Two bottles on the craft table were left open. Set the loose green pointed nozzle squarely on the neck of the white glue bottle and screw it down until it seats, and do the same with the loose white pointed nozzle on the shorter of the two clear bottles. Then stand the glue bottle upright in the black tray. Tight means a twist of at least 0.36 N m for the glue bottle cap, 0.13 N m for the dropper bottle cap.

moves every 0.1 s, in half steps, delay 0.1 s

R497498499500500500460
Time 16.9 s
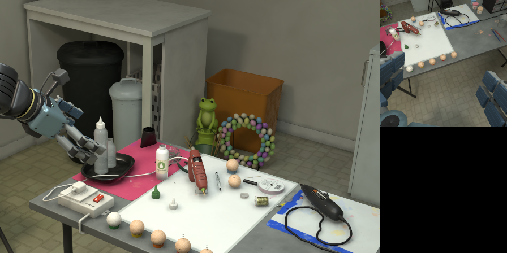C524 R448644555560562551548524415120

R498502505495492498460
R501510517488480492460
R506526539474458485460
R510540563461436476467
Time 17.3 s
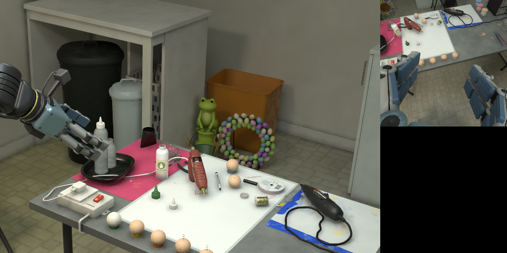C524 R448646558557563553556517419074

R514550581453416468500
R515556589449406463500
R517560593450402461500
R515560594454400459500
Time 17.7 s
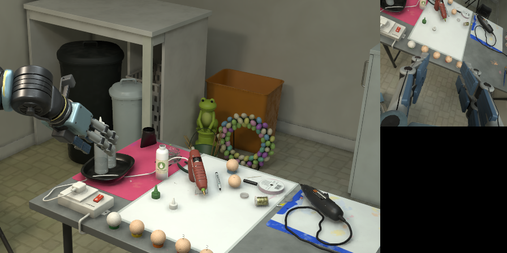C524 R452658577537572558593474473055

R515560594457400457500
R517558595462400458500
R517558595465400459500
R517558595466398458500
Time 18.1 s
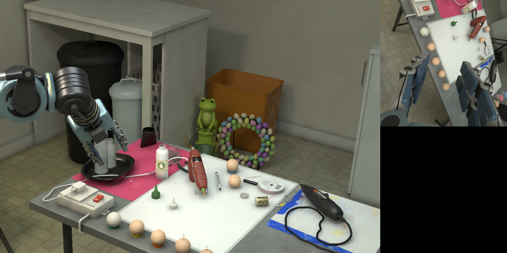C524 R456671596519581556574451546055

R517560593471398458500
R519560594474400459500
R519558594475400463500
R519558594476400465500
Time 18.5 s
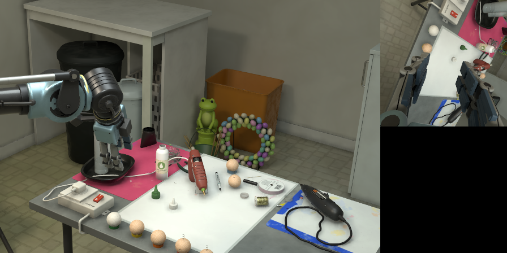C524 R460683615506588547510452587055

R519558594479402466500
R518558592481402467500
R518558592482402469500
R519558594483402470500
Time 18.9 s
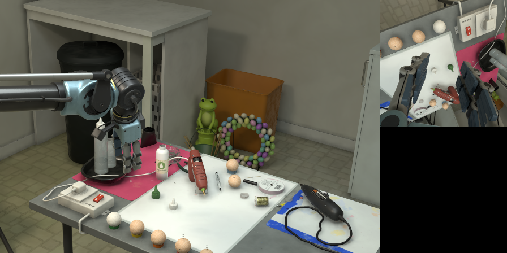C524 R464696634499594535441471575055

R519558594484402472500
R518558592485402476500
R520558592484402479500
R520558592485404480500
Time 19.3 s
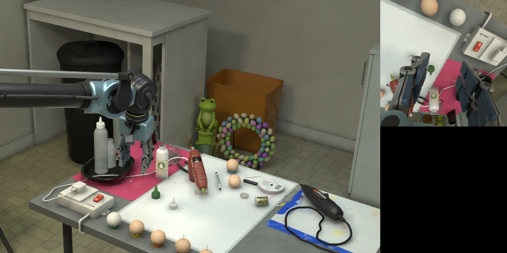C524 R468709653496598521402492521055

R519558594486404482500
R519558594485404485500
R520556592485408487500
R518552586484414489500
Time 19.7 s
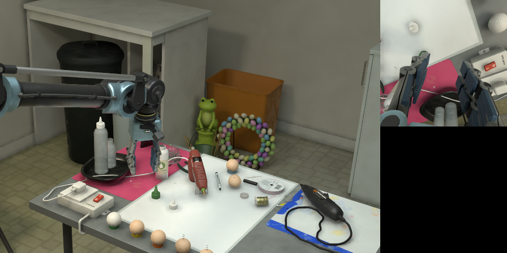C524 R473721673497600508410501455055

R514542568488430492500
R508530549491450495500
R504514524497472497500
hold
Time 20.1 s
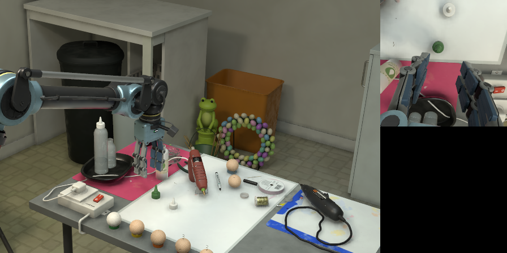C524 R475728684500600500434500425055

hold
R499496498
hold
hold
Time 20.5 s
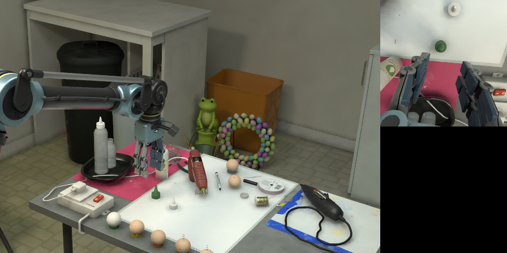C524 R475728684500600500434500425055

hold
R497496499
R496494500
hold
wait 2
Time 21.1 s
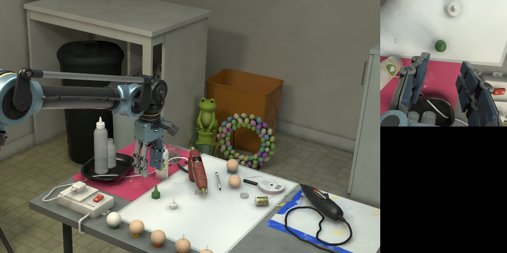C524 R475727684500600500434500425055

R507512497
R517530495500502500500
R528554494500504500500
R528568494500504500500
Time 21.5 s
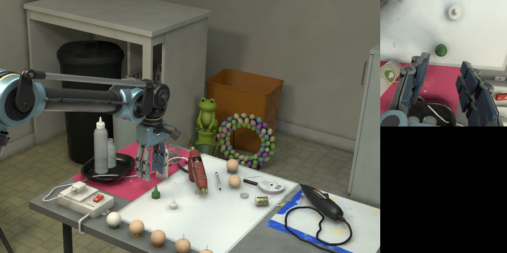C524 R478733683500600500433500426055

R520576496
R507568497
R500548500
R498528501
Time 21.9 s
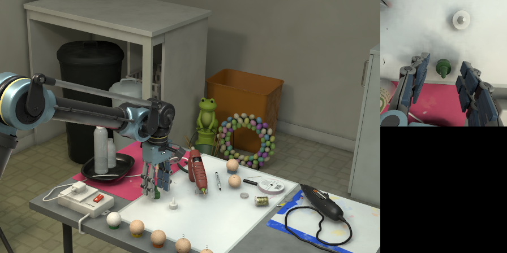C524 R481748682500600500432500426055

R498510501
hold
hold
R497496499500502500460
R497496499500502500460
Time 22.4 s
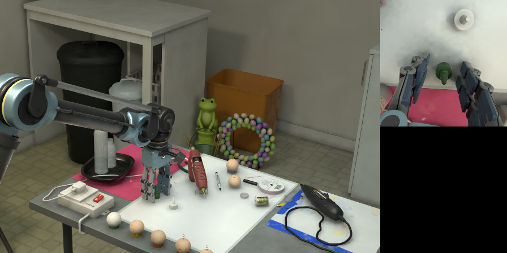C524 R481749683500600500432500426055

R497498499500500500460
R500498500500500500463
hold
hold
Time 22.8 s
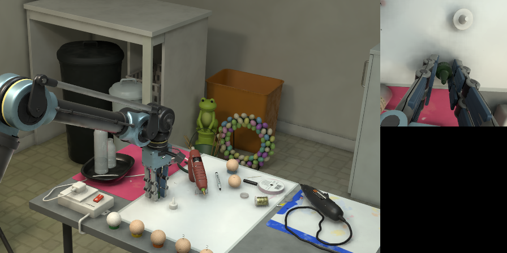C524 R481749682500600500432500427025

hold
R498488501
R498474501500496500500
R500450509499484503500
R501430522496468506500
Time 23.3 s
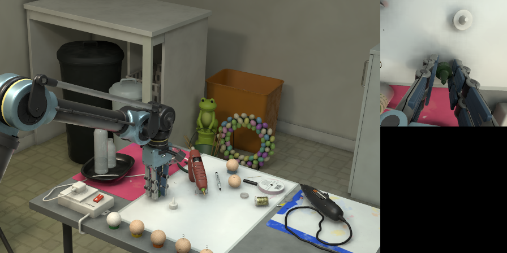C524 R481746683500600500433500425025

R504414540493446509500
R507404551493428514500
R510400559495416519500
R511400561499412522500
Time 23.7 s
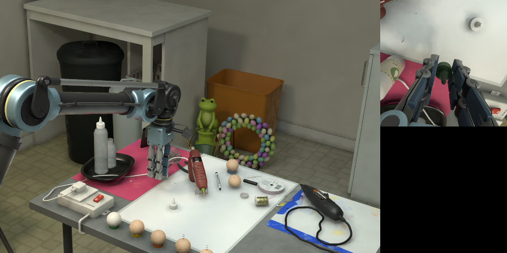C524 R483728691493600494468492406025

R510412563501414522500
R510424563501418522500
R508448553502436519500
R504474535501460513500
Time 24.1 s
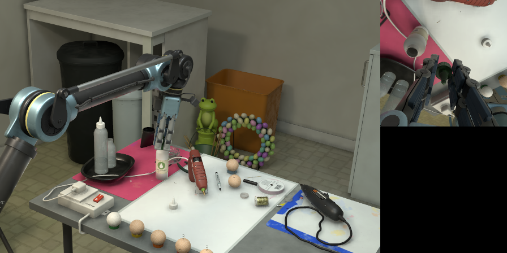C524 R485711703484598486527490404025

R501490523501476508500
R501496522502480506500
R502496521502482506500
R502494521501482506500
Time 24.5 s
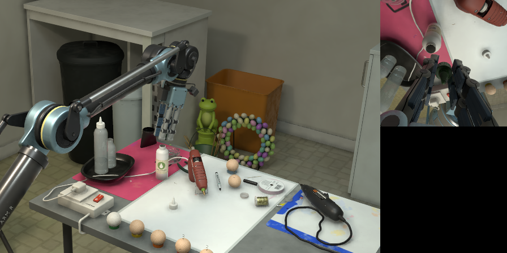C524 R486709709481597484545494411025

R502492521501482506500
R500494520501482506500
R496496511501484506500
R494502502500490504500
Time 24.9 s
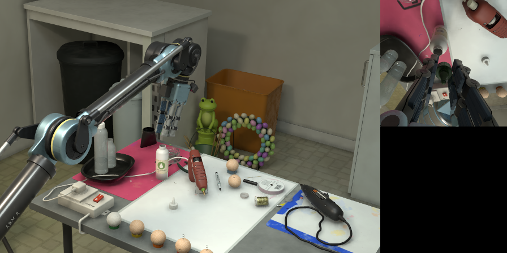C524 R487708713479596481556496417025

R492502497501496502500
hold
hold
hold
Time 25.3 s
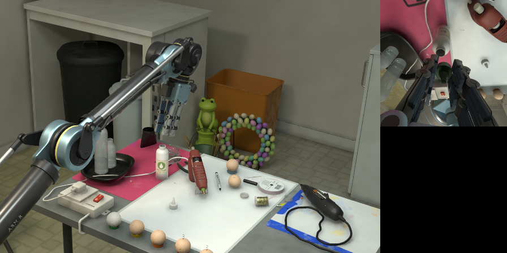C524 R487709713478596481558497419025

R497506499
R498516501
R499528503
R498532505
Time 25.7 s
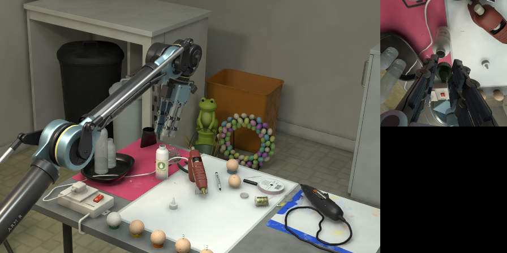C524 R487711714478596481558497419025

R498530505
R497522503
R497516499
R497514499
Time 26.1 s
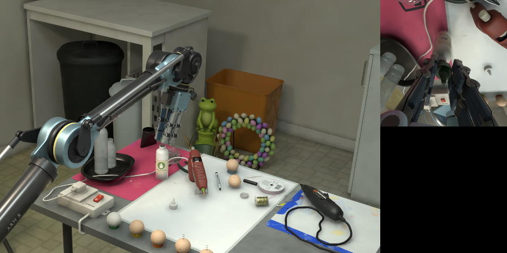C524 R487717715478596481558497419025

R497510499
R497508499
R494506496
R489504494
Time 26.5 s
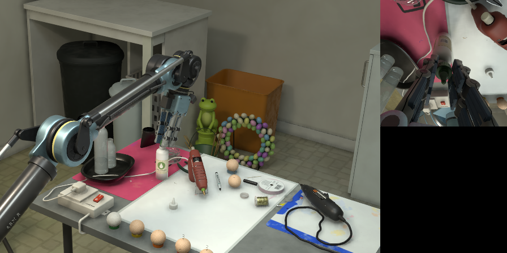C524 R487719714478596481558497419025

R489506494501500497500
R491508495502500495500
R494510496506498489500
R494512496512498482500
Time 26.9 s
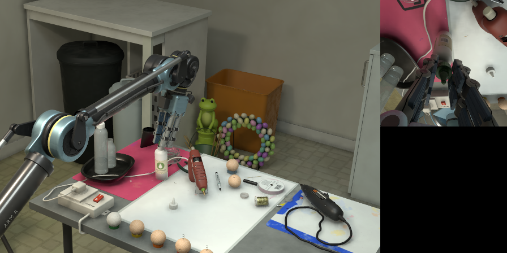C524 R485719713480596483558497419025

R494512496516500476500
R496514495517500473500
R497516497517498475500
R497518497515498478500
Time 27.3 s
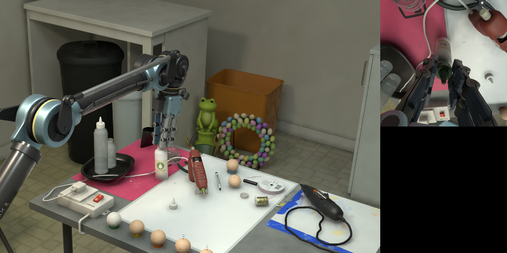C524 R485719713496600494558498419025

R497520499507500486500
R497522499
R500522500
hold
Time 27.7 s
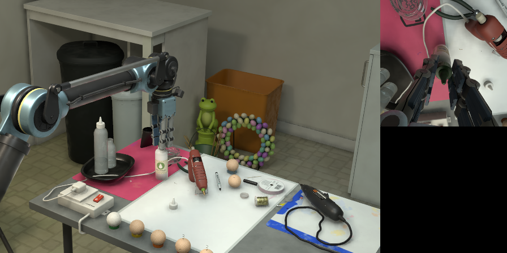C524 R484719713504600500558498419025

hold
R498518496
R497514493
R493506488
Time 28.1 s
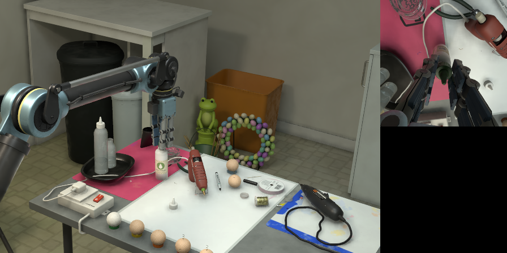C524 R484719712504600500558498419025

R492496486
R494486487495500504500
R497474493493502509500
R504468505487502516500
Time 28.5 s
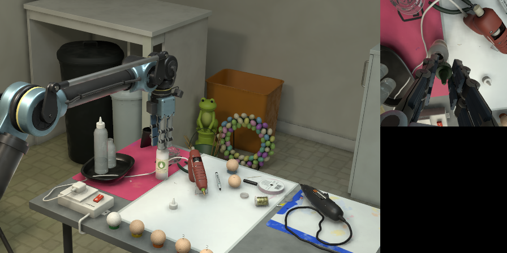C524 R484717710501600497558497419025

R508466514484500522500
R512472517484500522500
R509474516485500520500
R506478515487500516500
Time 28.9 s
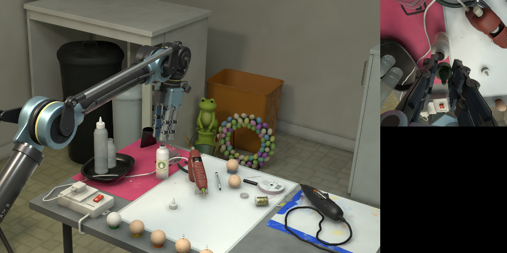C524 R486711713486598486558497419025

R504486509490500513500
R498492501495500509500
R496498495
R496498495499500503500
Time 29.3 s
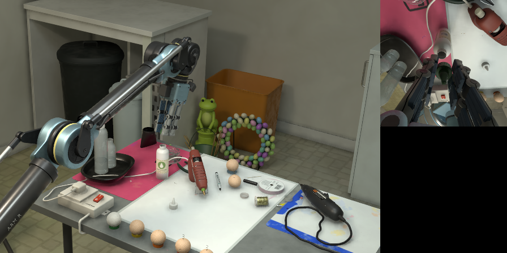C524 R486709714480596482558497419025

hold
hold
hold
R494500496
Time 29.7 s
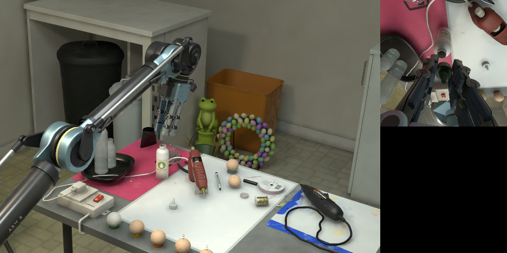C524 R487709715479596482558497419025

R494502496
R495508498
R498514501
R499524503
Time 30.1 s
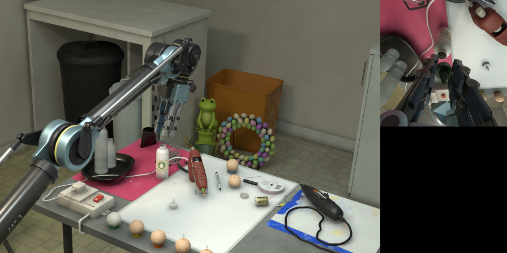C524 R487711715479596482558497419025

R499532503
R498528501
R501520502
R500514500
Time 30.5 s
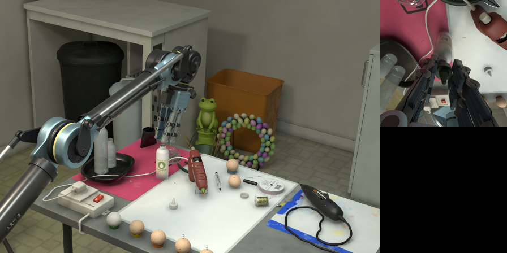C524 R487716715479596482558497419025

R497514499
R497512499
R497508499
R494504496
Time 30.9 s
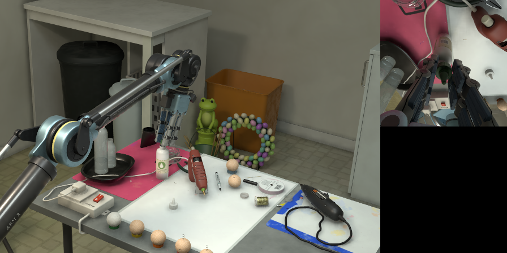C524 R487719716479596482558497419025

R488500492
R489502494501500497500
R491506495504500494500
R495506498508500488500
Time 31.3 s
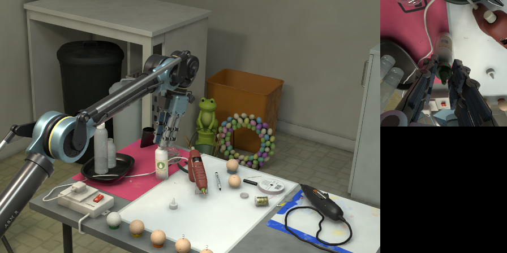C524 R486719714480597483558498419025

R497508497512500482500
R497510497516498476500
R496512495518498472500
R496514495517498473500
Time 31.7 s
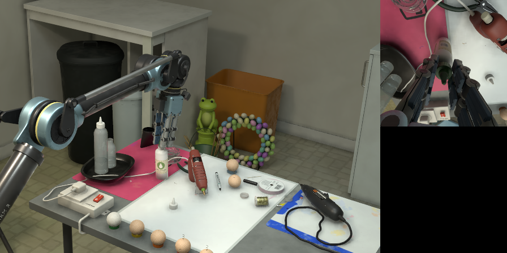C524 R485719714494600493558498419025

R498516496514500477500
R500520500507500486500
hold
R500522500
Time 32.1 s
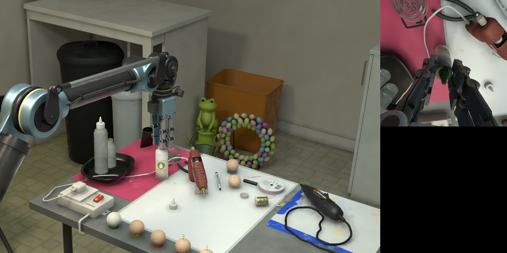C524 R485719714504600501558498419025

hold
hold
hold
R499518498
R498514494
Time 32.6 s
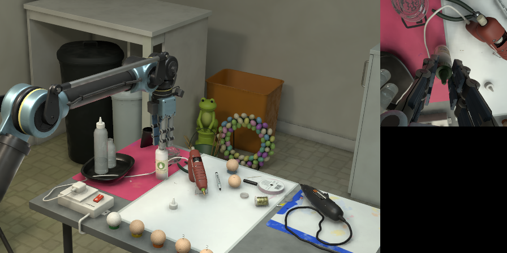C524 R485719714504600501558498419025

R494506487
R493498483
R494488485494502502500
R497476493492502508500
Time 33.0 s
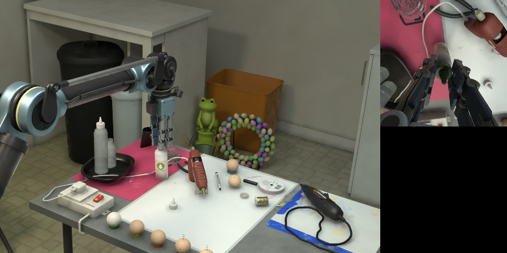C524 R484718711504600499558497419025

R504468505487502516500
R508464514484500522500
R510472518484500522500
R509474516485500522500
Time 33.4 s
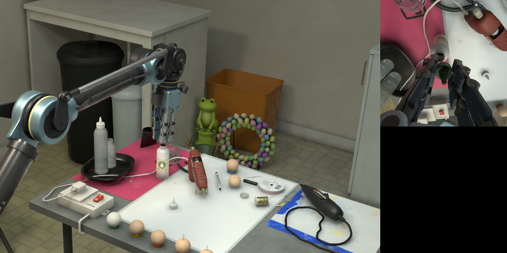C524 R485712713491599489558497419025

R508478514488500518500
R506484508490500513500
R498492501494500507500
R494498496497500503500
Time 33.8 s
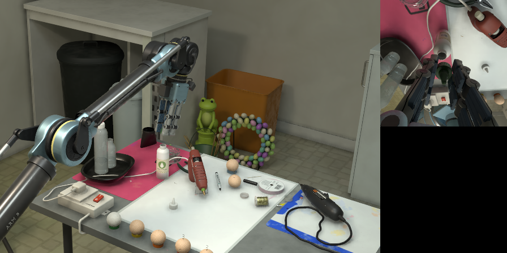C524 R487709716482597483558497419025

hold
hold
hold
R499506498
R500514500
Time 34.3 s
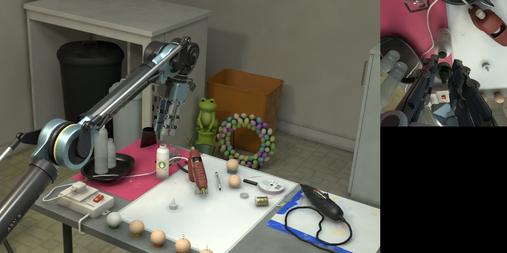C524 R487709715481597483558497419025

R502526504
R502530504
R502528506
R501520502
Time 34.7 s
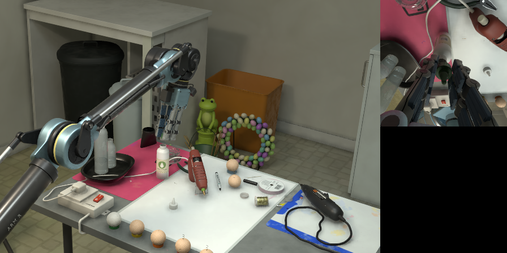C524 R488715716481597483558497419025

R498518501
R497514499
R497510499
R497506499
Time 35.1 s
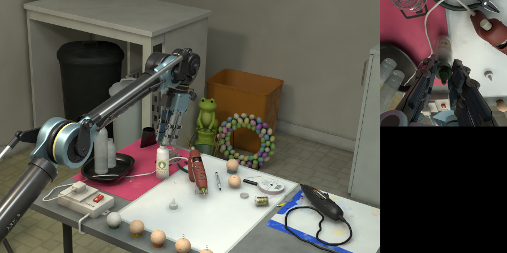C524 R488718717481597483558497419025

R494504496
R491502493
R488502492502500499500
R491502495503500497500
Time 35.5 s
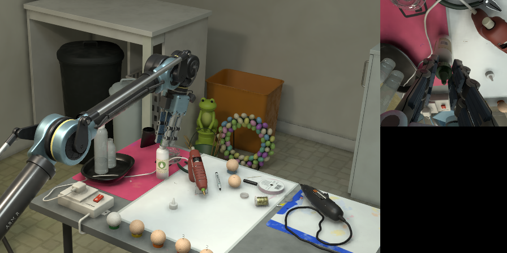C524 R487719716481597483558497419025

R495504498506500489500
R497506497512498482500
R497508497516498476500
R496510495518498472500
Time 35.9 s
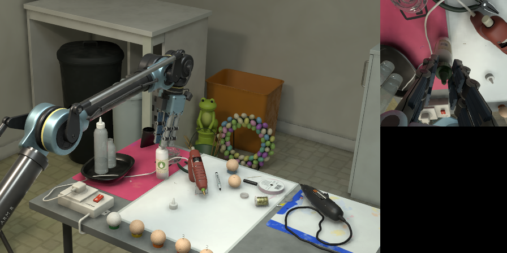C524 R486719715491599490558497419025

R497512497518500472500
R497516497515500478500
R497518499507500486500
R498520501
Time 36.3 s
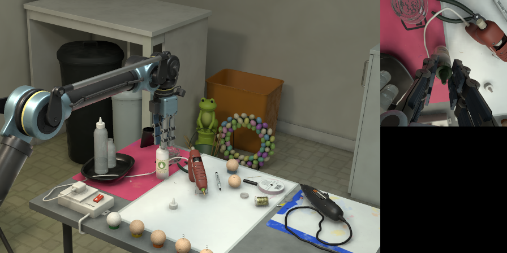C524 R485719715505600501558498419025

R501522502
hold
hold
hold
R499518498
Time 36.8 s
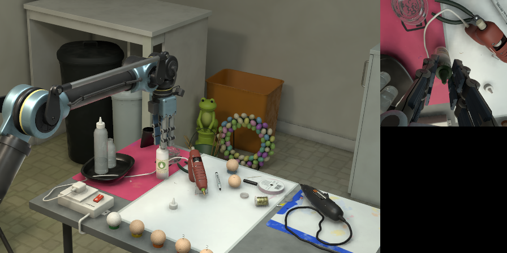C524 R486719715505600501558498419025

R497514493499500498500
R494508487
R494500481
R495490485495502504500
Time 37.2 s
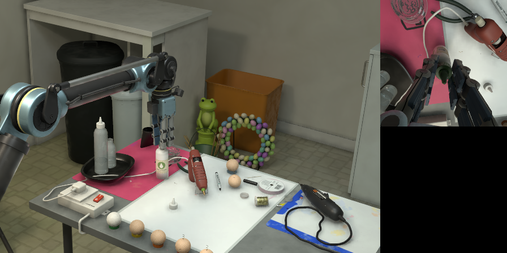C524 R485719713506600501558498419025

R496480491491502510500
R502468506487502516500
R506464515483500521500
R510470518484500522500
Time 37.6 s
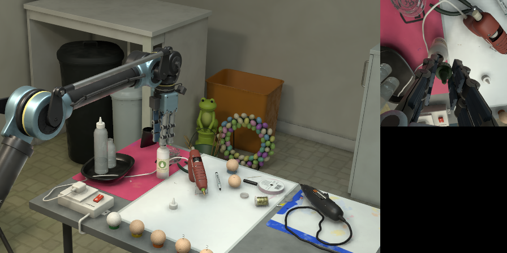C524 R485714713496600493558497418025

R507474517486500519500
R506476515490500517500
R504484509490500513500
R500492500493500509500
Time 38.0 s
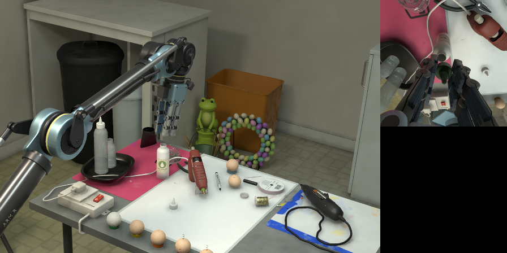C524 R487709717484598485558497419025

R494496496
hold
hold
hold
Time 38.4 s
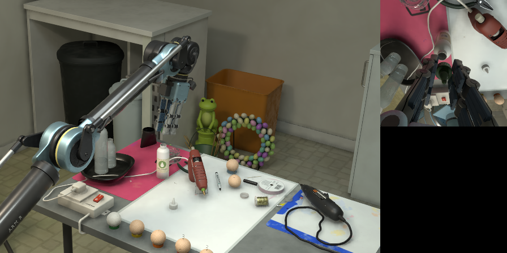C524 R487709717482597484558497419025

hold
hold
hold
R495502493
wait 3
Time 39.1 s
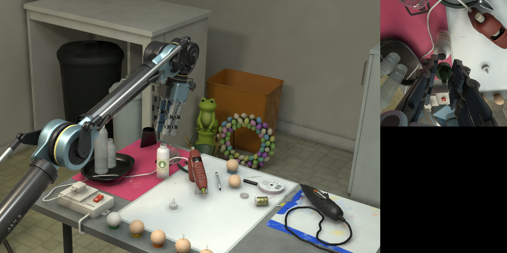C524 R487709716482597484558497419025

R497506499
R500512504
R504522509
R504540509
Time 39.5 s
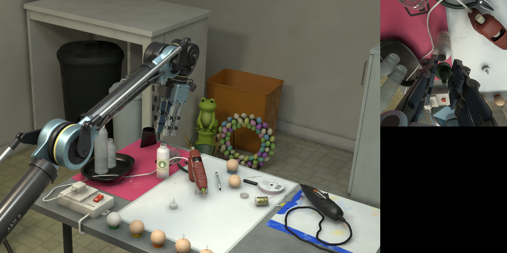C524 R488711717482597484558497419025

R495534498
R492520492
R497510499
R501514502
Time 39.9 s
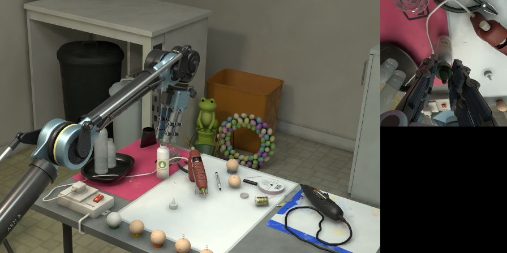C524 R488717718482597484558497419025

R497510499
R497508497
R494504496
R491502493
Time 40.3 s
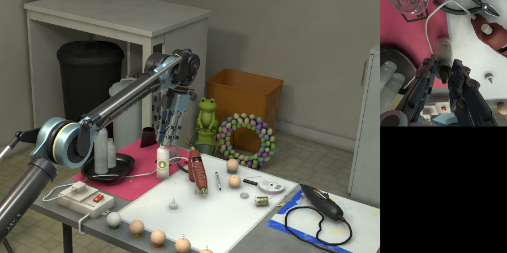C524 R488720718482597484558497419025

R489500494501500497500
R491502495504500494500
R495504498508498488500
R497504499511498484500
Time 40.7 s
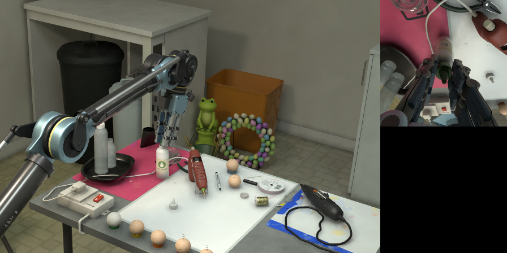C524 R487720717484598485558497419025

hold
hold
R500504500
hold
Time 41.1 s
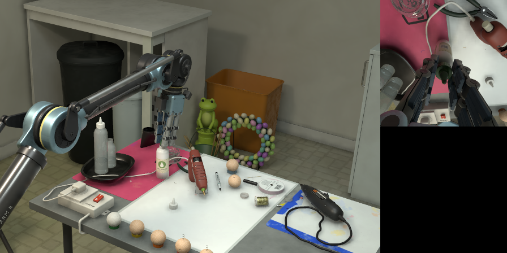C524 R487720717490599489559497419025

hold
R498500496
R499496492
R498490486499502498500
R497482484500502500500
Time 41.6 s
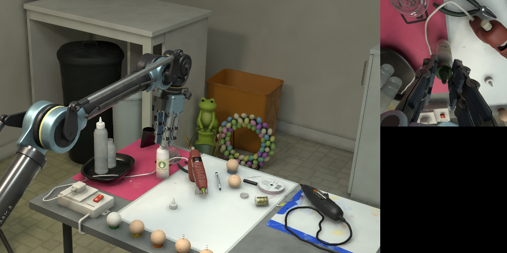C524 R487719716490599489558497419025

R500474491496502506500
R506470498493502509500
R508474508490500513500
R503478507490500513500
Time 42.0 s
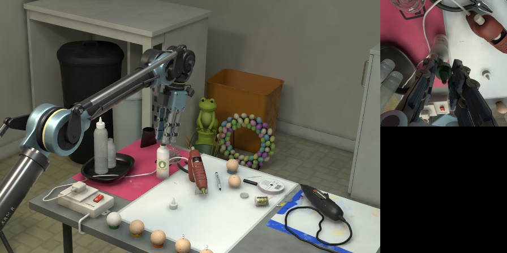C524 R488714715485598486558497418025

R498492505493500509500
R495496498
R494498496498500501500
hold
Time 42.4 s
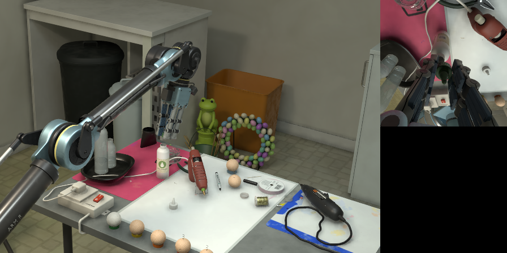C524 R488713716481597482558497418025

hold
hold
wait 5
R495504504503494501500
R495510509506488499500
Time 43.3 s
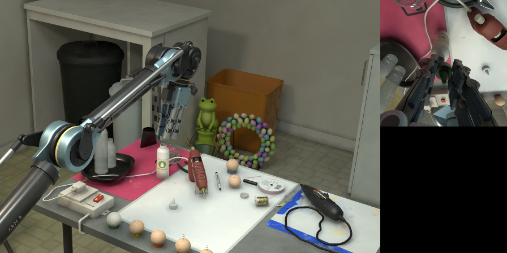C524 R488713716481597482559497419025

R493516509506484499500
R489514505506484499500
R493510505504490500500
hold
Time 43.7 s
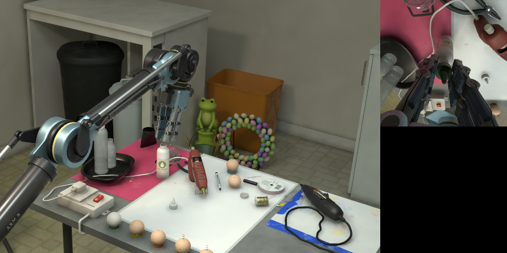C524 R487716718482597484567500425025

hold
hold
hold
R497506497
R496514495
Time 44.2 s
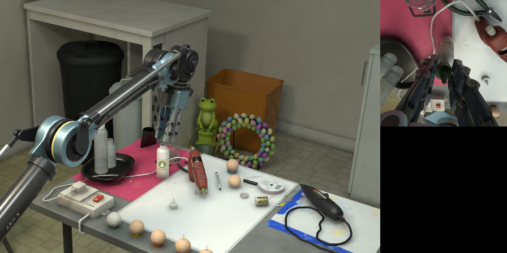C524 R487717718482597485566500425025

R497514497499500503500
R497510497
R493506494497500503500
R490502491
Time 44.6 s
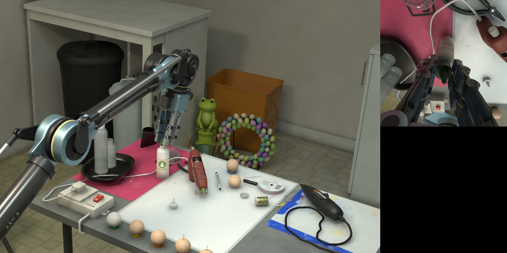C524 R486719717481597484566501425025

R491500493
R494498496501500497500
R495500498508500492500
R495500498511500486500
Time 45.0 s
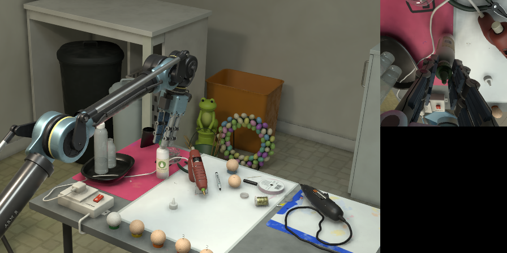C524 R486720716482597485566501425025

R494500496516500482500
R497502497519500479500
R497502497517500479500
R497502499514500483500
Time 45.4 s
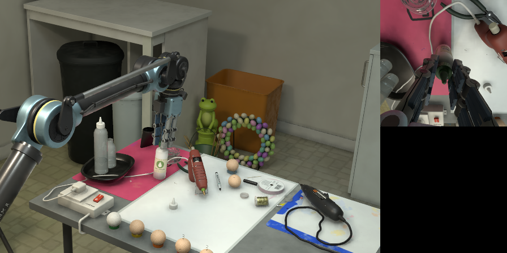C524 R485721716495600496567501425025

R498504501509500490500
R498506501
hold
hold
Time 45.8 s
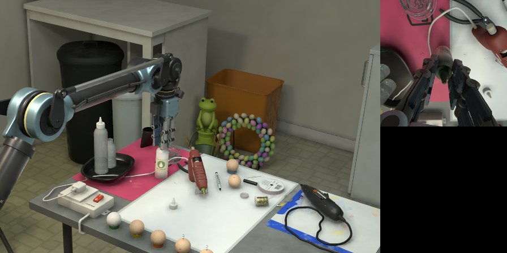C524 R485721716499600500567500425025

R500510500502526499500
R501514502502556499500
R501514502499584498500
R499514503499602498500
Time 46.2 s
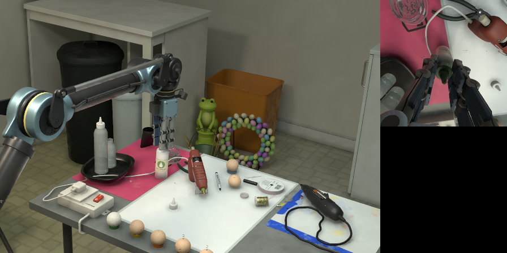C524 R485721716499600500539500408025

R499516503501612497500
R501514502501616497500
R501514502502616499500
R501514502502616499500
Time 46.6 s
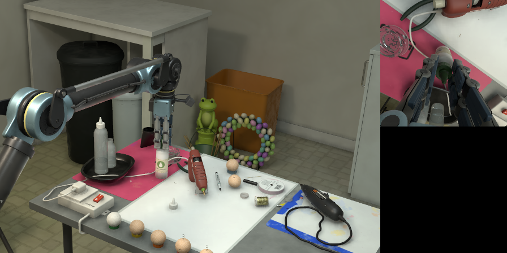C524 R485721716500600500462500408025

R501514502499614498500
R501514502499614498500
R501514502501616497500
R500514500501616497500
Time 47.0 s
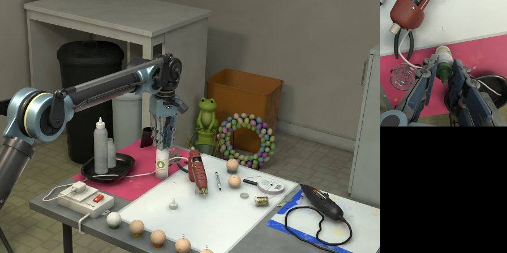C524 R485721716499600500407499463025

R500514500499616498500
R500514500499614498500
R500514500499614498500
R500514500499616498500
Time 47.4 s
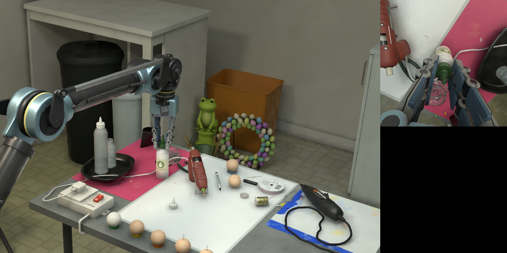C524 R485721716499600501408499540025

R500514500499616498500
R500514500497616499500
R500514500497614499500
R500514500497614499500
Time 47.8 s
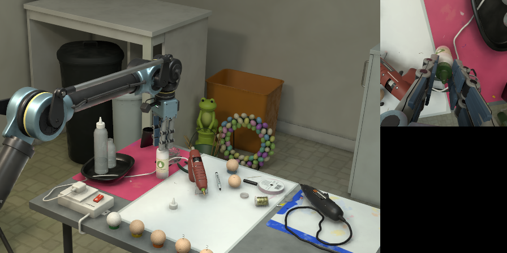C524 R485722716499600501465498594025

R500514500497616499500
R500514500496616500500
R500514500496614500500
R500514500496614500500
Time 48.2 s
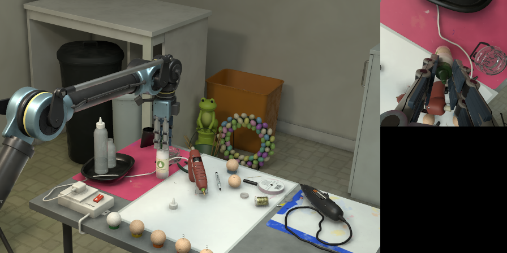C524 R485722716499600502543499590025

R499514498496616500500
R499514498496616500500
R498514501496616500500
R498514501496614502500
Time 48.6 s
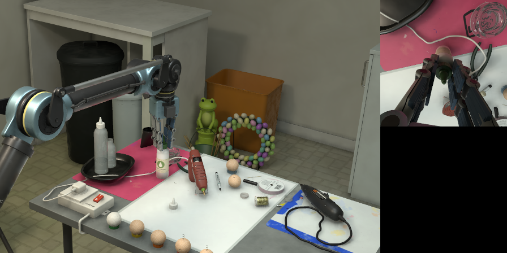C524 R485722716501600502595499532025

R500514500496614502500
R500514500498608501500
R498508501498572501500
R497502499
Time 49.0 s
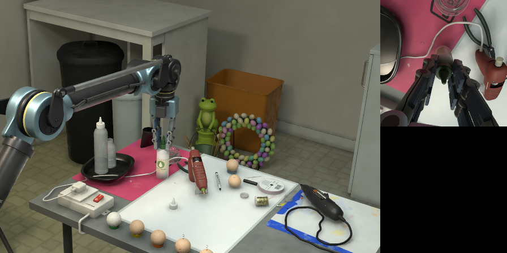C524 R485722716501600501594500465025

R497500499
hold
hold
R497500499499502503511
hold
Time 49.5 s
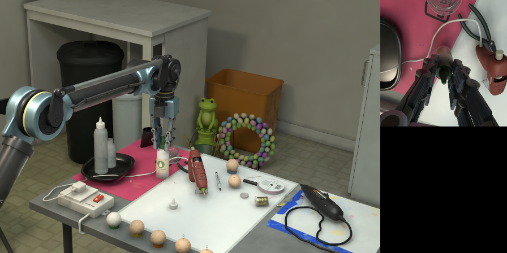C524 R485722716501600501593500463025

R497500499498500501500
hold
R498496501500488500500
R498494501500468500500
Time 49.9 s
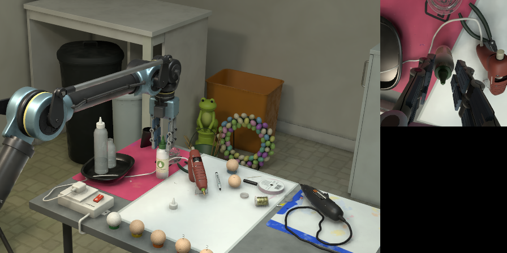C524 R485722716500600501594500465036

R497492499500440500500
R497490499500414500500
R497488499500398500500
R498488501500392500500
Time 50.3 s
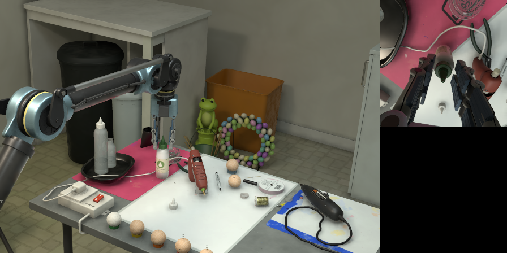C524 R485721716500600500598500518036

R497488499500392500500
R497488499500392500500
R497488499500402500500
R498490501500422500500
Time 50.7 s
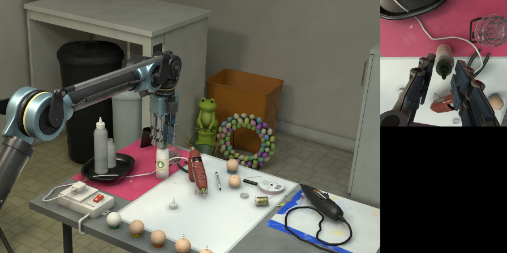C524 R485719716500600500560500580036

R500494500500450500500
R497496499500478500500
R497498499500494500500
hold
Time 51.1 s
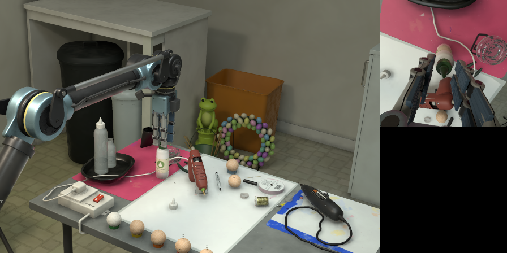C524 R485718716500600500541500591036

hold
R498496501500500500478
hold
hold
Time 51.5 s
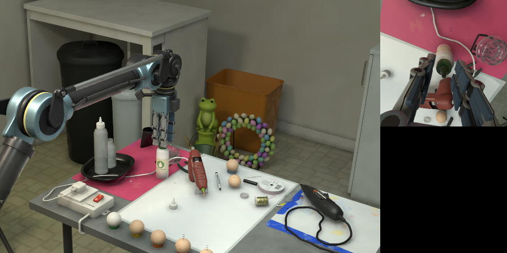C524 R485718716500600500541500591021

R497498499
R497500499
R498506501
R498512501
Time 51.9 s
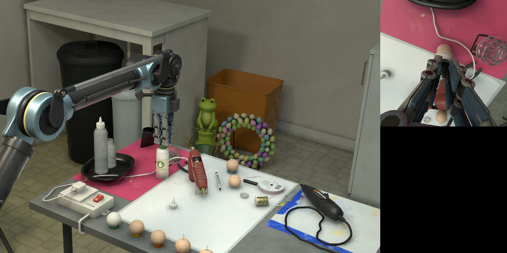C524 R485719716500600500541500591014

R499518503
R501526502
R502532504
R502536504500504500500
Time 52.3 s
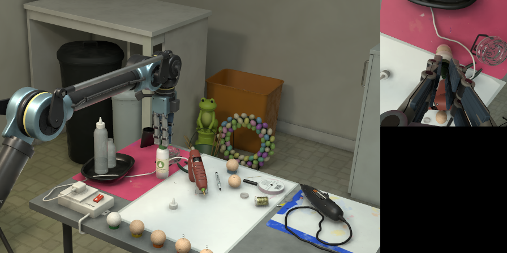C524 R485719716500600500541500591014

R500538504500520500500
R500540504500540500500
R502542504500566500500
R502544504498586501500
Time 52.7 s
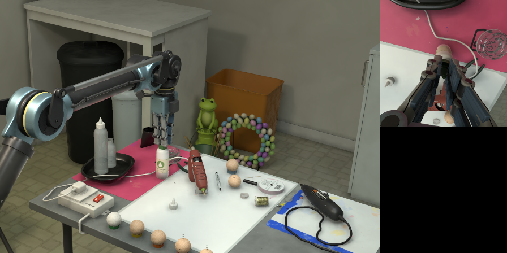C524 R485719716500600501562499578014

R502544504498596501500
R502546506498598501500
R502546506500600500500
R502548506500600500500
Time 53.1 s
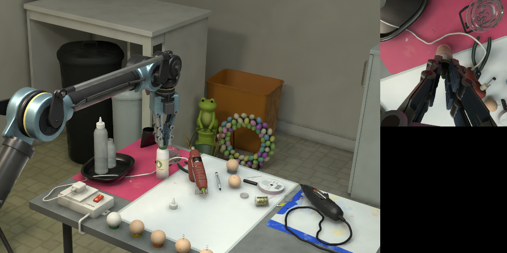C524 R485719716500600500597500523015

R502548504500600500500
R502548504498594501500
R500548504498562501500
R501548506500528500500
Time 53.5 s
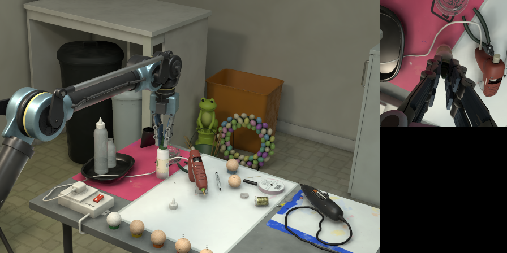C524 R485719716500600501594500465015

hold
hold
R502538504498502501500
R502524504
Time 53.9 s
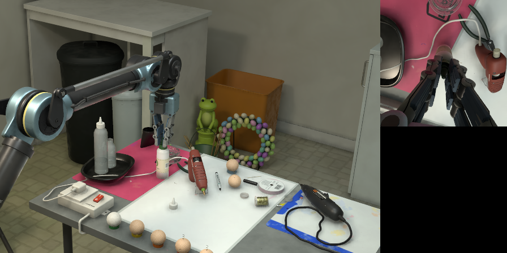C524 R485719716500600501593500463015

R502498504
R501470502500500500500
R499438494500494500500
R501418482500486500500
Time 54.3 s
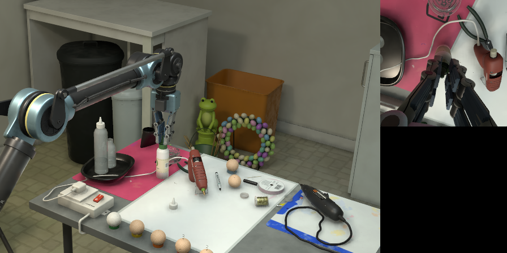C524 R485713716499600500593500464014

R507422460502468499500
R513434435502450499500
R520454411502436499500
R524474396500428500500
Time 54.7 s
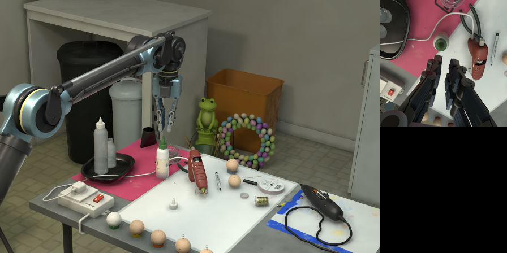C524 R488701704500600501600500495014

R527488386500424500500
R526496384500424500500
R523510392500424500500
R520528406499424498500
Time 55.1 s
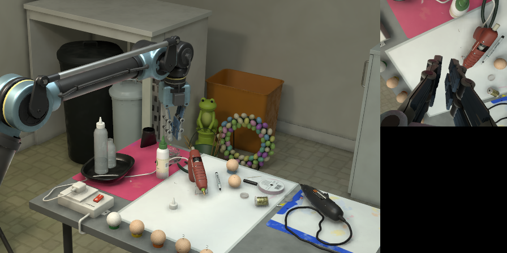C524 R494700682500600501589500546014

R515560430499420498500
R511584450498418501500
R506600465498420501500
R505596472500428500500
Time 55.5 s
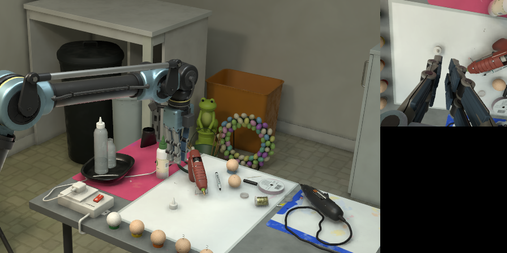C524 R497716670500600501550500586014

R502574480499444498500
R502546488499464498500
R499520494498482501500
hold
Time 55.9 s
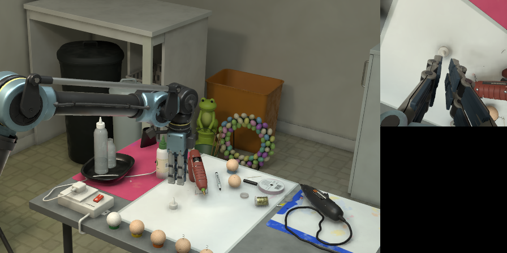C524 R498728667500600501523499597014

hold
hold
hold
R494512501500500500540
R490530502500498500540
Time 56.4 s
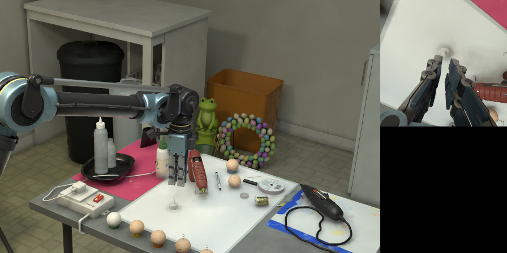C524 R497729667500600500523500597015

R486556504500498500540
R488570503
R490574502
R494564501
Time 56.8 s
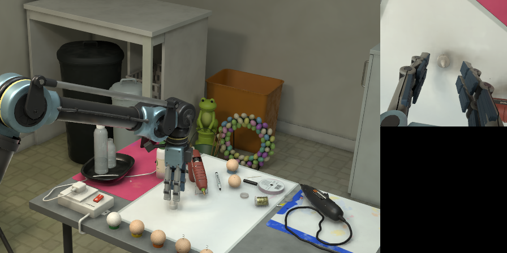C524 R495742667500600500522500597055

R496544500
R500524500
R497508499
hold
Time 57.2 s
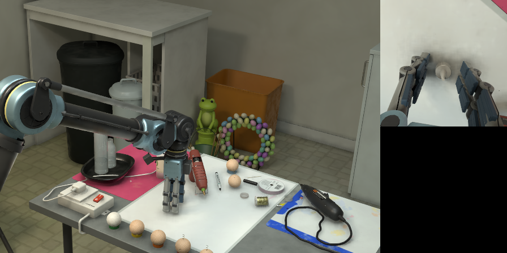C524 R495749667499600500522500597055

hold
R500496500
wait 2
R498498501502500499460
R498498501502500499460
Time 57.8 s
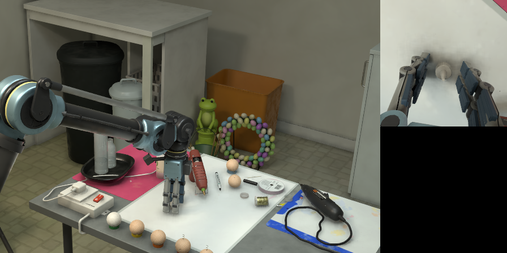C524 R495749667499600500522500597055

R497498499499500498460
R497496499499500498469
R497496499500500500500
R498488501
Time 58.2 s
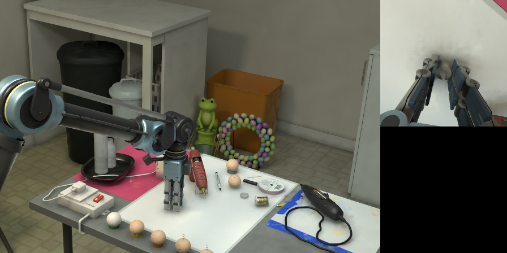C524 R495749667500600500522499597024

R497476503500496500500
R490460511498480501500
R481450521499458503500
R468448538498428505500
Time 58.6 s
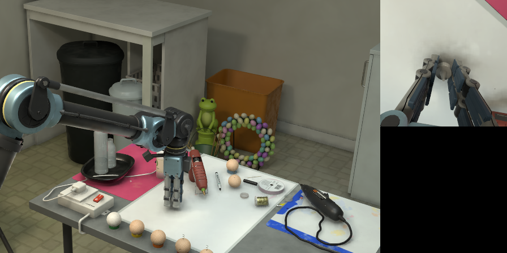C524 R494744669499600500513500599025

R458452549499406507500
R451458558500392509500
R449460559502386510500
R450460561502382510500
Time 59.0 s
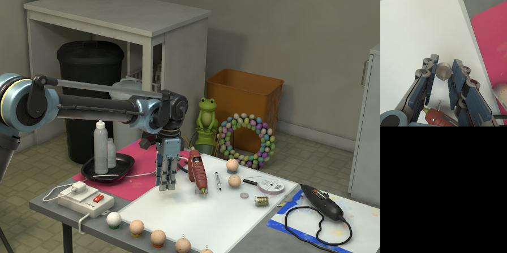C524 R486734679495600497449501586026

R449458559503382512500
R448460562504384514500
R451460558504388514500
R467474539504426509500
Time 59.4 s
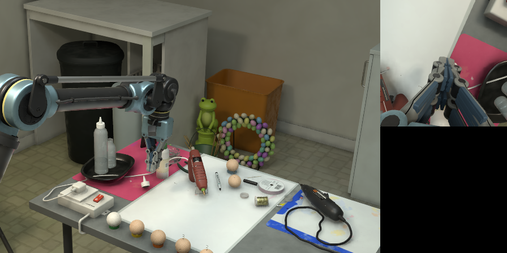C524 R476727691491599493403493521000

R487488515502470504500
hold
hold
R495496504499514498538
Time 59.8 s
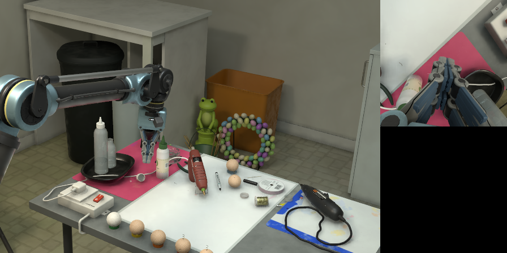C524 R473724695491599491400490498000

R494492511496534495500
R490488522493564490500
R486486528492590486500
R482484534493604483500
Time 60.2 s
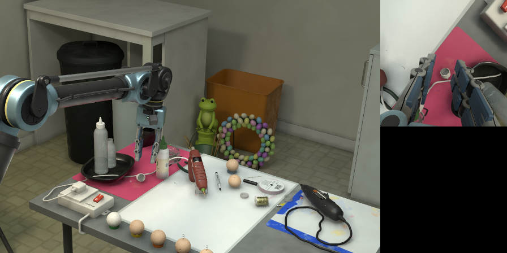C524 R472723698492599491404495529038

R483484536493608483500
R483482536495608483500
R485484535495608483500
R483492531497610484500
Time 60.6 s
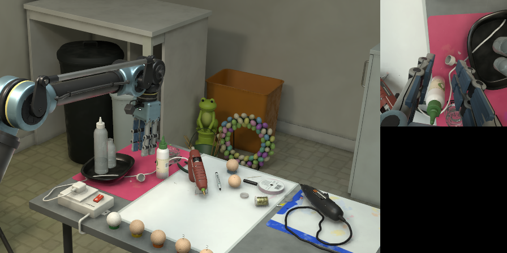C524 R469720705497599490451507587038

R487504525497612484500
R490516517499614483500
R493530514501616482500
R493536509501614482500
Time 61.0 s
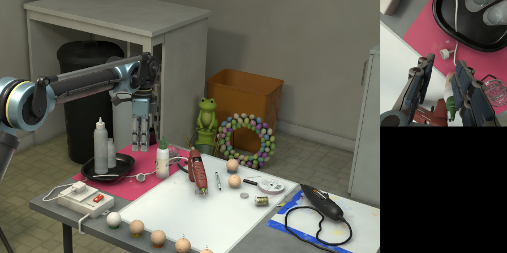C524 R467722710501600490528509596038

R493538509502610484500
R495532509503594486500
R497522503504568489500
R496512502502542495500
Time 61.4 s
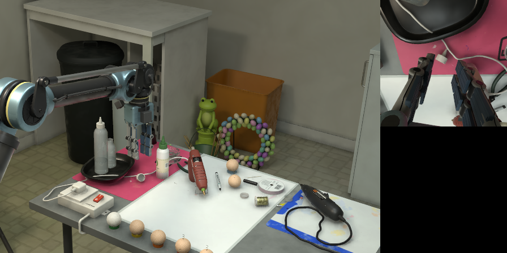C524 R466729712504599490584502554038

R497502499501518497500
hold
R497496499500500500500
hold
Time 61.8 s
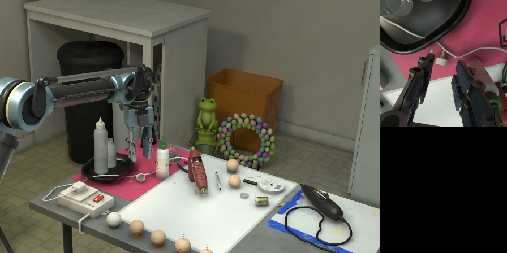C524 R466730712505599491590500543038

hold
R501506493499500498500
R504514483497500497500
R510526472494502496500
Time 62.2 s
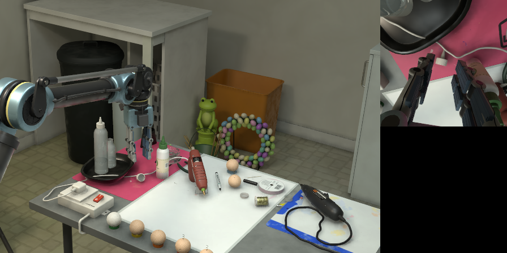C524 R466731711505599490590500543038

R513536464492502497500
R512548467492502497500
R507550477
R502548490
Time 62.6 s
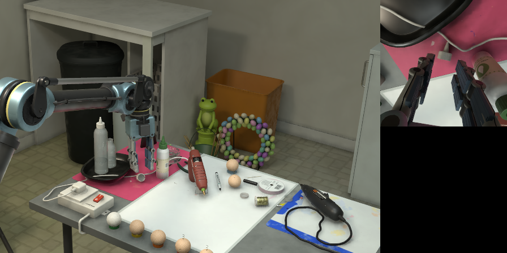C524 R469740705507599485591500542038

R500540496497500499500
R497528499
R498516501
R498506501
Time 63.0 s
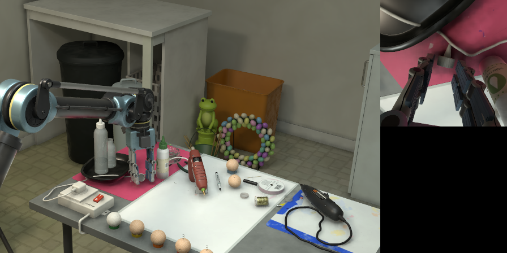C524 R469748704507598484591500542038

hold
hold
R498498501500500500462
hold
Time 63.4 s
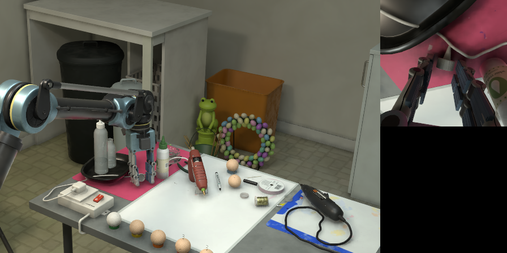C524 R469748704507598484591500542038

hold
hold
R499498498
R503494488
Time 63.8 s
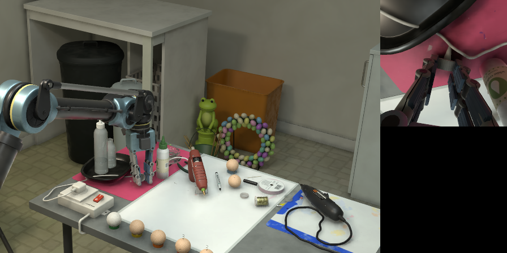C524 R469748704507598484591500542025

R507492477
R511494471
R511498471
R507500477
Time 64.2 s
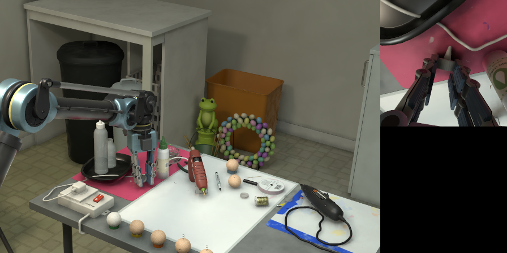C524 R471748699507598484591500542025

R503500486
R500500496
hold
hold
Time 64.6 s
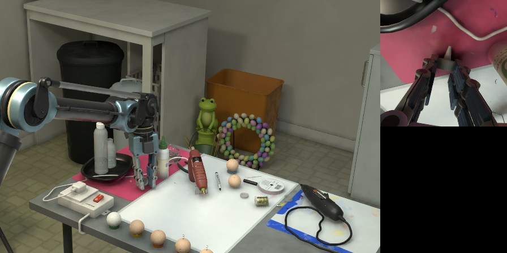C524 R472748697507598484591500542025

R499498498500500500513
hold
hold
R498498501
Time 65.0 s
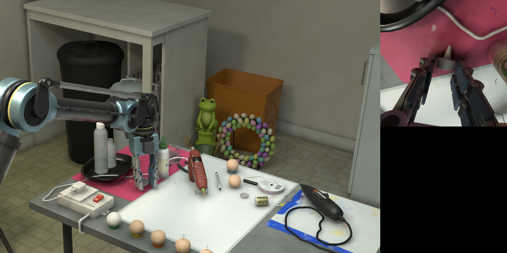C524 R472748697507598484591500542039

R494498507
R489498520
R484498529
R484498533
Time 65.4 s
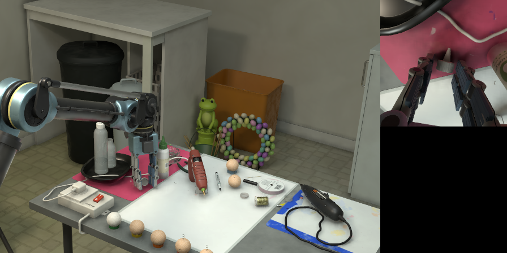C524 R471748699507598484591500542038

R486498528
hold
R495498504
hold
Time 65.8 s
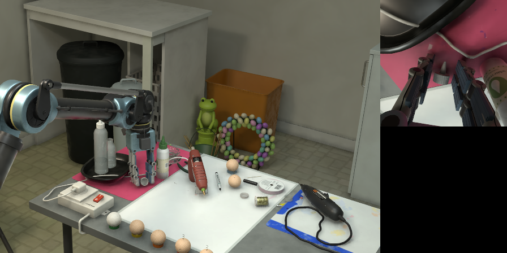C524 R469748704507598484591500542038

hold
R499498498500500500462
hold
hold
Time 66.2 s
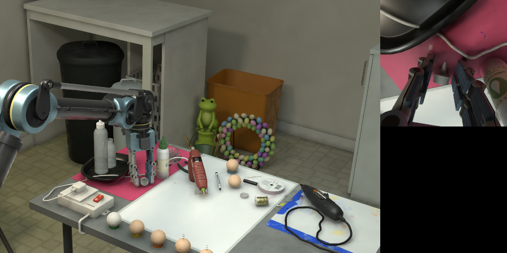C524 R469748704507598484591500542027

hold
R498496501
R496488502
R497476503
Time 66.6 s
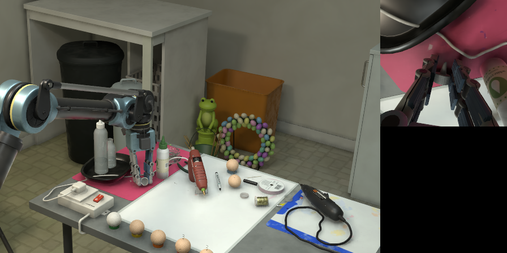C524 R469748704507598484591500542026

R496460502502498506500
R500448500506498515500
R505450487514496533500
R509462474524492551500
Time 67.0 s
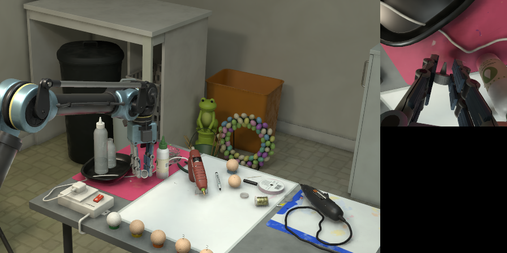C524 R469739704497599488590508543026

R516476462536488563500
R517484460546486570500
R520492461556484567500
R522500464561484561500
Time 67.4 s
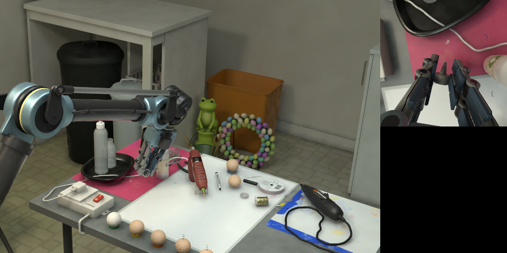C524 R472736696454588514576531558026

R521506469569484553500
R522510471571484548500
R520512472574484540500
R520514472573486533500
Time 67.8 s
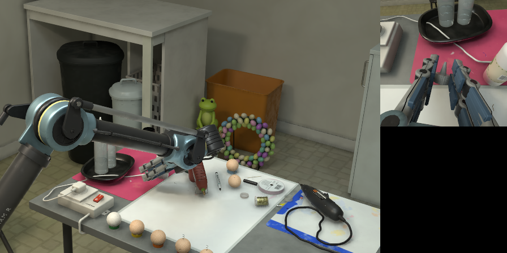C524 R477738691427553542559520578026

R516522476561488524500
R510530483542492517500
R503534492524494509500
R501532497
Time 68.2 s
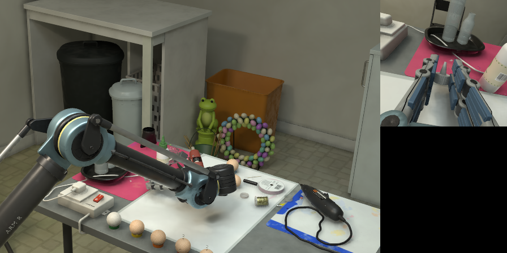C524 R480743687419528551553501585026

R500524500
R497514499
R497504499
hold
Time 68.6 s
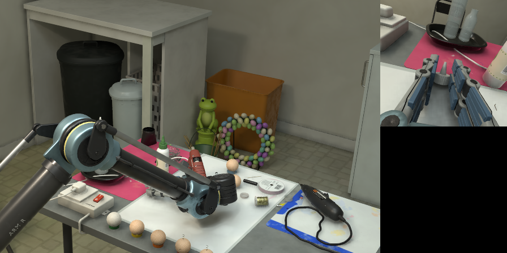C524 R480747687418527551553500585026

hold
R498498501500500500529
hold
hold
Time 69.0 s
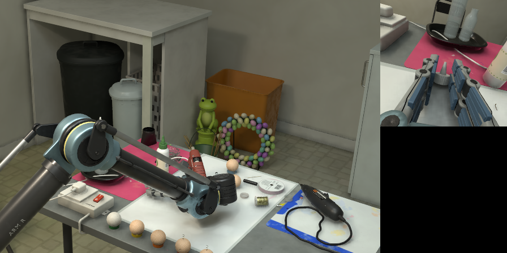C524 R480747687418527551553500585039

hold
hold
hold
R499492498
R499484498
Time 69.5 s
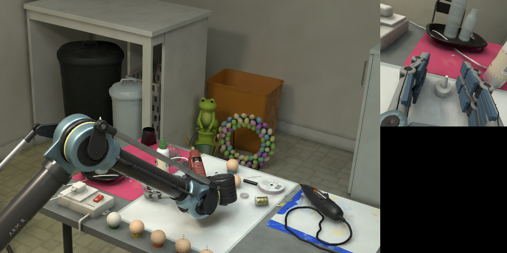C524 R480747687418527551553500585055

R497470499499500498500
R498452501498500496500
R498442501499500487500
R498448501497498473500
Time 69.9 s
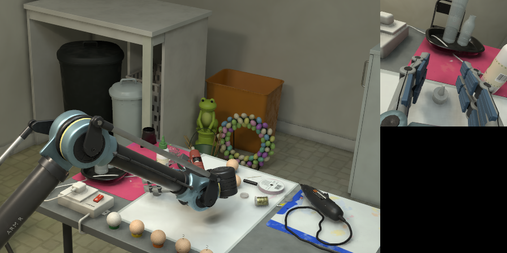C524 R480739687419531550552499585055

R497458503495494454500
R498472505492486436500
R498480505489476424500
R499482503487466420500
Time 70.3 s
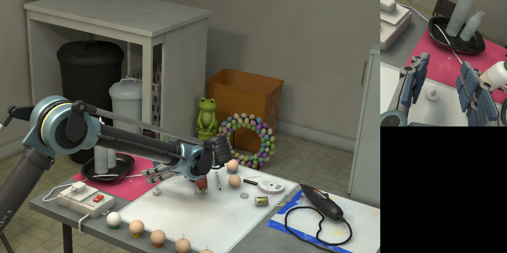C524 R480733688434563541540484590055

R499482503486458419500
R501482502486448419500
R501482502484442422500
R502482504481438427500
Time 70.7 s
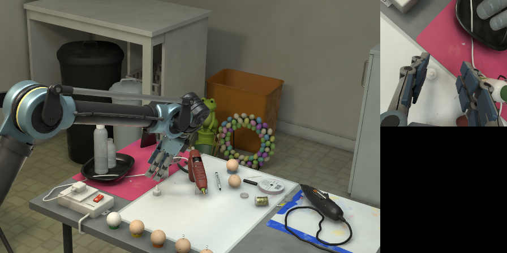C524 R481730688468594516497483598055

R500484504482444438500
R499488503486456454500
R501494502493474473500
R498496501496488486500
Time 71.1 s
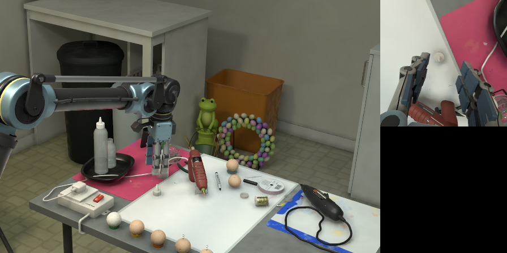C524 R481728688498600501463499593055

hold
hold
hold
R501514497
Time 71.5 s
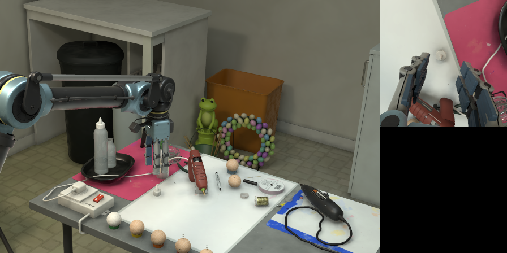C524 R481728688500600500462500592055

R502532495
R503558492500502500500
R501572493
R502576495
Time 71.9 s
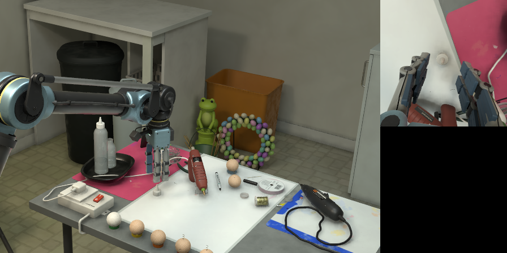C524 R482738687500600500463500593055

R499564498
R499544498
R497524499
R497508499
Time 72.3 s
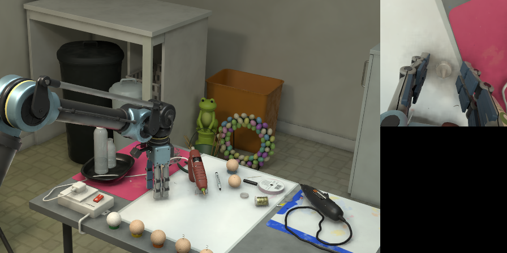C524 R482749687500600500463500593055

R498502501
hold
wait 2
R498496501500500500460
R498496501500500500460
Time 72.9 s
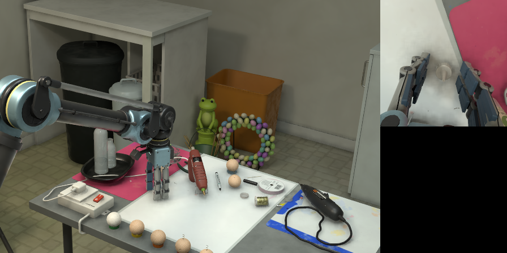C524 R482749687500600500463500593055

R497498499500500500460
R497498499500500500463
hold
hold
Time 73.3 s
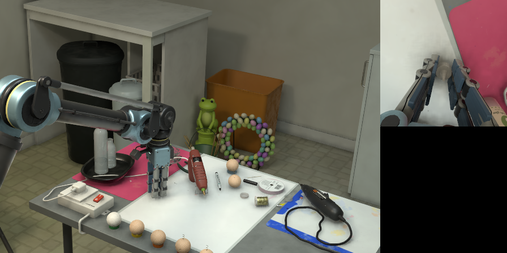C524 R482749687500600500462500593024

R500492500
R498482501
R493466505498486501500
R484452513499466503500
R474444526498438505500
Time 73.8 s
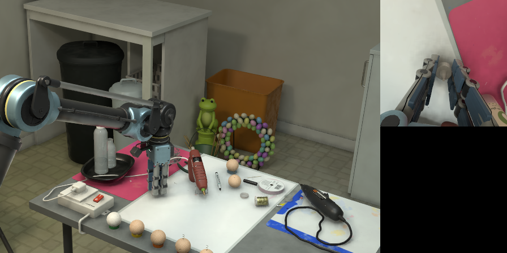C524 R481745688500600499457500590024

R464444537497410508500
R457448547498390510500
R454448550498380512500
R453450553501378513500
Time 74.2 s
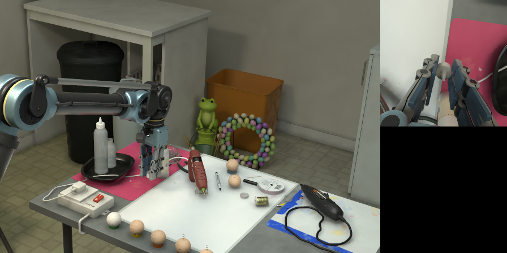C524 R474734695496600496411498546024

R453450553502378514500
R451450554503378516500
R452450551504378518500
R452452551504378520500
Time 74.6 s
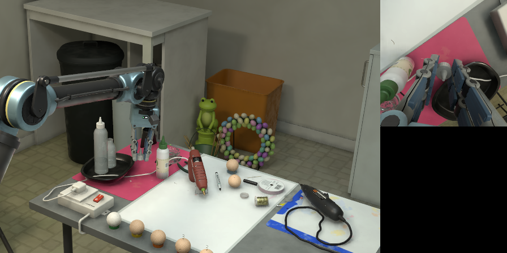C524 R465724706491599490408488462024

R454452550505378522500
R451452554506378524500
R453450553509380525500
R452456551509380526500
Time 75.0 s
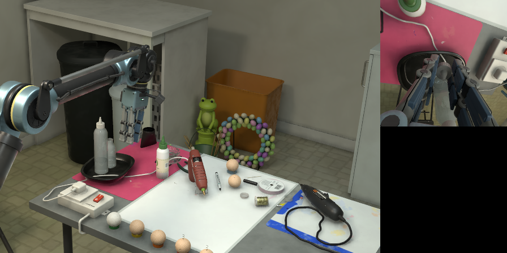C524 R456714717487598484471481406024

R452464551510380528500
R452484551509384531500
R455506548508390529500
R463520540509408525500
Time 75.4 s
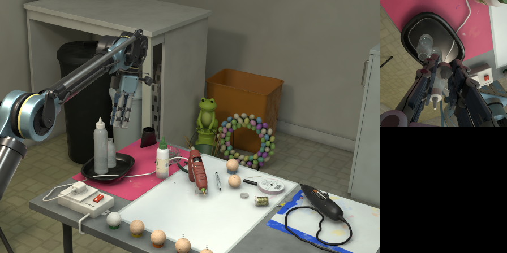C524 R447708727484596478552489415024

R472520530506434519500
R485512515504464514500
R493504505502484506500
hold
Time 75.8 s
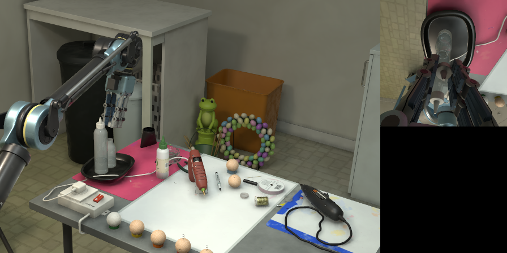C524 R442712732482595474582500443024

hold
hold
R496506502
R496516502
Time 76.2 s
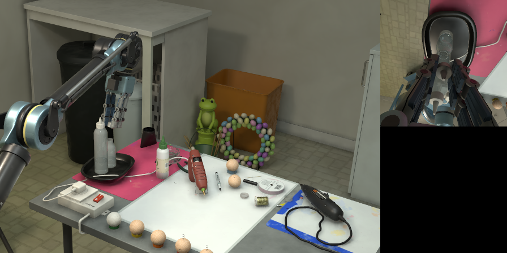C524 R442712732483595475583500444024

R496528502
R496532500
R494530502
R496522502
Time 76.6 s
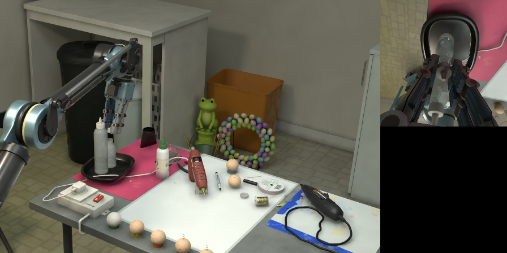C524 R441719733483595475583500444024

R498516501
R497514499
R497510499
R497508497
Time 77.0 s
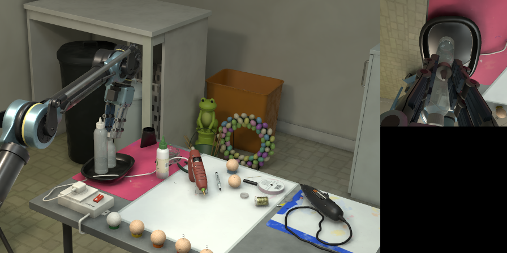C524 R441722733483595475583500444024

R495504493
R492502491
R492500491502500499500
R493502494504500498500
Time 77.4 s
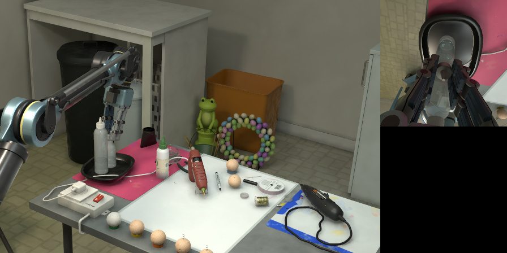C524 R440723731483595475583500444024

R496502495510500493500
R497500497517500488500
R496498495523500483500
R497500497527500482500
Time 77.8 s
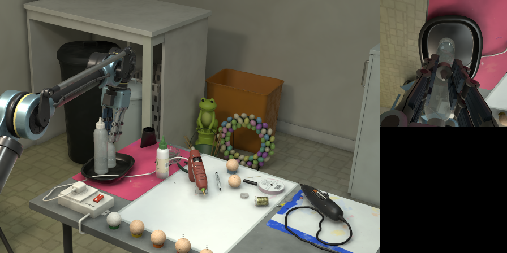C524 R440724731490598485583500444024

R497502497527500482500
R497504499521500484500
R497506499513500490500
R497506499
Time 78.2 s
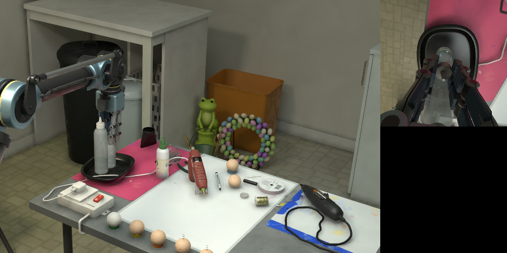C524 R440725731500600500583500444024

hold
hold
hold
R501502506
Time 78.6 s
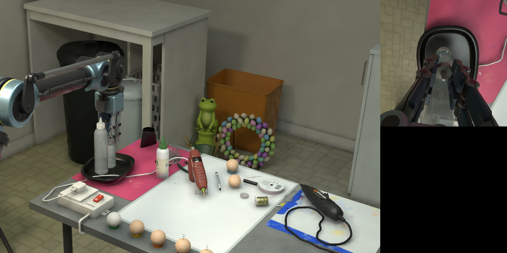C524 R440725730500600500583500444024

R501500513
R502500519
R501500522
R501500522
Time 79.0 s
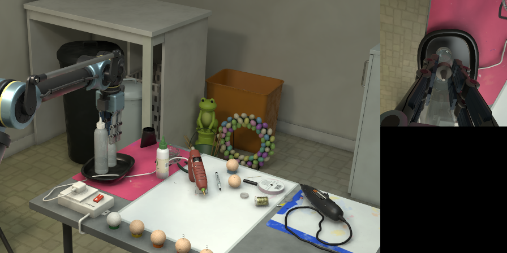C524 R440725734500600500583500444024

R501500522
R500500515
R498500512
R498504505
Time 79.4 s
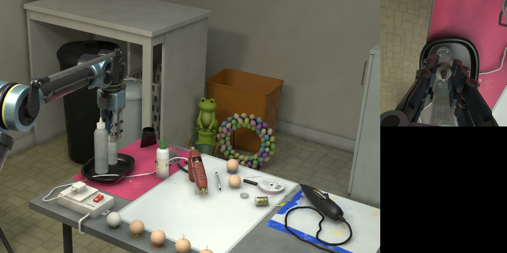C524 R441725737500600500583500444024

R499508503500504500500
R498510501500526500500
R498512501500554500500
R498512501502582499500
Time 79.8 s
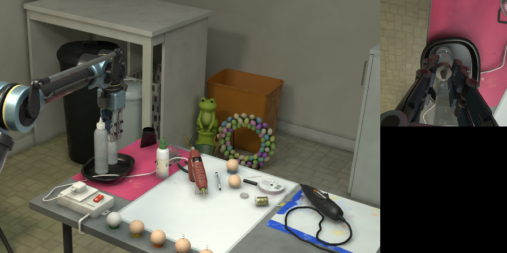C524 R441726737500600500572500431024

R498512501500602500500
R498512501500610500500
R499512503500612500500
R499512503500614500500
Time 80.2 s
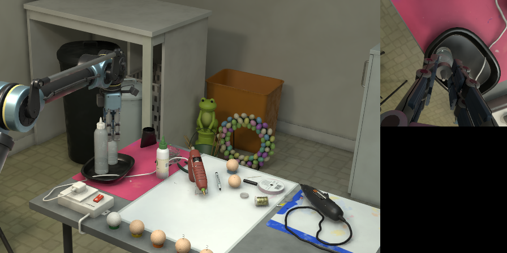C524 R441726737500600500507500400024

R499512503500614500500
R496512502500614500500
R496512502500614500500
R499512503500614500500
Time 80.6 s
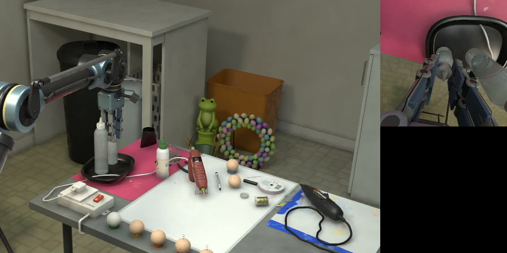C524 R441726737500600500434500425024

R499512503500614500500
R499514503502614499500
R498514501502612499500
R498514501502612499500
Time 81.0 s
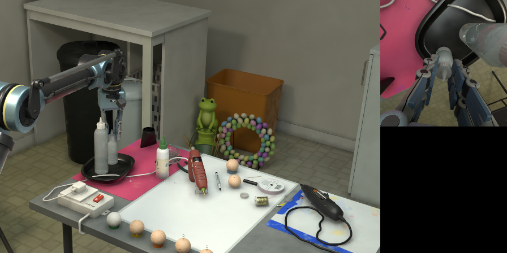C524 R441726737500600500400500493024

R499514503500614500500
R499516503500614500500
R499518503500614500500
R499522503502614499500
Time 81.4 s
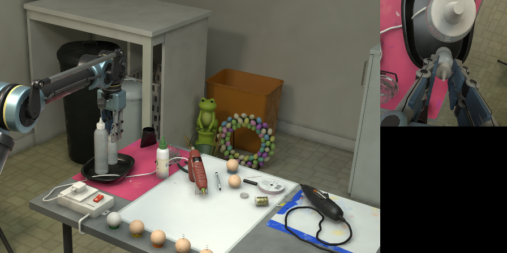C524 R441726737500600499425500566024

R499524503502614499500
R499526503502612499500
R500530504500612500500
R500530504500614500500
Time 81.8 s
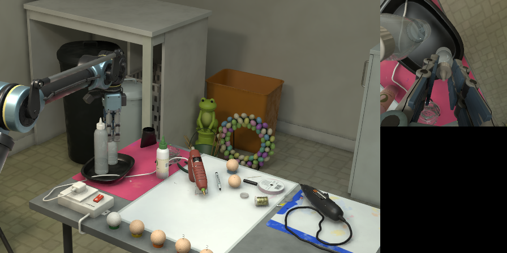C524 R441726737500600500493500600024

R500530504502614499500
R499530503501614497500
R499530503501606497500
R499530503500572500500
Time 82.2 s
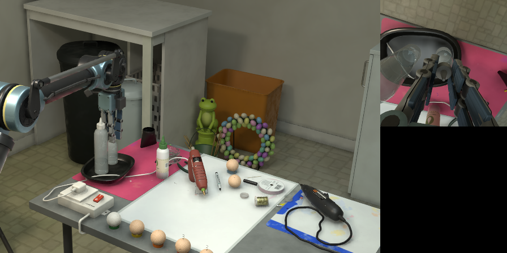C524 R441726737500600500564500577024

hold
R501530502500508500500
hold
hold
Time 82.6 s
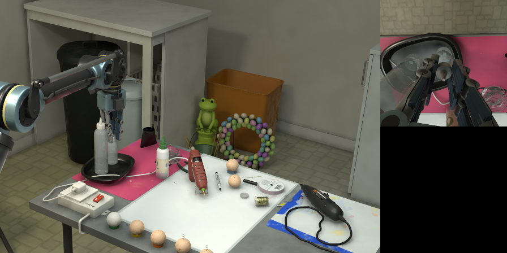C524 R441726737500600500574500567024

R499522503
R499514503
R498508501
R498506501
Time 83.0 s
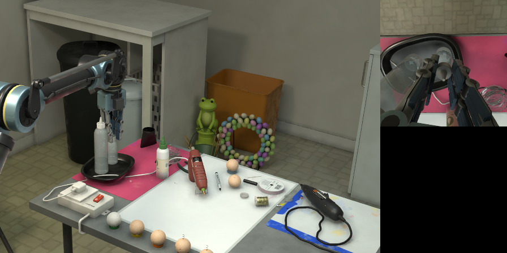C524 R441726738500600500574500567024

R498502501
R498500501
hold
hold
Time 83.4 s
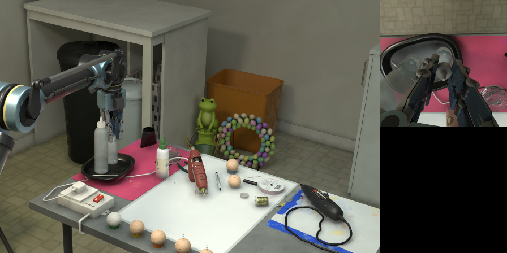C524 R441726738500600500574500567024

R497500499502500499514
hold
hold
hold
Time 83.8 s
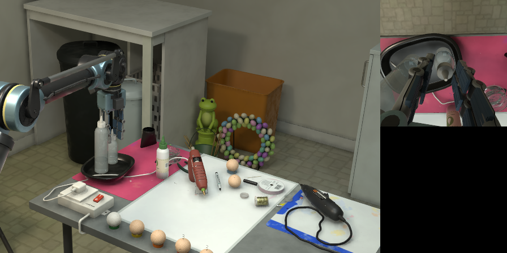C524 R441726738500600500574500567038

R500492500
R500484500
R501468497
R502452495501502502500
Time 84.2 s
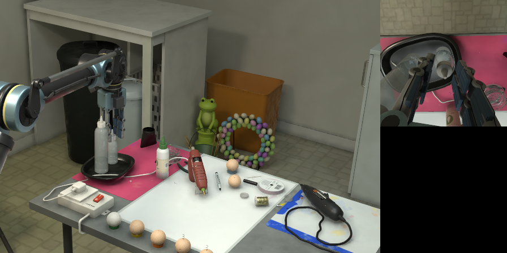C524 R441724738500600500574500567038

R514446483508504508500
R534454468515508513500
R556464449523514518500
R571476438532520523500
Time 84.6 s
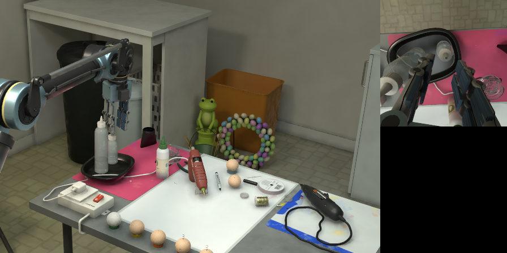C524 R448715732492599509578500563038

R578480429537522525500
R581484426538524523500
R582482427539526520500
R584482427539526520500
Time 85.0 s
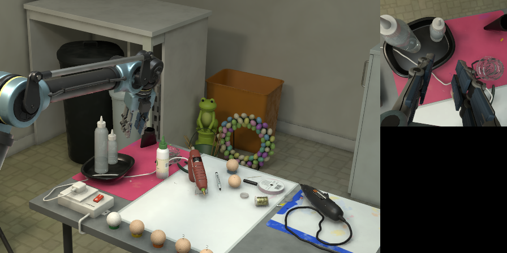C524 R464711718480591537587499549038

R583488429540528517500
R579496431539528516500
R571512437539528514500
R563532444536526513500
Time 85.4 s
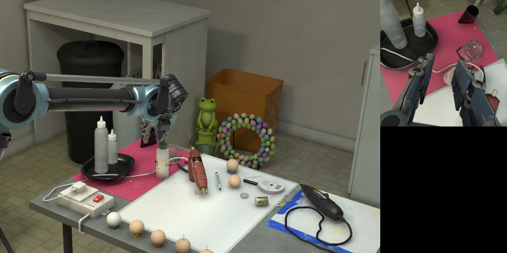C524 R481711704480574565595499530038

R547540458531520511500
R531536471522514506500
R515522485512508503500
R506508493
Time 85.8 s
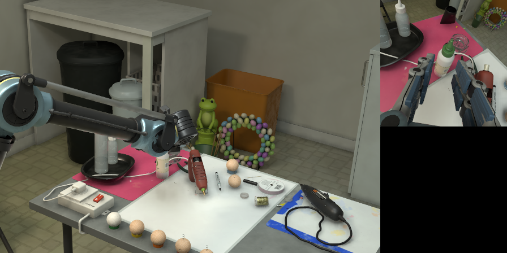C524 R488718697484560578598500520038

R500500500
hold
hold
hold
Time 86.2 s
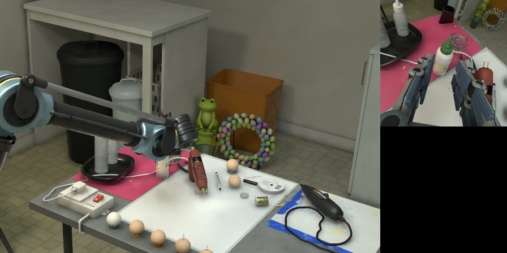C524 R489719697484560578598500519038

hold
R497506508500502500532
R496516517500504500500
R495530533500506500500
R492538543500506500500
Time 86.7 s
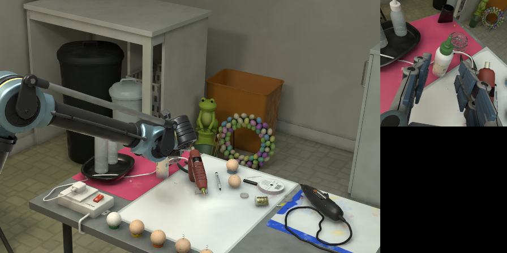C524 R488722700486560579599500517070

R489542550499502498500
R487540551499498498500
R488536549500496500500
R491532543500496500500
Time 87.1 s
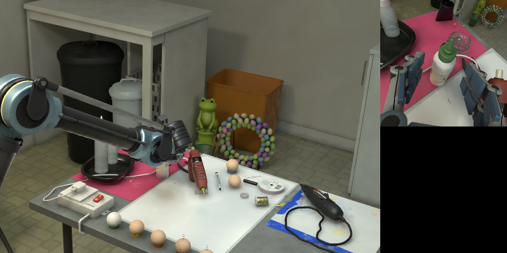C524 R486731711486560579599500517070

R491522530500496500500
R495512518
hold
hold
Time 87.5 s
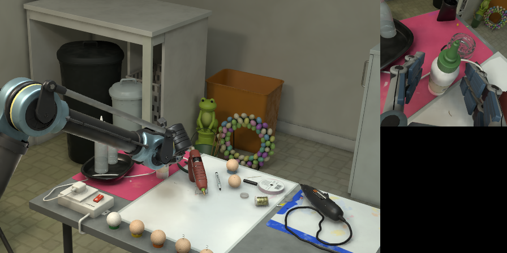C524 R485734715485560578598500519070

hold
hold
R497498499500500500466
hold
hold
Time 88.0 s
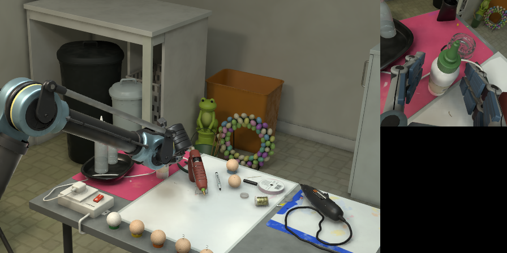C524 R485734715485560578598500519053

R498496501
hold
R498488501
R497478499500500500495
R491464500500496500500
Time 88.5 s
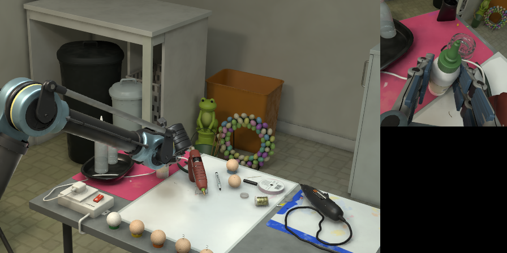C524 R485733715485560578598500519040

R484456503499490498500
R466460506499476498500
R447470508497464499500
R431480512498456501500
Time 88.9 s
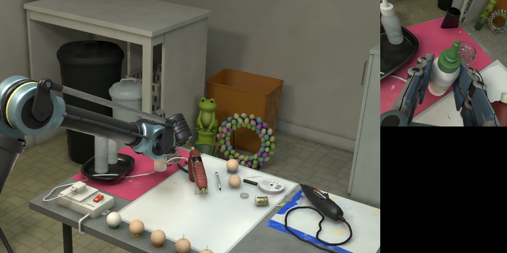C524 R481726716477561575595500530040

R423484514500450500500
R421490515501448502500
R426492515503448503500
R431496521503458503500
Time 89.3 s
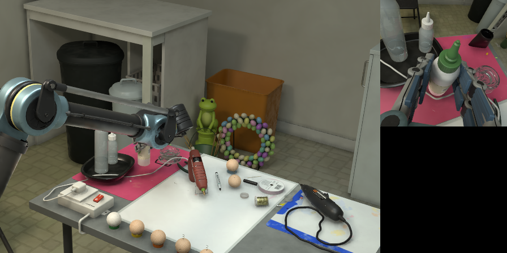C524 R466724718453562563580500560040

R439500526503470503500
R446504532501484502500
R455508533
R467506525
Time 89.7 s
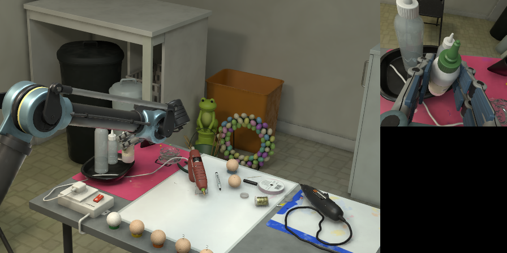C524 R454724724441560554568500573040

R481504517
R491500508
R496498502
hold
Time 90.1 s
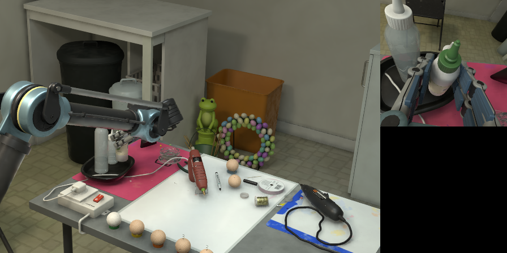C524 R451726727441560554568500573040

hold
hold
R498506501
R498518501
R498532501
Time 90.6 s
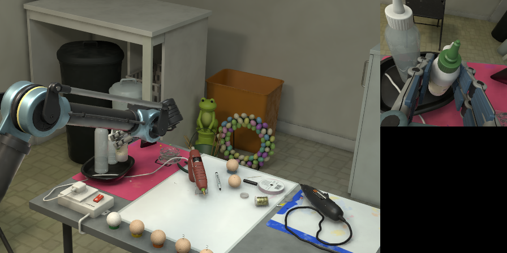C524 R451727727441560554568500573040

R499536498
R499530498
R499516498
R498506501
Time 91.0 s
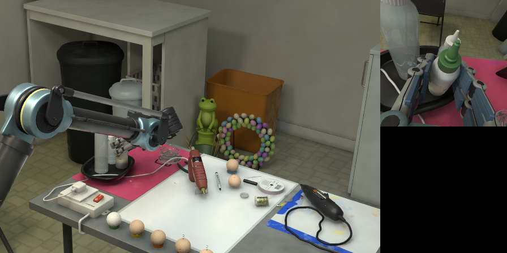C524 R451733727441560554568500573040

hold
hold
R498504501501500497511
hold
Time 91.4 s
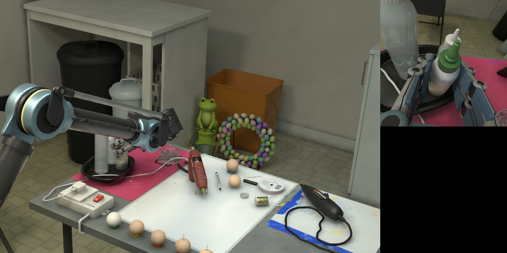C524 R451733727441560554568500573041

hold
R497496499
R499494498
R504490494
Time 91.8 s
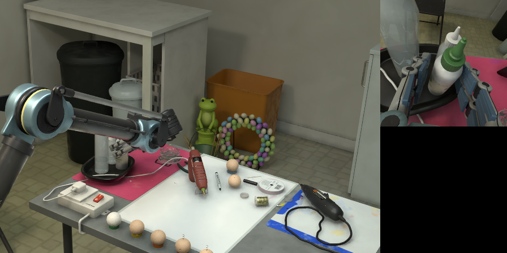C524 R451734727442560555568500573051

R512484488
R519474479
R527464473
R532456469
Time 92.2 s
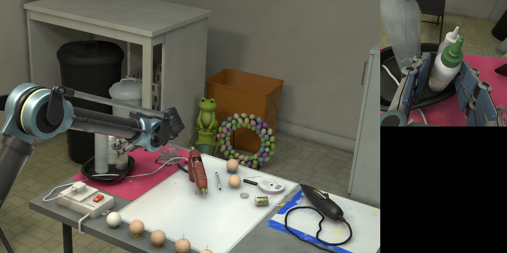C524 R454731724442560554568499573051

R537450464
R542444460
R541440458
R542442460
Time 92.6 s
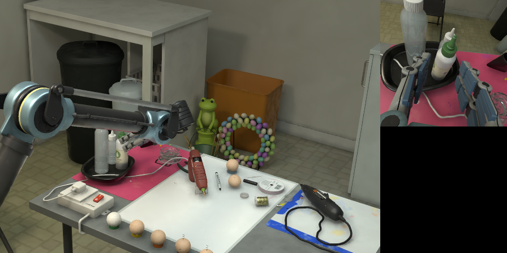C524 R462720717442560554568499573051

R531452467
R525466476
R512478488
hold
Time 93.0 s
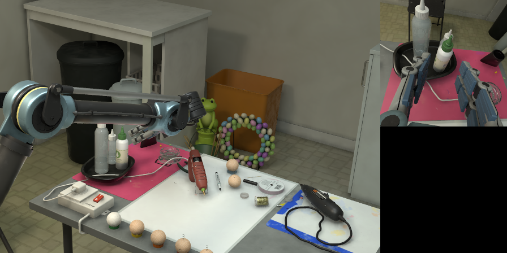C524 R469712711442560554568499573051

hold
hold
R497498499
hold
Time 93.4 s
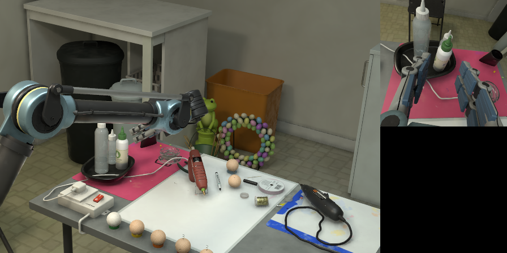C524 R469711710442560554568499573051

hold
hold
hold
hold
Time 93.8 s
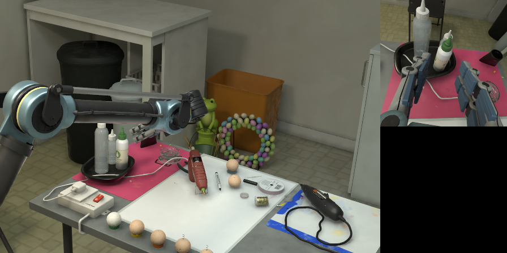C524 R469711710442560554568500573051

hold
hold
hold
hold
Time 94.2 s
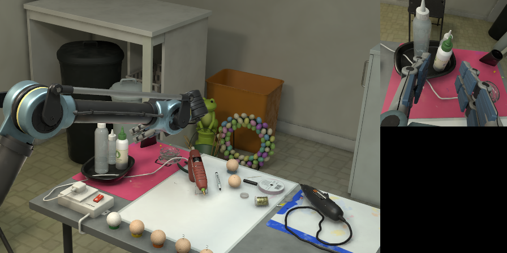C524 R469711710442560554568500573051

done
